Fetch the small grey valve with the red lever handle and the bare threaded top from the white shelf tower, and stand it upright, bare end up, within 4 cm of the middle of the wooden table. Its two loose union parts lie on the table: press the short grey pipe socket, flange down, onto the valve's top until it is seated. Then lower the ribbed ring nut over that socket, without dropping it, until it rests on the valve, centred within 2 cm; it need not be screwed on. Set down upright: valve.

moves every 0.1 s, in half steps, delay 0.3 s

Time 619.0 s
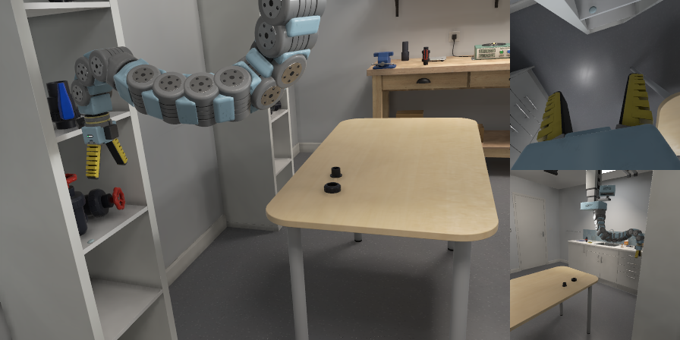C519 R388595545500600500537500593092e433538511

hold
R500496498
R500484500e500484500
R500468500e500466500
R498456500e500454500
R500448500e500450500
R500444500e498450500
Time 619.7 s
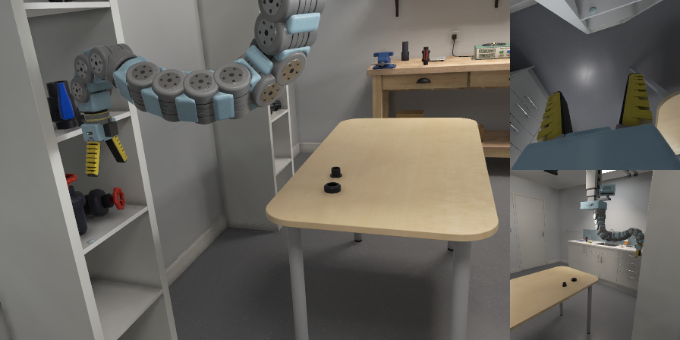C519 R388592545500600500537500593092e433537511

R500458500e500460500
R500466500e500466500
R500462500e500462500
R500462500e500460500
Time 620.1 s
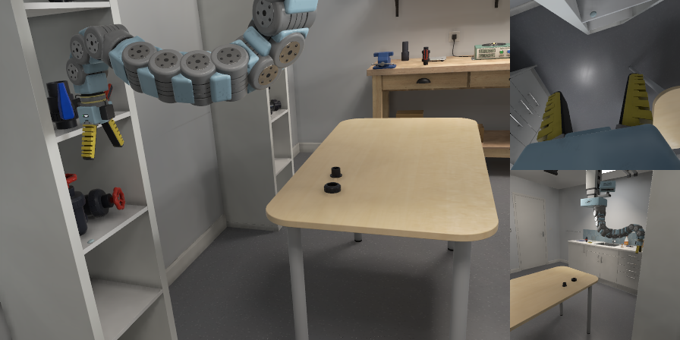C519 R388581545500600500537500593092e433526511

R500470500e502464502
R500482500e502478500
hold
hold
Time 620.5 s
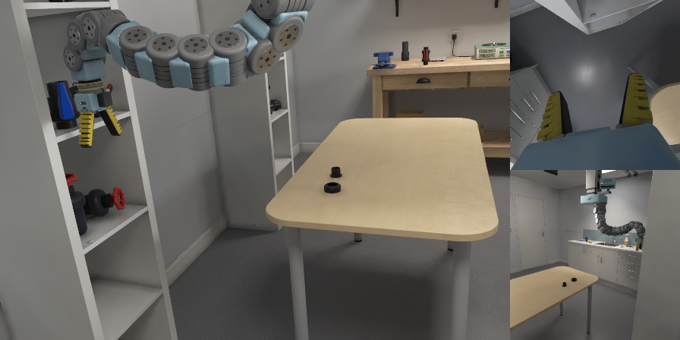C519 R388573545500600500537500593092e433518511

hold
hold
hold
R492488520500498506476
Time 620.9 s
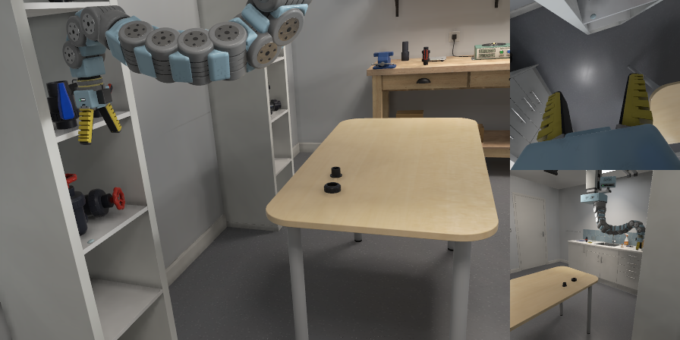C519 R388572545500600500537500593092e433515511

R484476540498498512500
R481466562498496516500
R477458574500494520500
R479452584502496522500e501488564
R483452586502496522500e505494564
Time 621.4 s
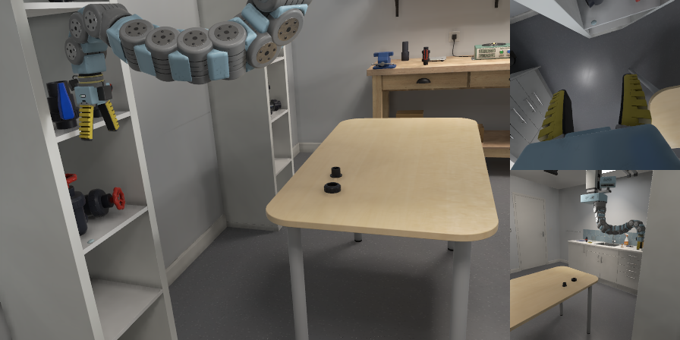C519 R387569549496600499536502593074e433514514

R489454586502494524500e511496566
R495454586504494524500e515500562
R499454586506496522500
R503452586508496522500
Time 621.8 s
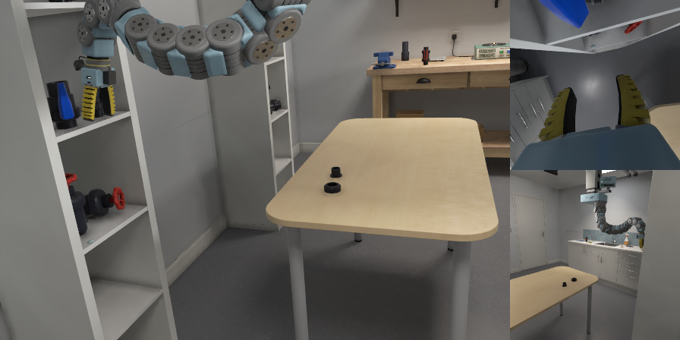C519 R382559567480598500532507595068e433511529

R511452586510496524500
R517452584512496524500
R521454580512496522500
R523458574512498520500
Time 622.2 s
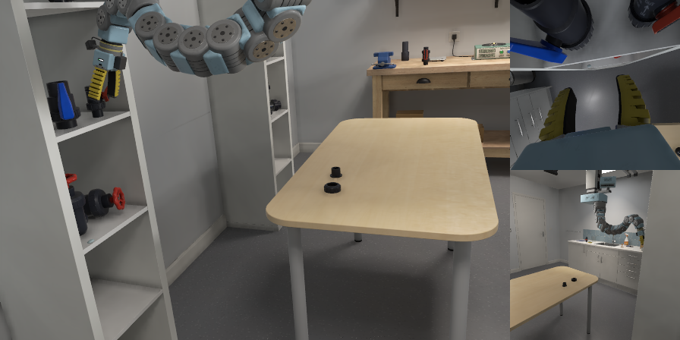C519 R382548587463593503526507596068e437510543

R520466560510498516500
R514476542508498510500
R508488522506500506500
R502496506
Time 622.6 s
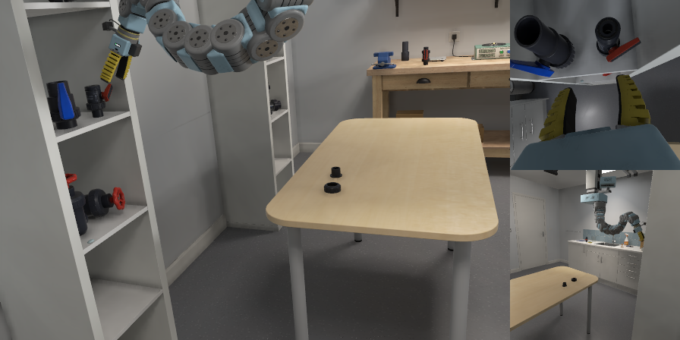C519 R386538605448585510523503597068e444509554

hold
hold
R478504508
R454508520
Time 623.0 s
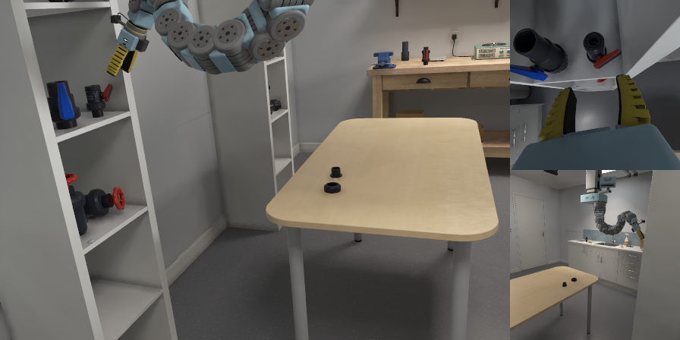C519 R388535610444582513522500598068e446509557

R436512529500498500500
R424512535500496502500e499490578
R428516535e493490572
R440518528e490484554
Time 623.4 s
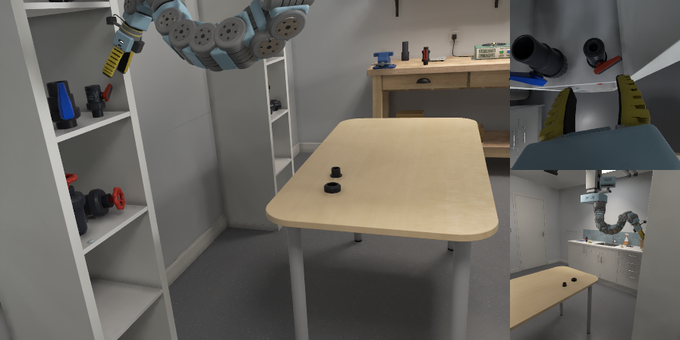C519 R383536612444582512522500598068e446508561

R456528516e490492534
R464530508
R474532506
R480532504
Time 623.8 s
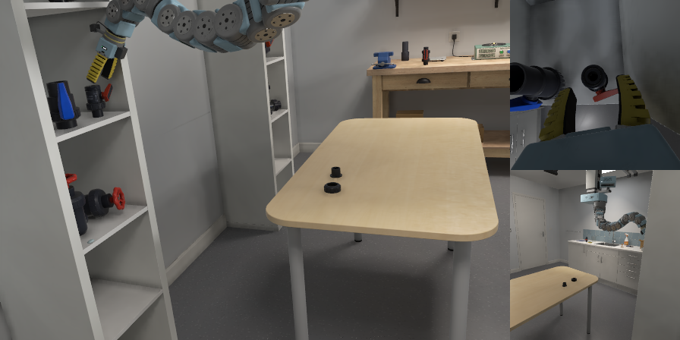C519 R367540620445583511520500598068e445503578

R488518502
hold
hold
R500500500
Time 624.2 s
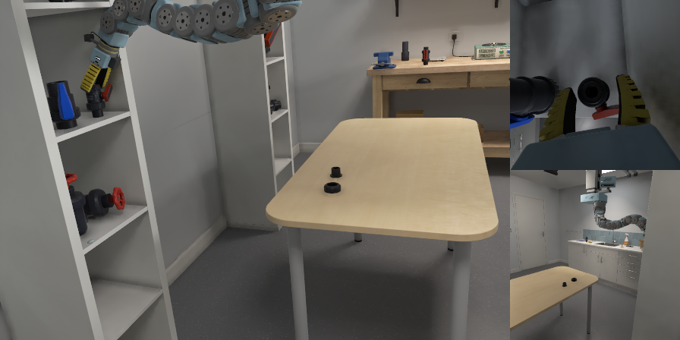C519 R361547622444582511520500598068e443503581

R500502500500500500460
R500502500500500500460
R500500500500500500460
R500498500500500500460
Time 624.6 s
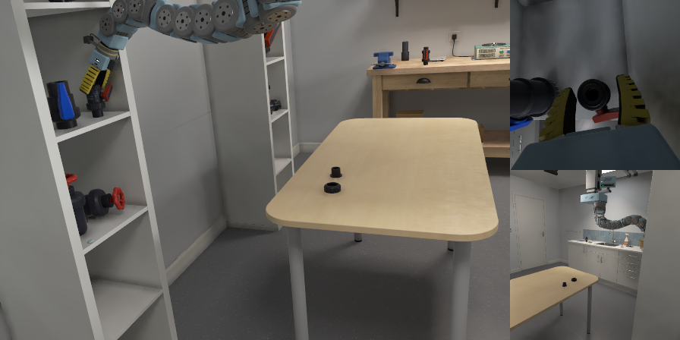C519 R360548622444582511520500598068e443503581

R500498500500500500490
R502484500500500500490
R508472496500500500490
R526476488500500500490
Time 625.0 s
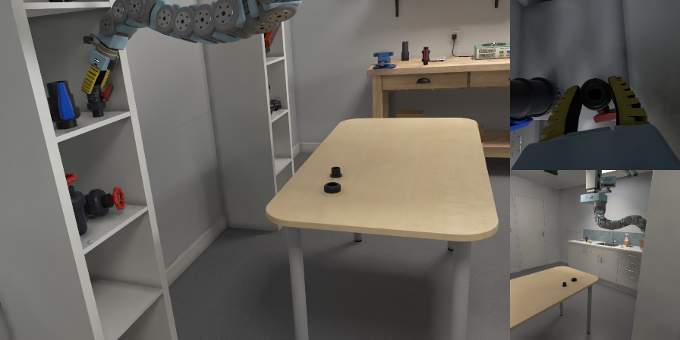C519 R360548621444582511520500598046e443503581

R548488480
R562500473500498498500e520530450
R566502473e522518442
R568496473e511516436
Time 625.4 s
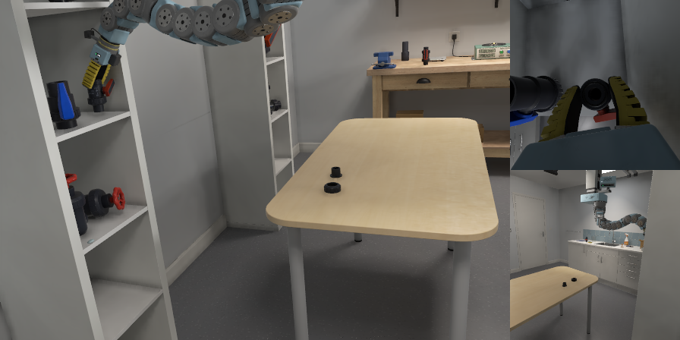C519 R363543620443582512520500598046e444504579

R570498471e501516438
R558500476e500510448
R544502482
R524500490498500498500
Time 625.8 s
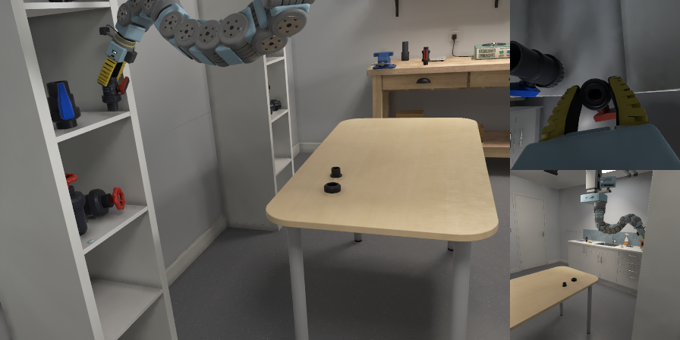C519 R379542614443581512520500598046e448511565

R506500496
hold
hold
hold
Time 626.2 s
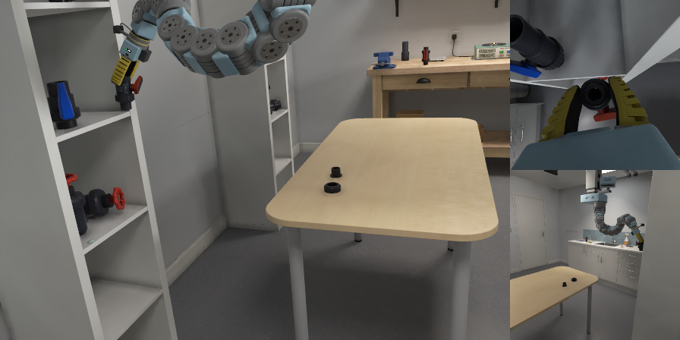C519 R389542610443582511520500598046e448513556

B500499497
B500496490
B500491481
B500487471
B500483462
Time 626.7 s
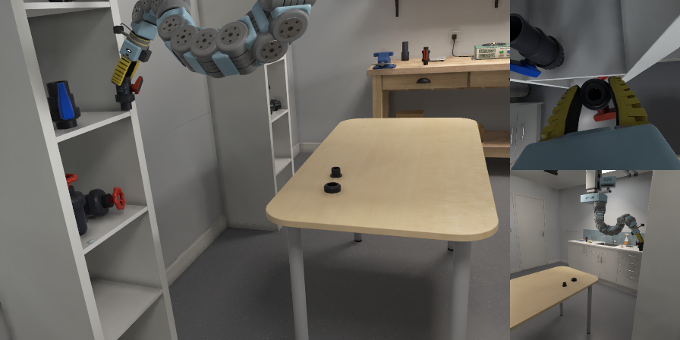C519 R389542611444582511520501598046e448513557

B501479455
B503475448
B504472441
B505469435
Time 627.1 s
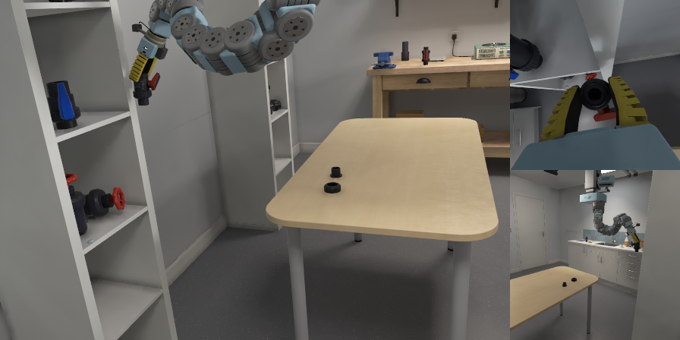C519 R402542629445582516528501596046e456513570

B507466430
B509464427
B512463424
B515463422
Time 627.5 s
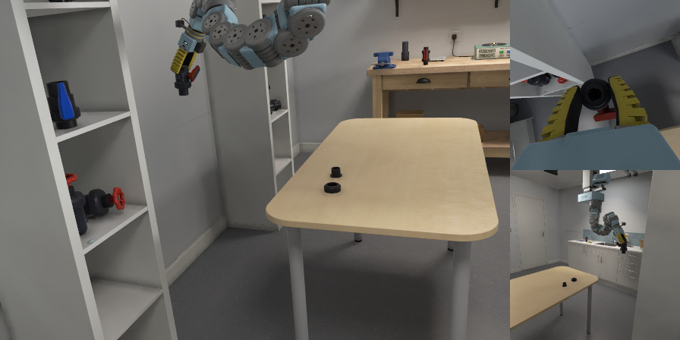C519 R433542664449582526545501589046e475513597

B517464421
B519465421
B521467423
B522470426
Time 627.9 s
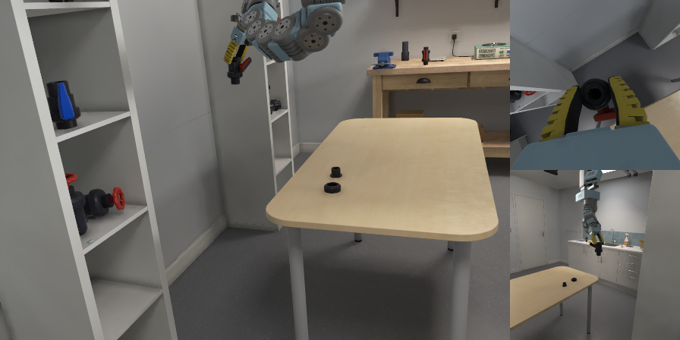C519 R480542704456582537565501576046e505513629

B522473429
B522476433
B521479439
B520483446
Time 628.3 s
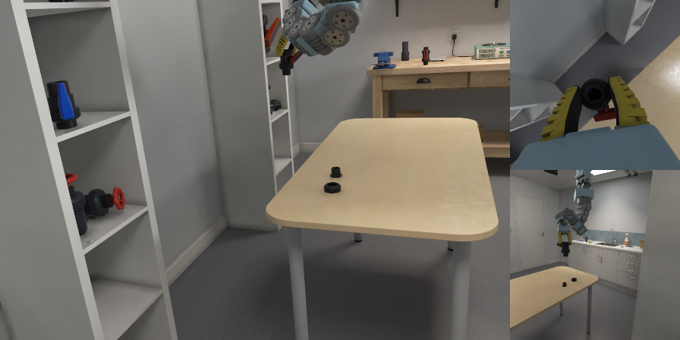C519 R532542734466582546581501558046e538513655

B518487453
B514489460
B511492469
B509495478
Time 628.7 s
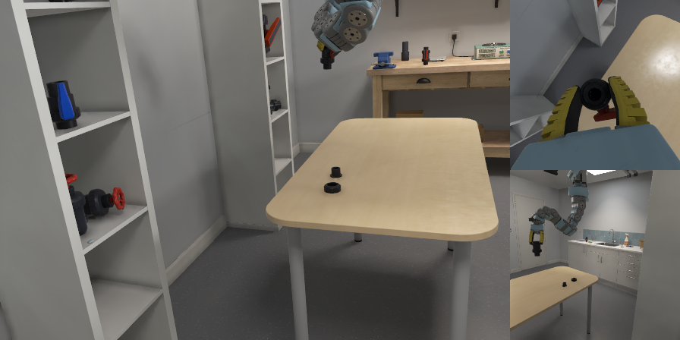C519 R575542750476582552591501542046e566513670

B505497486
hold
hold
hold
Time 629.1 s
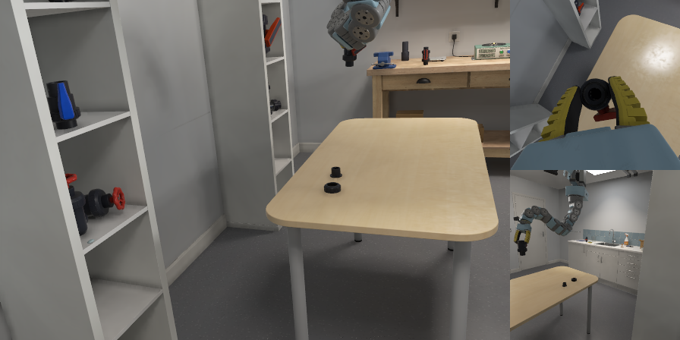C519 R597542754481582554595501532046e580513676

hold
R503502499
R512520491500506500500
R522544480498512499500
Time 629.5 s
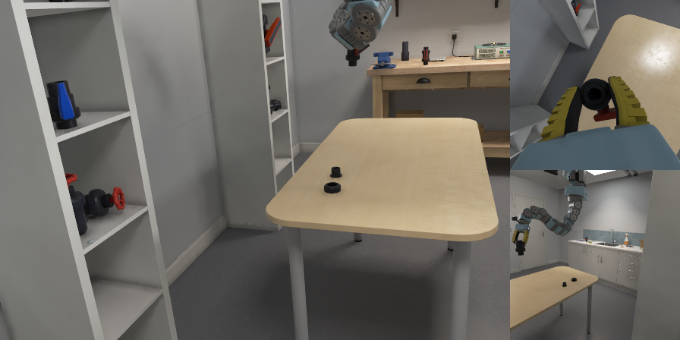C519 R599542754482582554595501531046e581513677

R533568470498518499500
R540580465498524499500
R543586460498526499500
R539590458498524499500
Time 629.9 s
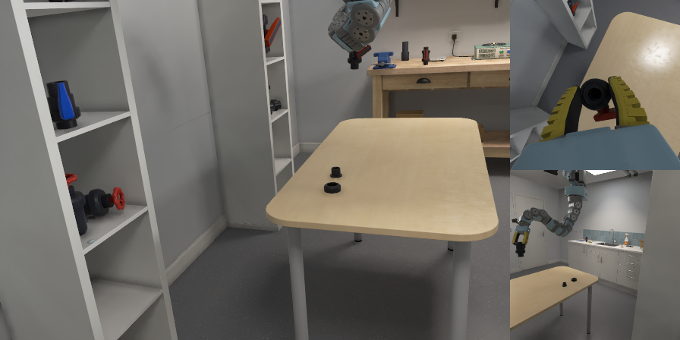C519 R601547752484582555596501527046e580516675

R539590458498524499500
R537590459498526499500e484552463
R539588458501526498500e484548463
R539590455501526498500
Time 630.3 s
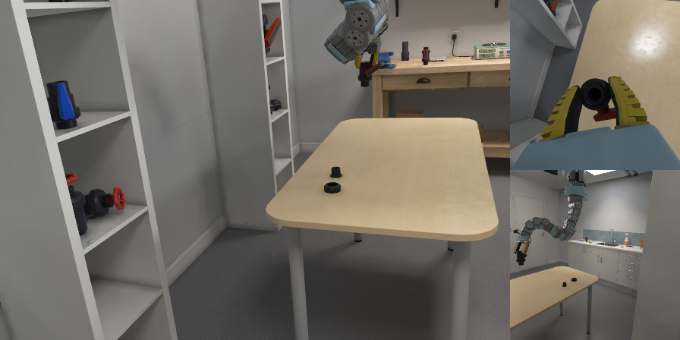C519 R611566744494583556600501509046e578530668

R537590454500526500500
R533590457500526500500
R533590454501526498500
R531588453501526498500
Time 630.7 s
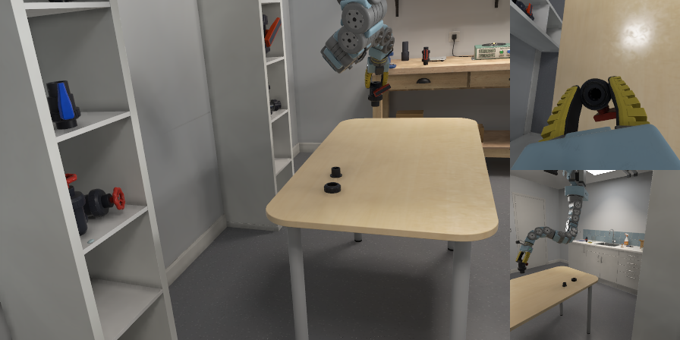C519 R620587735505583556600501490046e575542659

R531586453501526498500
R531582458501524498500e498538471
R522568464503518499500e497528477
R513546473502514501500e498520483
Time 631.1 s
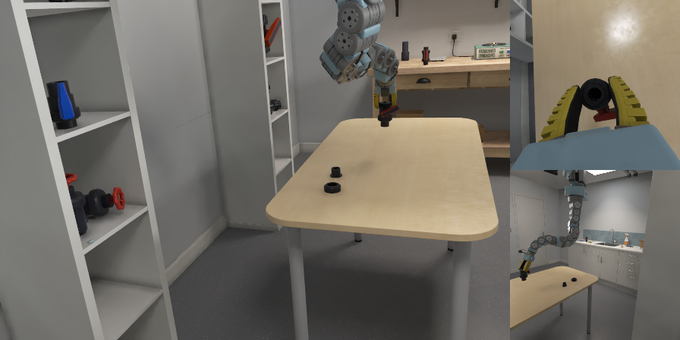C519 R627608725516583554596501471046e574553651

R506522485500508500500
hold
hold
hold
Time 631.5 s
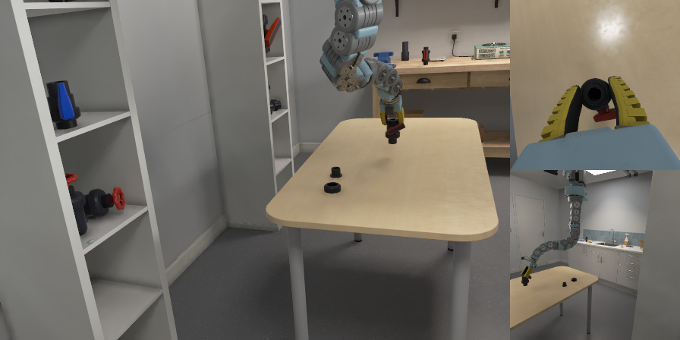C519 R632623717524582552590501457046e574560645

R500520500
R500540500
R503542499
R500534500
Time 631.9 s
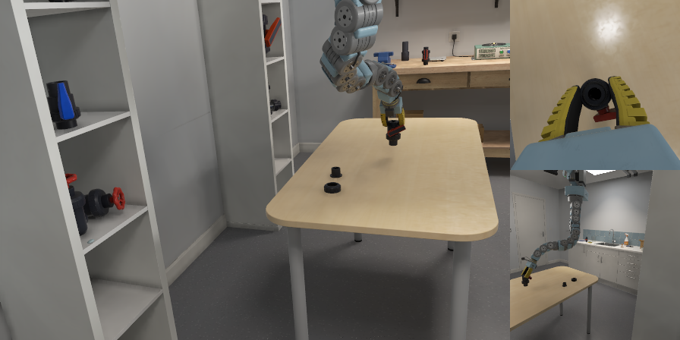C519 R632624716525582552590500456046e574561645

R498526499
R498518499
R501516498
R499516497
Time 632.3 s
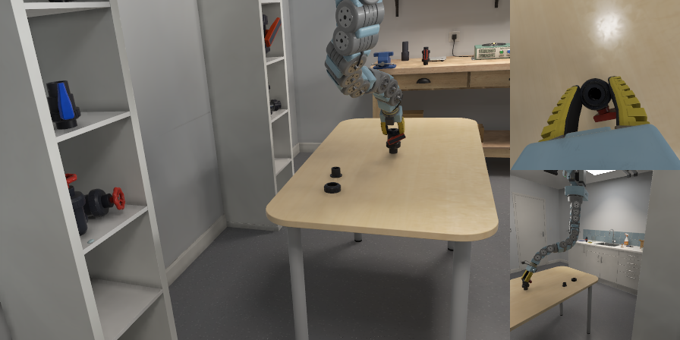C519 R632633716525582552590500457046e577565644

R499512497
hold
hold
R497506494
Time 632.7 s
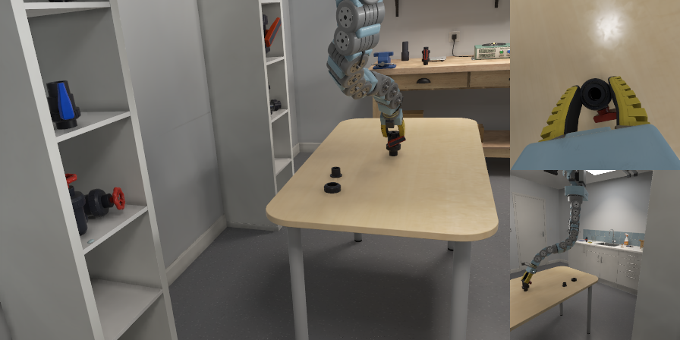C519 R633636717525581553590501456046e579566643

R497500494
hold
hold
hold
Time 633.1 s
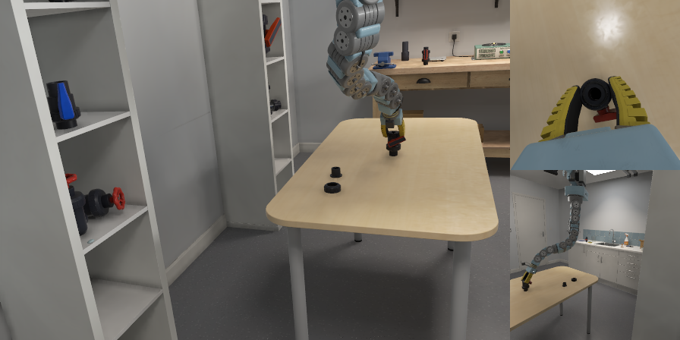C519 R633635717525581552590501456046e578566643

R498502499500500500523
hold
hold
hold
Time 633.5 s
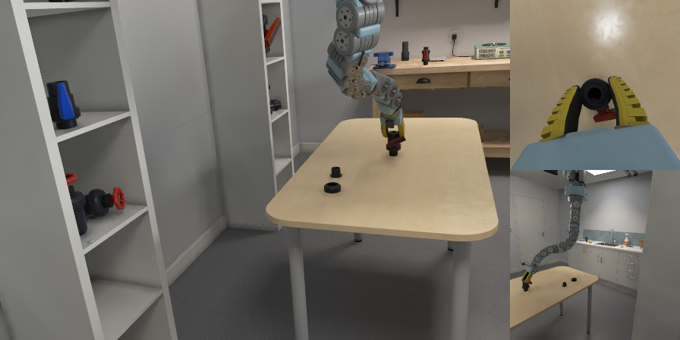C519 R633635716525582552590500456046e578566643

R498490495
R493470484
R484456475
R478452469497500501500e454476493
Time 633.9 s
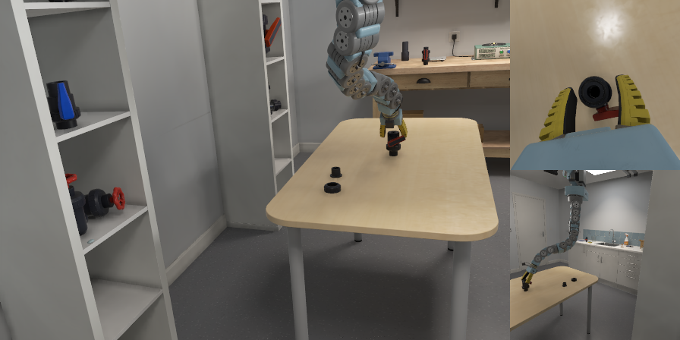C519 R632635716525582552590500456067e578566643

R461462467495496502500e451476493
R437484469489490503500e449480490
R420504471484486505500e449486490
R413512472483484506500e451490489
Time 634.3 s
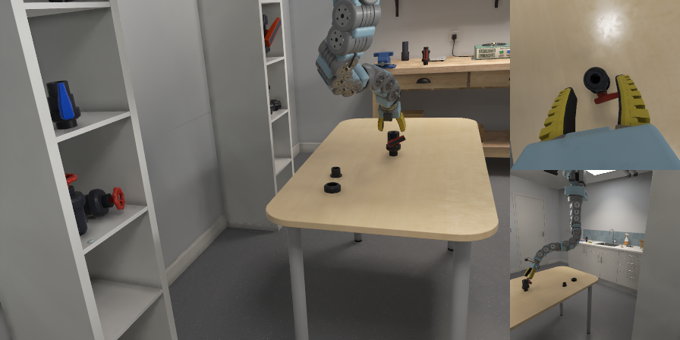C519 R628626710524582552590501457067e570563641

R408522465480484507500e453494485
R408528465480482507500e454494484
R410528461478482506500
R413526454478482506500
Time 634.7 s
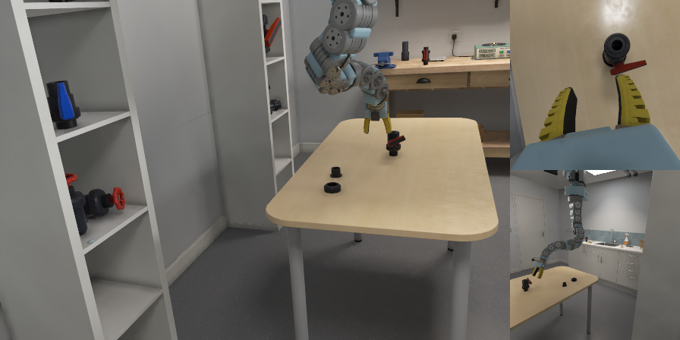C519 R610627703515589544595501467067e559560638

R418524450479480504500
R421526445477480503500
R423528441476480502500e463496477
R428528437476480502500e463494477
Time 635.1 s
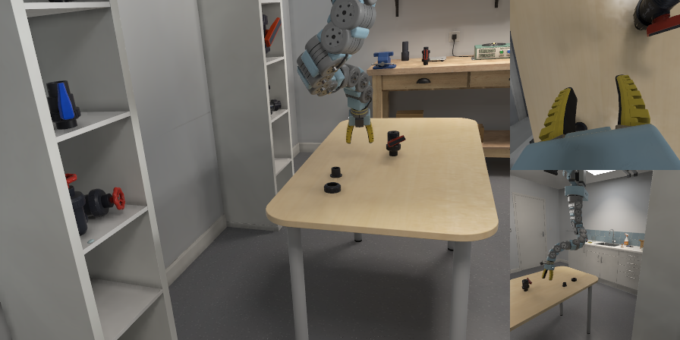C519 R590633693505595531598501481067e548559633

R430528433477480501500
R438526431477480501500
R449522440479482500500
R465516453484486500500
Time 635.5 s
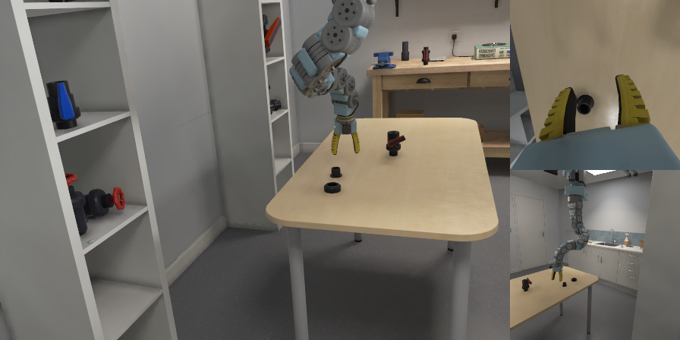C519 R573639679500599515600500496067e540559627

R477510471490492501500
R494504490496498500500
hold
hold
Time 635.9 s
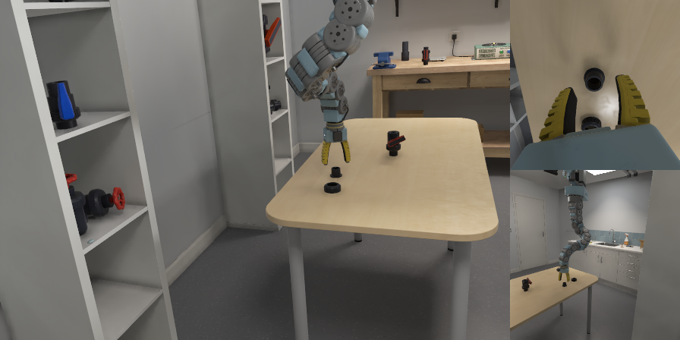C519 R563644667499600501600500508067e534560621

R500500500
R499510502
R501530503
R501542503
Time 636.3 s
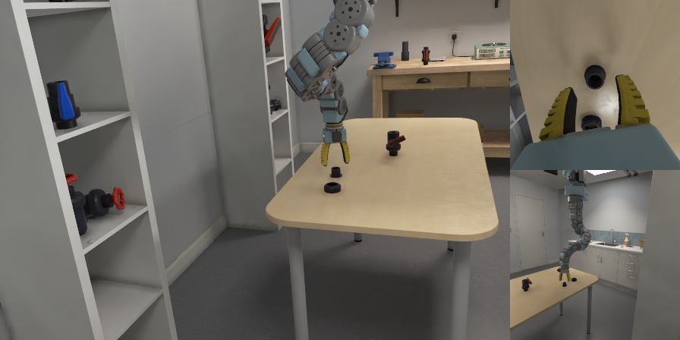C519 R562644666500600500600500508067e534560620

R499544502
R499530502
R500514500
hold
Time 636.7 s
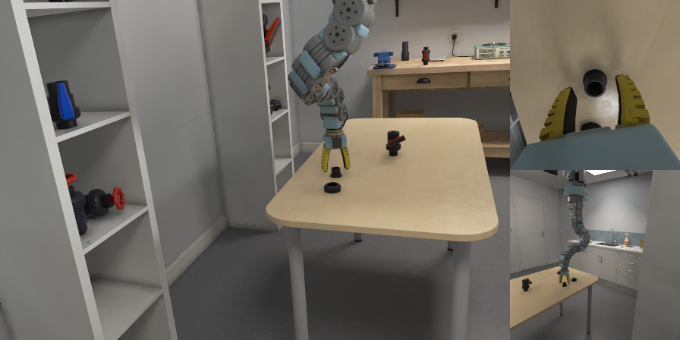C519 R562651667500600500600500509067e536563621

R500500500
hold
R500500500500500500460
R500500500500500500460
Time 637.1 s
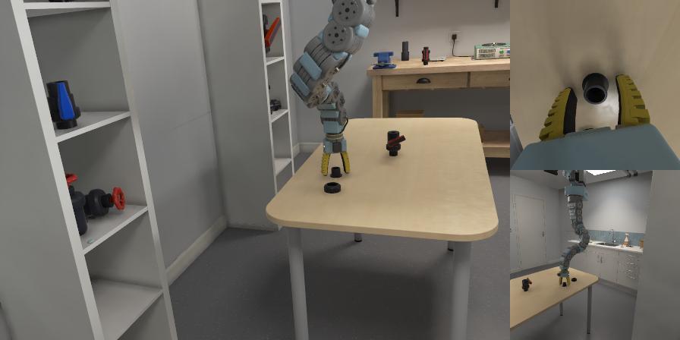C519 R562654667500600500600500508067e537566621

R500500500500500500460
R500500500500500500460
R500500500500500500464
hold
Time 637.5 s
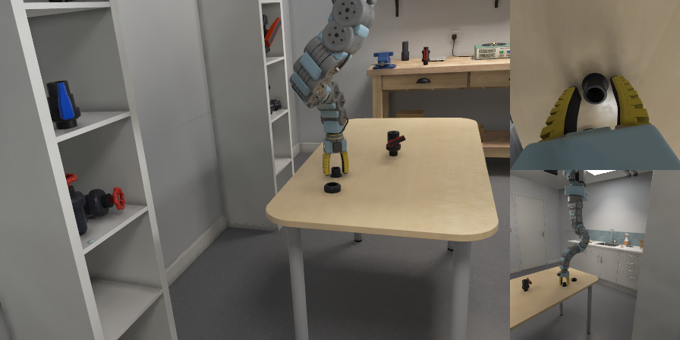C519 R562654667500600500600500508045e537566621

R500488500
R500466500e486476504
R507446513500502500500
R521434532500508500500
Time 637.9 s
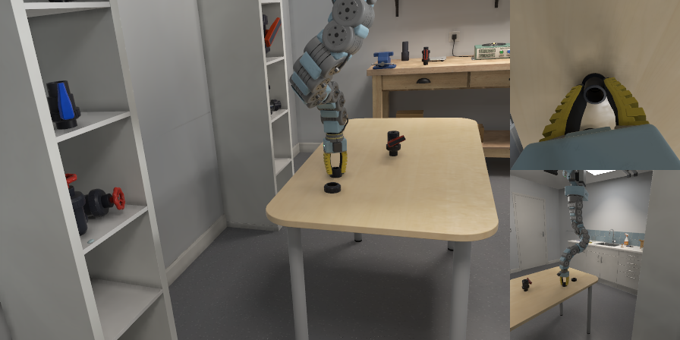C519 R562654667500600500600500508028e537566621

R537440553498512499500
R549458568497516501500
R561470575499518502500
R568472575500518500500
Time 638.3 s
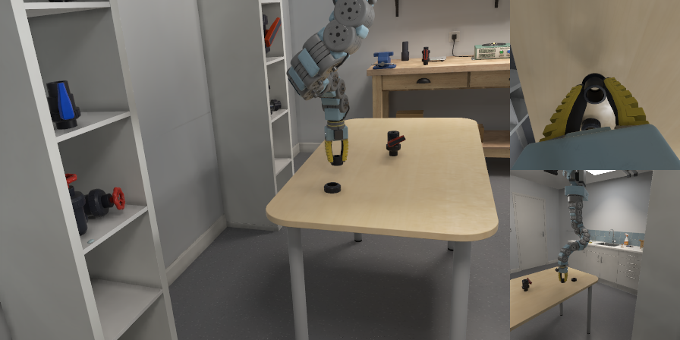C519 R565641672500600501600500505028e535559624

R569472568500520500500
R575472567502520501500
R578474562502518501500
R581474556502516501500
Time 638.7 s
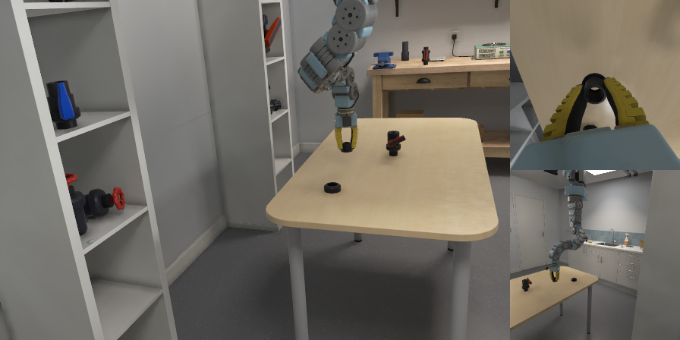C519 R579634688500600499600500491028e547557639

R582470550502516501500e575476551
R580466545502516501500
R584468542502516501500
R589482541500516500500
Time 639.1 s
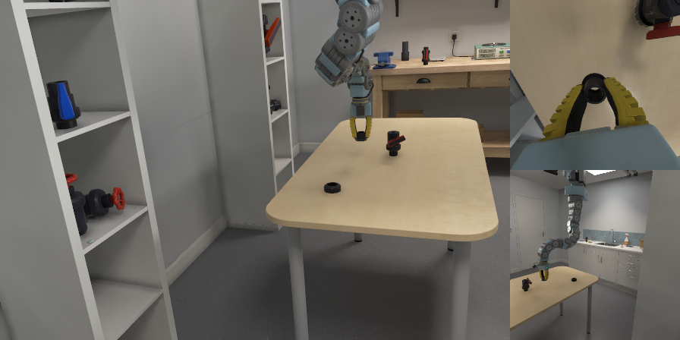C519 R597629701500600500597500477028e564555653

R591486537502516501500
R588482531502516501500
R577484522502514501500
R556492515502508501500
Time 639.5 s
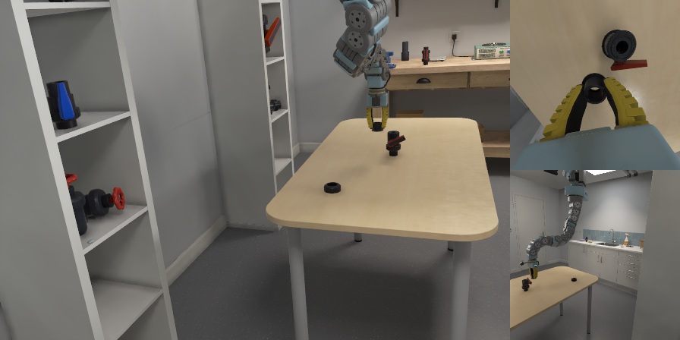C519 R616623711500600499594500465028e583550663

R530500508502504501500
R511502504
hold
hold
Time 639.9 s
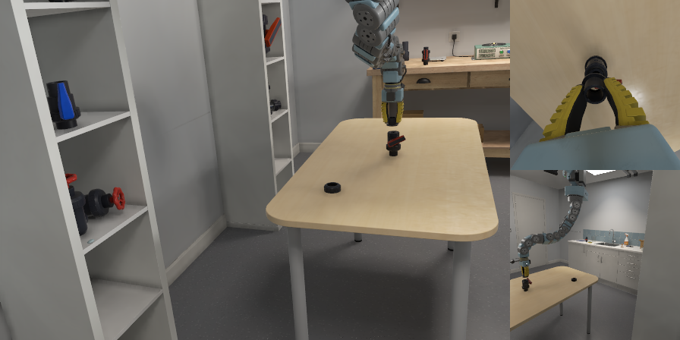C519 R631621715499600500590501457028e602545667

R500500500
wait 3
R499516502
R501530503
R502528501
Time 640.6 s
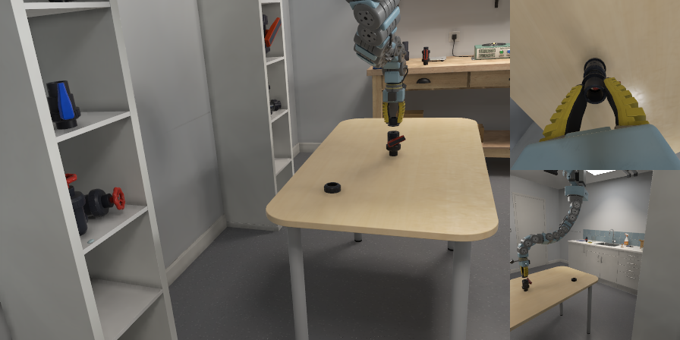C519 R632621715499600500590501457028e603545667

R498520499
R496518500
R498520499
R497518496e506502497
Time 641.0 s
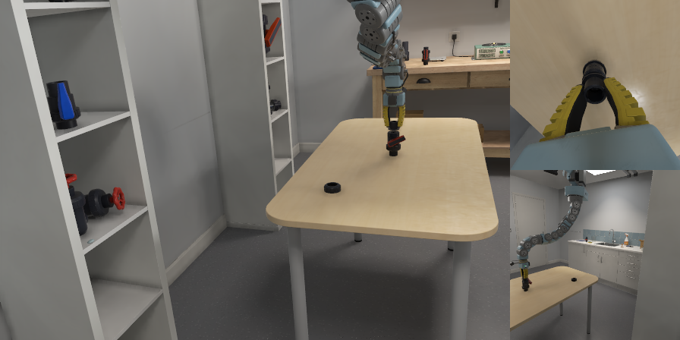C519 R632626716499600500590501457028e606545667

R494522490
hold
hold
R495518493
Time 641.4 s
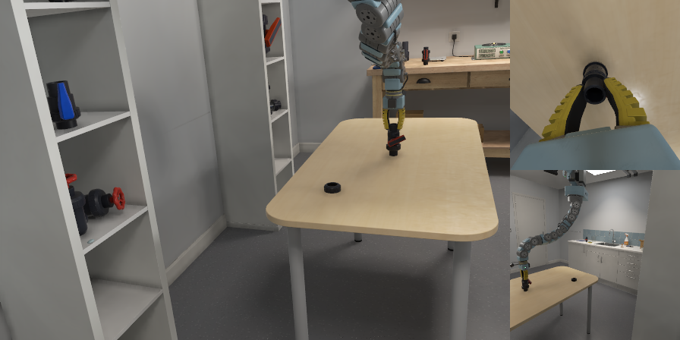C519 R632628716499600501590501457029e608546667

hold
R495516493
R497506494
R498496495
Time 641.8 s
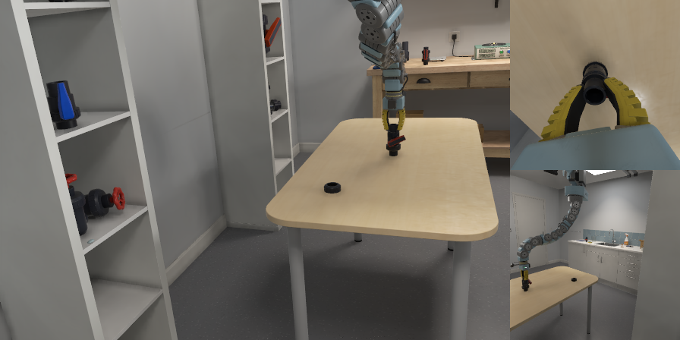C519 R632629716500600501590501457031e607546667

R499488497
R501484503
R500488504
hold
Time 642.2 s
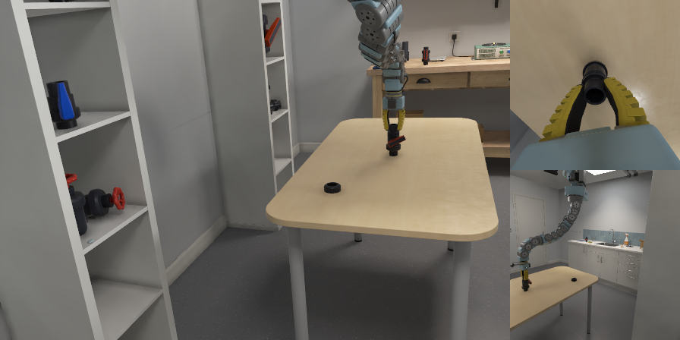C519 R632629715499600501590501457029e607546666

R500498500
hold
hold
R500500500
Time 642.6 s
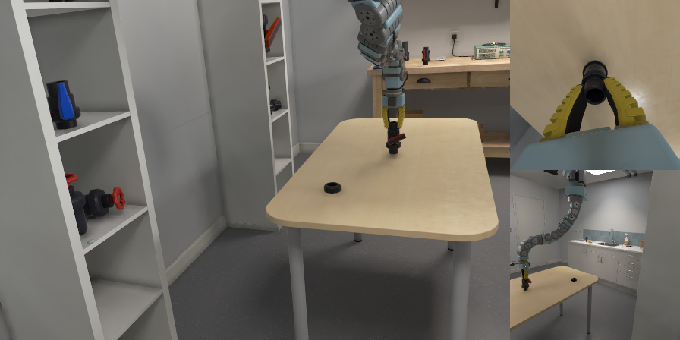C519 R632626716499600500590501457028e606545667

R500504500
R500510500
R500512500
R500510500
R500504500
hold
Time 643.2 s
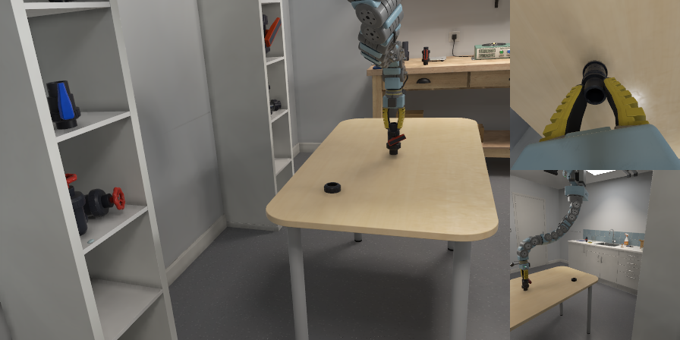C519 R632628716499600500590501457028e607546667

hold
R498504499500500500540
R499504497500500500540
R499504497500500500540
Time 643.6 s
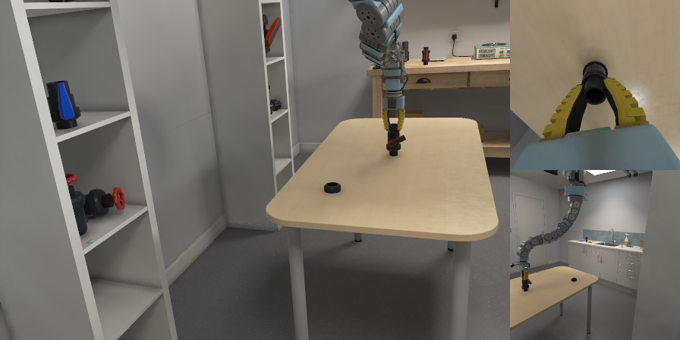C519 R632629716499600501590501457028e608546667

R502500501500500500540
R502498501500500500524
hold
R500486500
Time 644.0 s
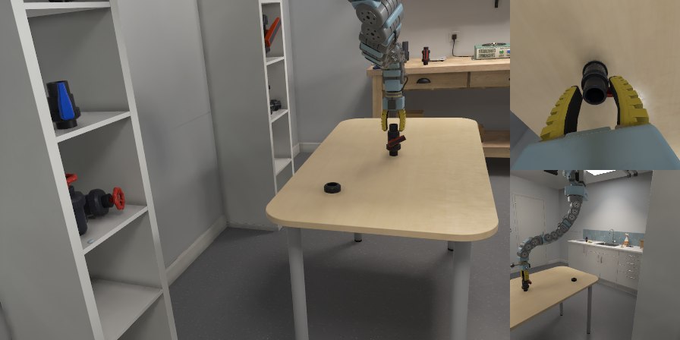C519 R632629716499600501590501457059e608546667

R500464500
R480452498500498500500
R455456491498494499500
R427472480498488499500
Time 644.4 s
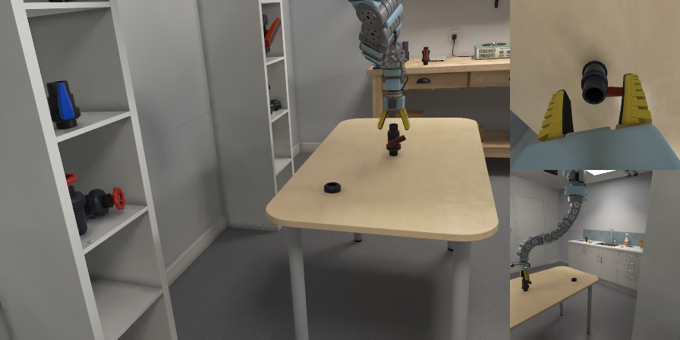C519 R632628716499600501590501457084e607546667

R409490470498484499500
R404508463498484499500e395512476
R409522458497484498500
R411530458497484501500
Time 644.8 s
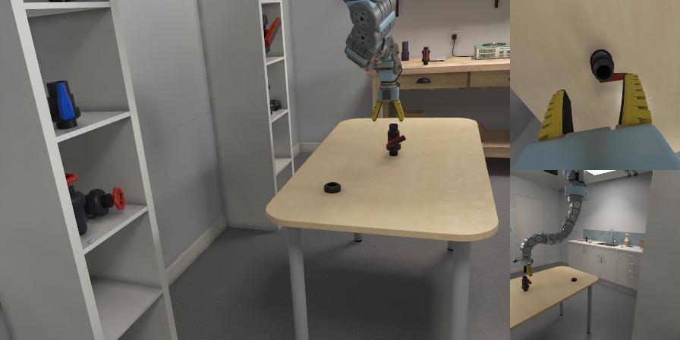C519 R623618713499600502592501461084e592546665

R417538456498484499500
R421538449498484499500
R418528445498482499500
R420524437498482499500
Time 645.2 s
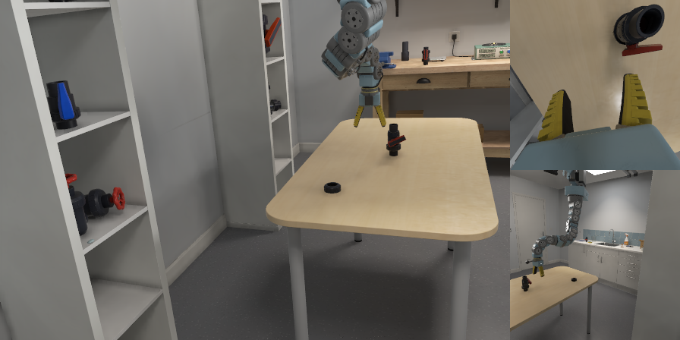C519 R602622704499600501596501473084e570550658

R422522434500482500500e422506438
R425524429498482499500
R431522427498480499500
R435524423498480499500
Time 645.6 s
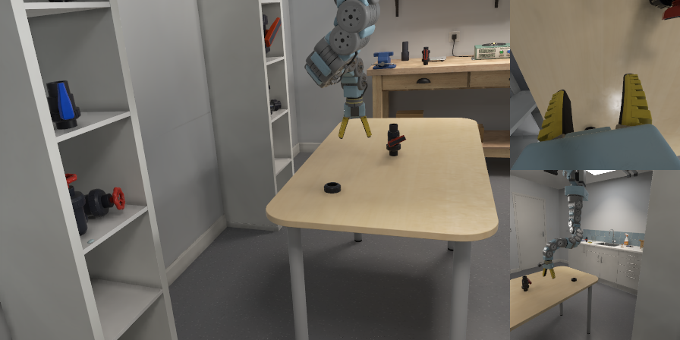C519 R585628692499600501599501486084e552554646

R443524418498482499500
R446524412498480499500e453498421
R451526411500480500500e463506411
R458526410500480500500e477516402
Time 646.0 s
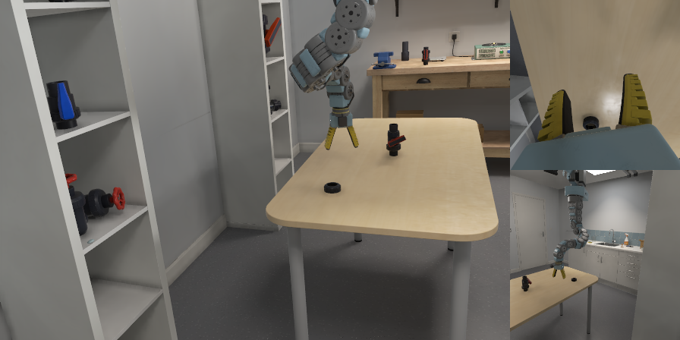C519 R569633675499600501600501500084e537555630

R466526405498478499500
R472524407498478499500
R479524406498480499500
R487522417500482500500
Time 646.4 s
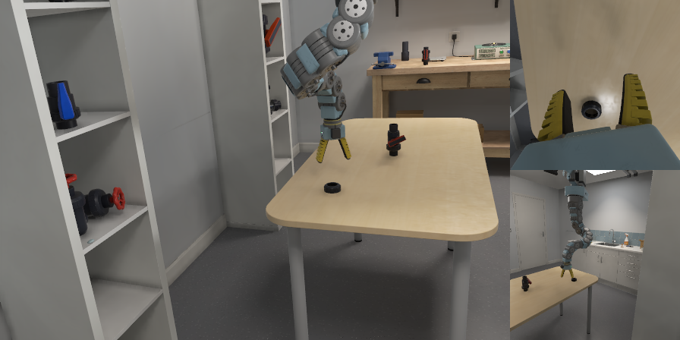C519 R558639655499600501599501516084e529557609

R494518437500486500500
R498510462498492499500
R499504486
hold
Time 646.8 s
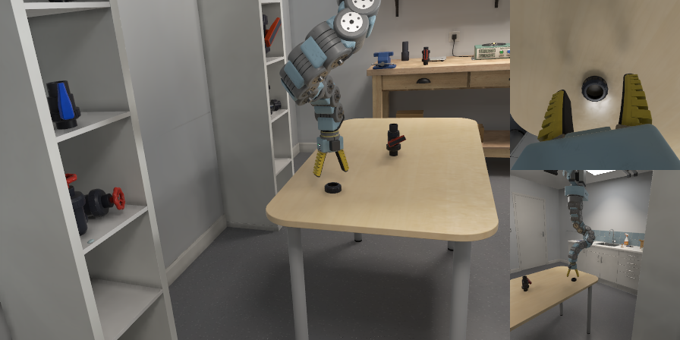C519 R553644635499600500595501531084e527557590

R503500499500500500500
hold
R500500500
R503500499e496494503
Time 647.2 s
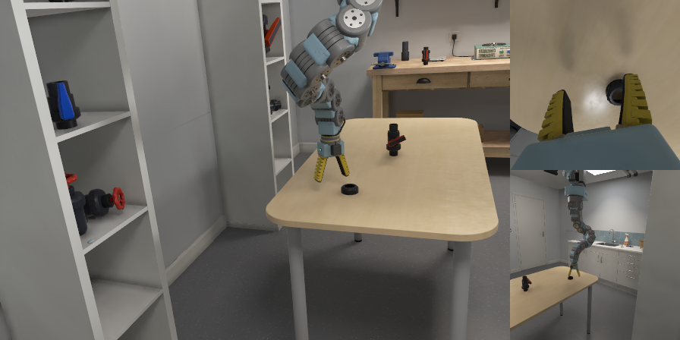C519 R553646630499600500594501535084e527557585

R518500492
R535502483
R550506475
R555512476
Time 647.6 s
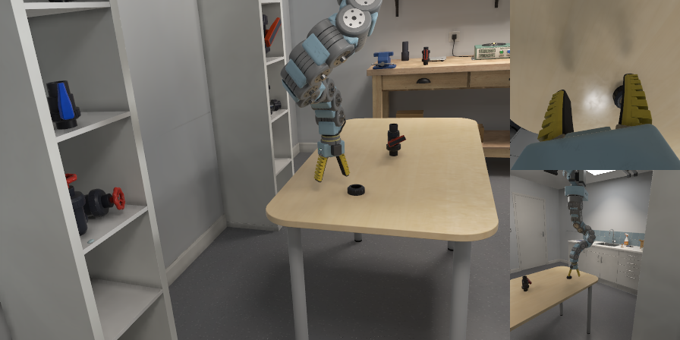C519 R553646630499600500594501535084e527557585

R545524481
R526536490
R512538495
R505530498
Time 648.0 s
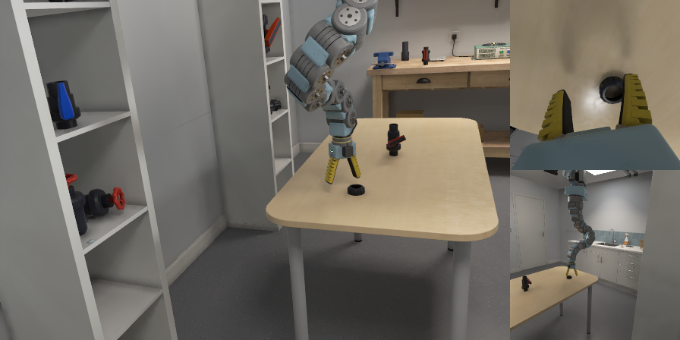C519 R564647625499600500594501535084e532561582

R500516500
hold
hold
hold
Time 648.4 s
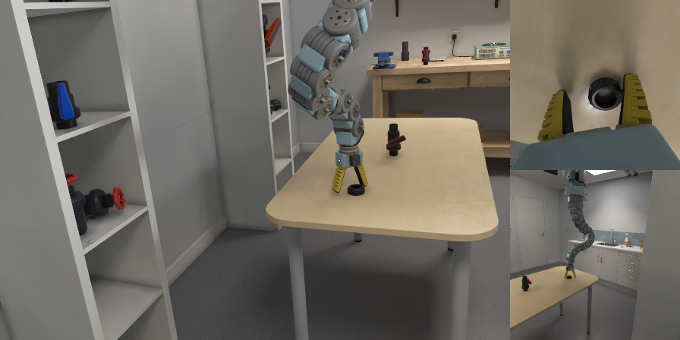C519 R567655623499600500594501535084e536568582

R500482500e491486504
R503462499
R511458492
R524466486
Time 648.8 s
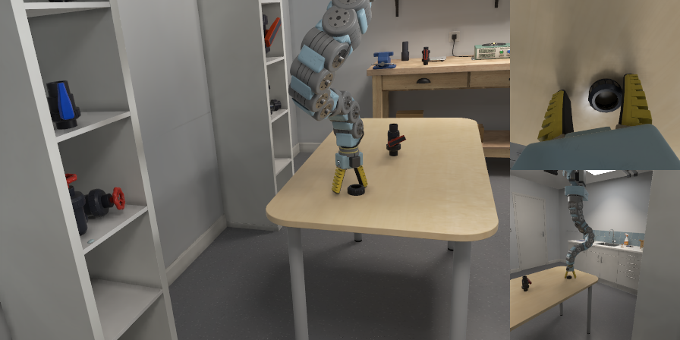C519 R567655623499600500594501535084e536568582

R523500488
R515532490
R506542494
R502536497
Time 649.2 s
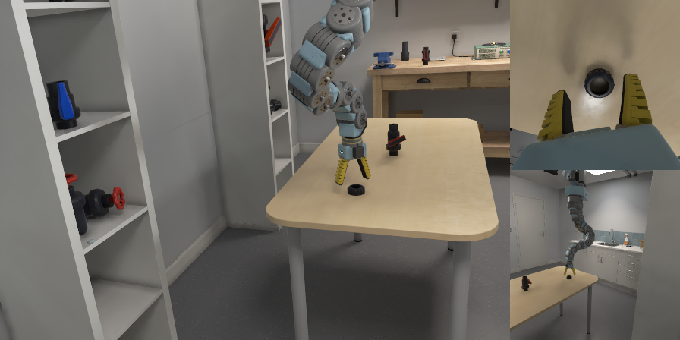C519 R570647622499600500594501535084e535564580

R502518501
hold
hold
hold
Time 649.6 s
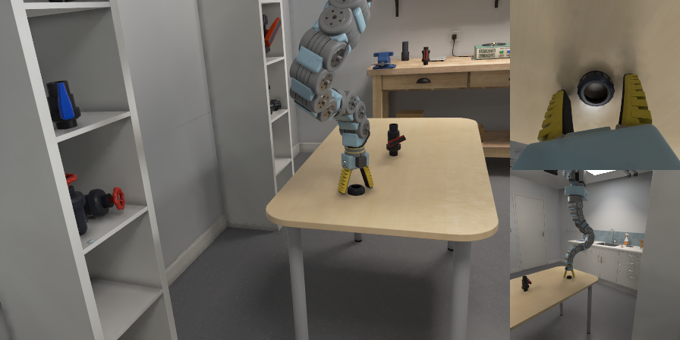C519 R572656621499600500594501535084e538569581

R500500500500500500460
R500500500500500500460
R500500500500500500460
R500500500500500500460
R500500500500500500490
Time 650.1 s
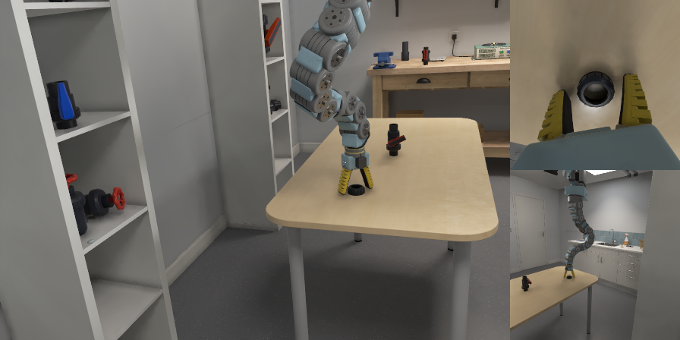C519 R572656621499600500594501535079e538569581

R500500500500500500490
R500496500500500500490
R500474500e490484501
R500450504e489472503
R507438529500502500500e500472521
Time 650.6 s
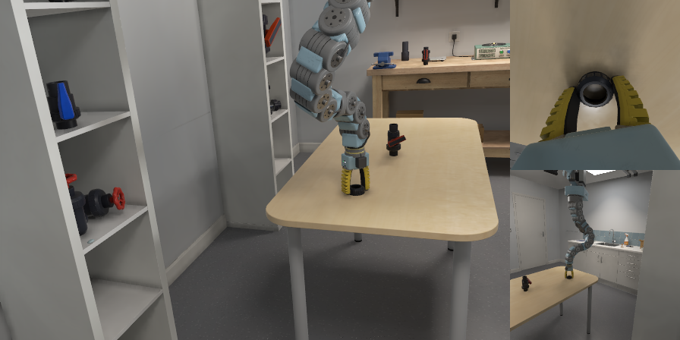C519 R572656621499600500594501535056e538569581

R514440556500506500500e510480547
R522452583500508500500e518494574
R530466599500510500500e525506594
R533474601499510502500e530508599
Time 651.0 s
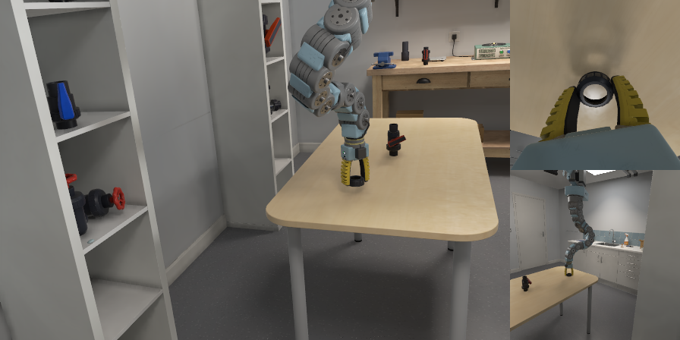C519 R572646623500600500594500534056e536564582

R537474598500510500500e532504598
R540474596500510500500e534500595
R542476592502510501500e540498593
R547474593502510501500
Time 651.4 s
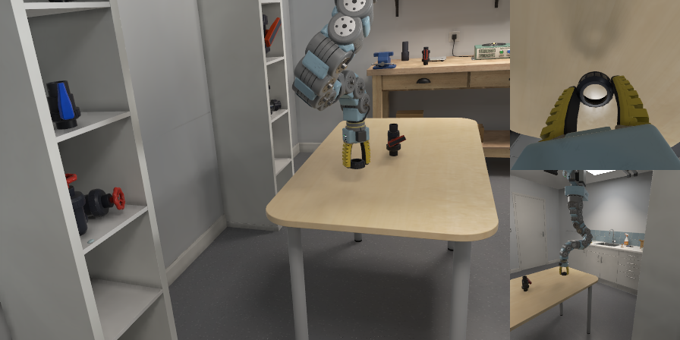C519 R578638643500600500596500528056e541564601

R550474592502510501500
R552476588502510501500
R557474587502510501500
R559476583502508501500
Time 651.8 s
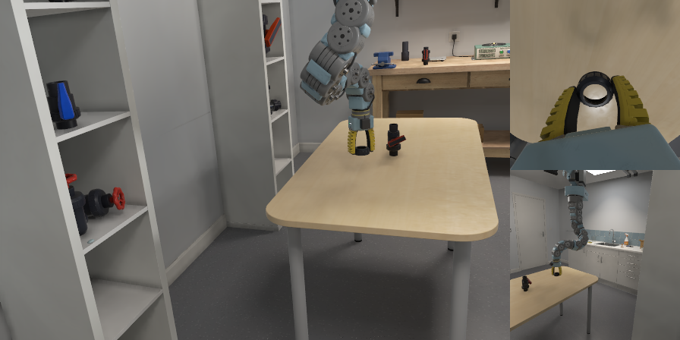C519 R588632664500600499598500520056e550564622

R560472581503510499500
R559462574503510499500
R560456570502508501500
R564468570502508501500
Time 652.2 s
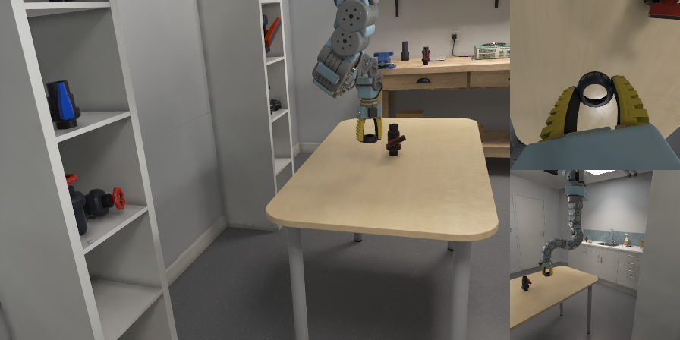C519 R600627684499600499599501513056e564561641

R571482574502510501500
R571490569502508501500
R570492564503508499500
R556496547504506500500
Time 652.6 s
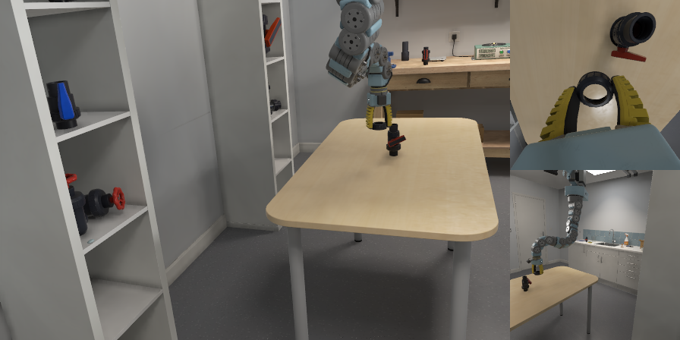C519 R614620700500600500600500506056e579554656

R540498531504504500500
R517502514
R503502506
hold
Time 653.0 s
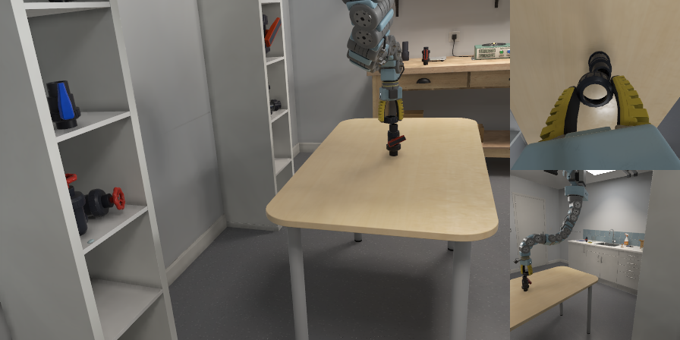C519 R630618714500600499600500500056e599547667

hold
hold
hold
hold
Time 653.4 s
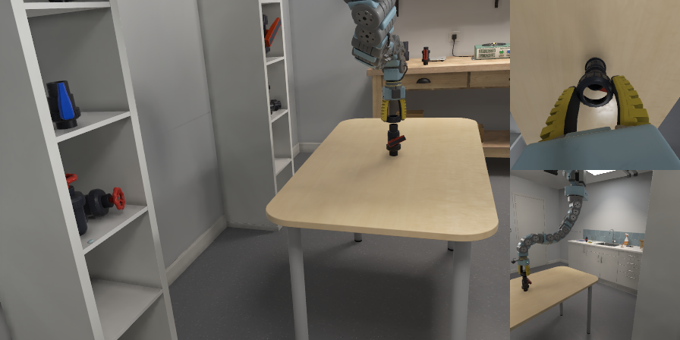C519 R632619716500600500600500499056e602546667

R502512501512500500500
R503522502525500500500
R499528497530500500500
R497528496528500499500e468534455
R500520500519500499500
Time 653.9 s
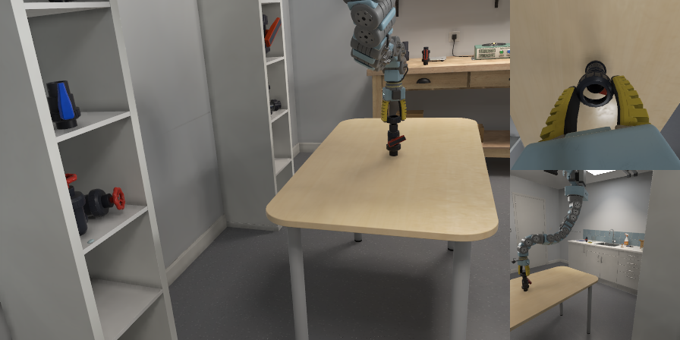C519 R632620717500600507600500499056e602547666

R498514499
R500506500
R498506499
R499504502
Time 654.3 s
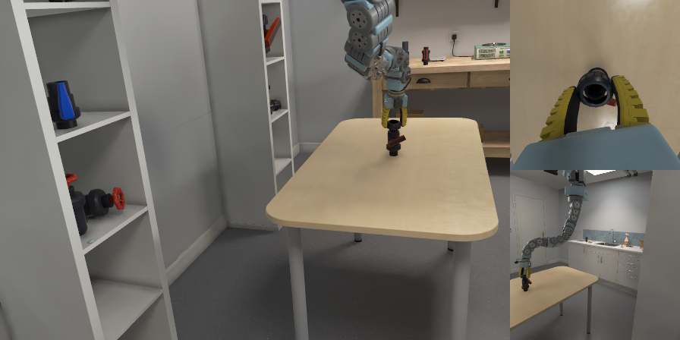C519 R632625716499597523600501499056e597554658

R500502504
R501500507
R501500507
R500502504494500499500
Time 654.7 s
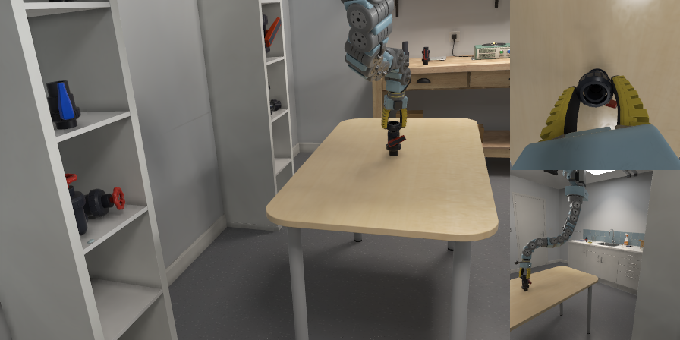C519 R632626716500597523600501499056e597555657

R499506502487500499500
R498508499481500501500
R498510495478500502500
R500508496478500502500
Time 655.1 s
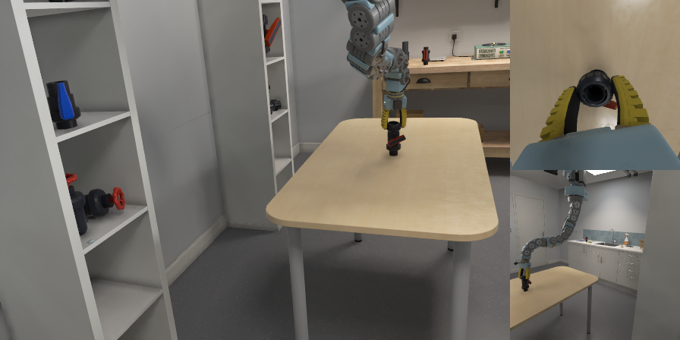C519 R632627718500598519600500499056e598554659

R500508496481500501500
R500510496488500500500
R499508497
R499506497
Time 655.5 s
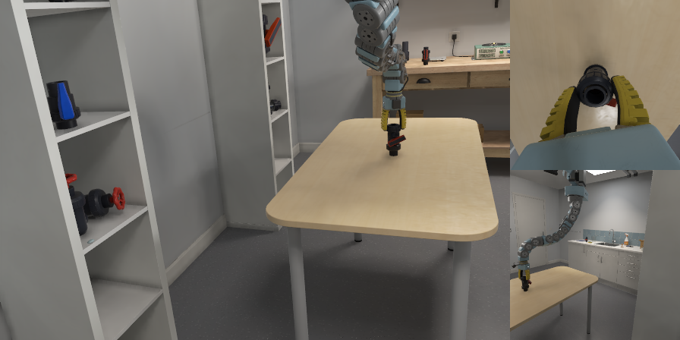C519 R632629717500600504600500499056e605549665

hold
hold
R500508500
R500512500
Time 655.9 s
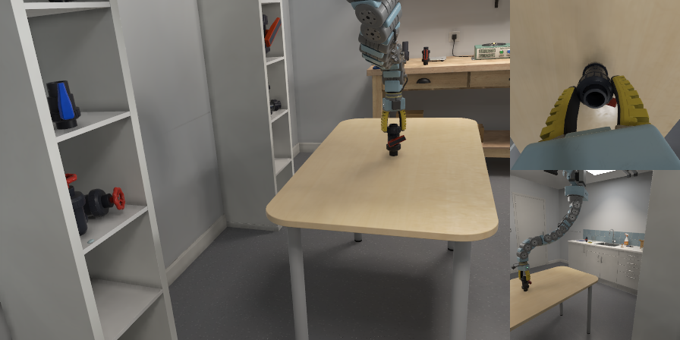C519 R632630716500600500600500499056e608547668

R500516500
R502508501
R503504504
R499506502
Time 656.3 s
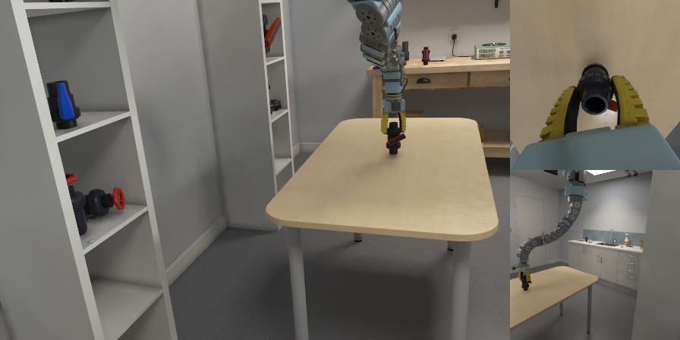C519 R632632716500600500600500499056e608547668

hold
R498502499
hold
hold
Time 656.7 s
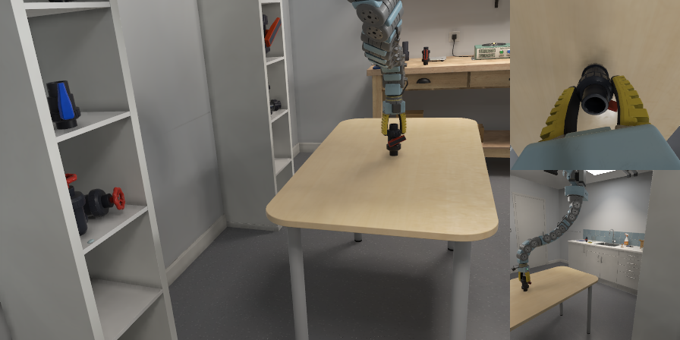C519 R632634717500600500600500499056e610547668

R498502499500500500522
hold
hold
hold
R500488500
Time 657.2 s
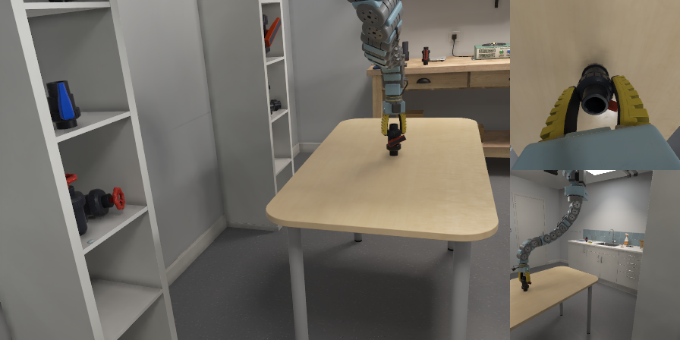C519 R632634716500600500600500499060e610548668

R500464500
R499440502
R502426501
R501430498
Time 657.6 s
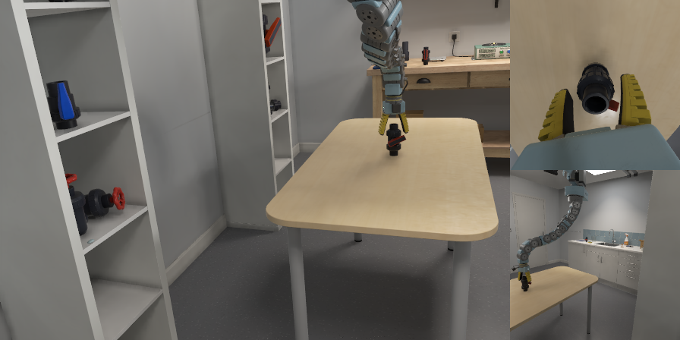C519 R632633716500600500600500499078e609548668

R502440501
R501460503
R501484503
hold
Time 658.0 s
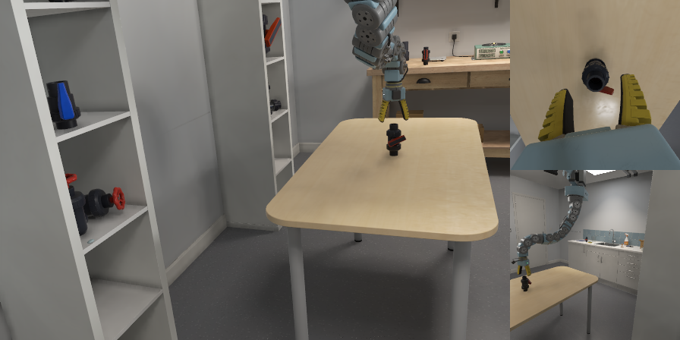C519 R632618716500600501600500499078e602545667

hold
hold
hold
hold
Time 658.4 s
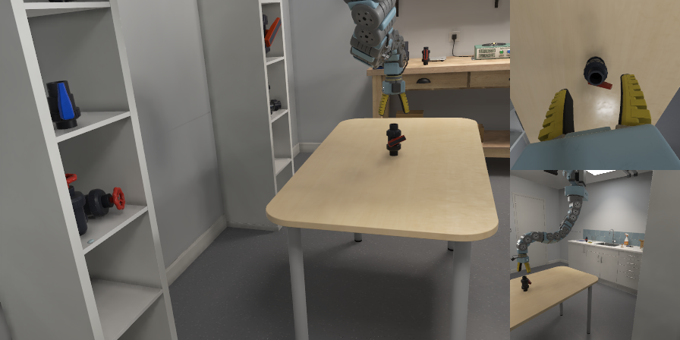C519 R632613716500600501600500499078e601543668

hold
hold
hold
hold
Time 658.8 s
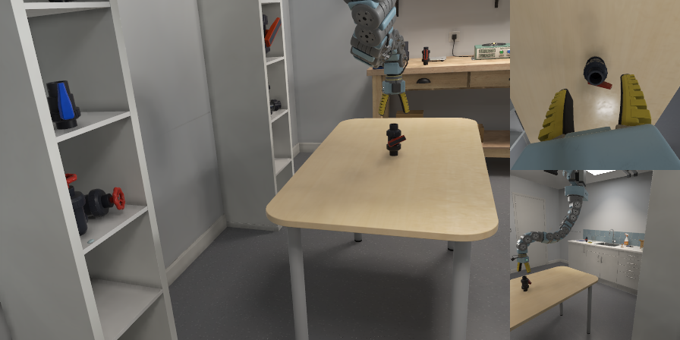C519 R632613716500600500600500499078e601543668

hold
hold
hold
hold
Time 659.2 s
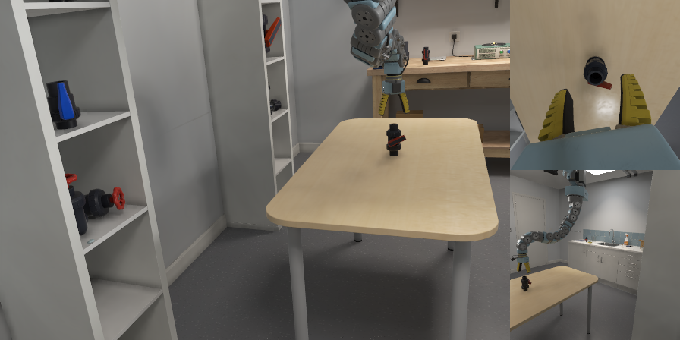C519 R632613716500600500600500499078e601543668

done
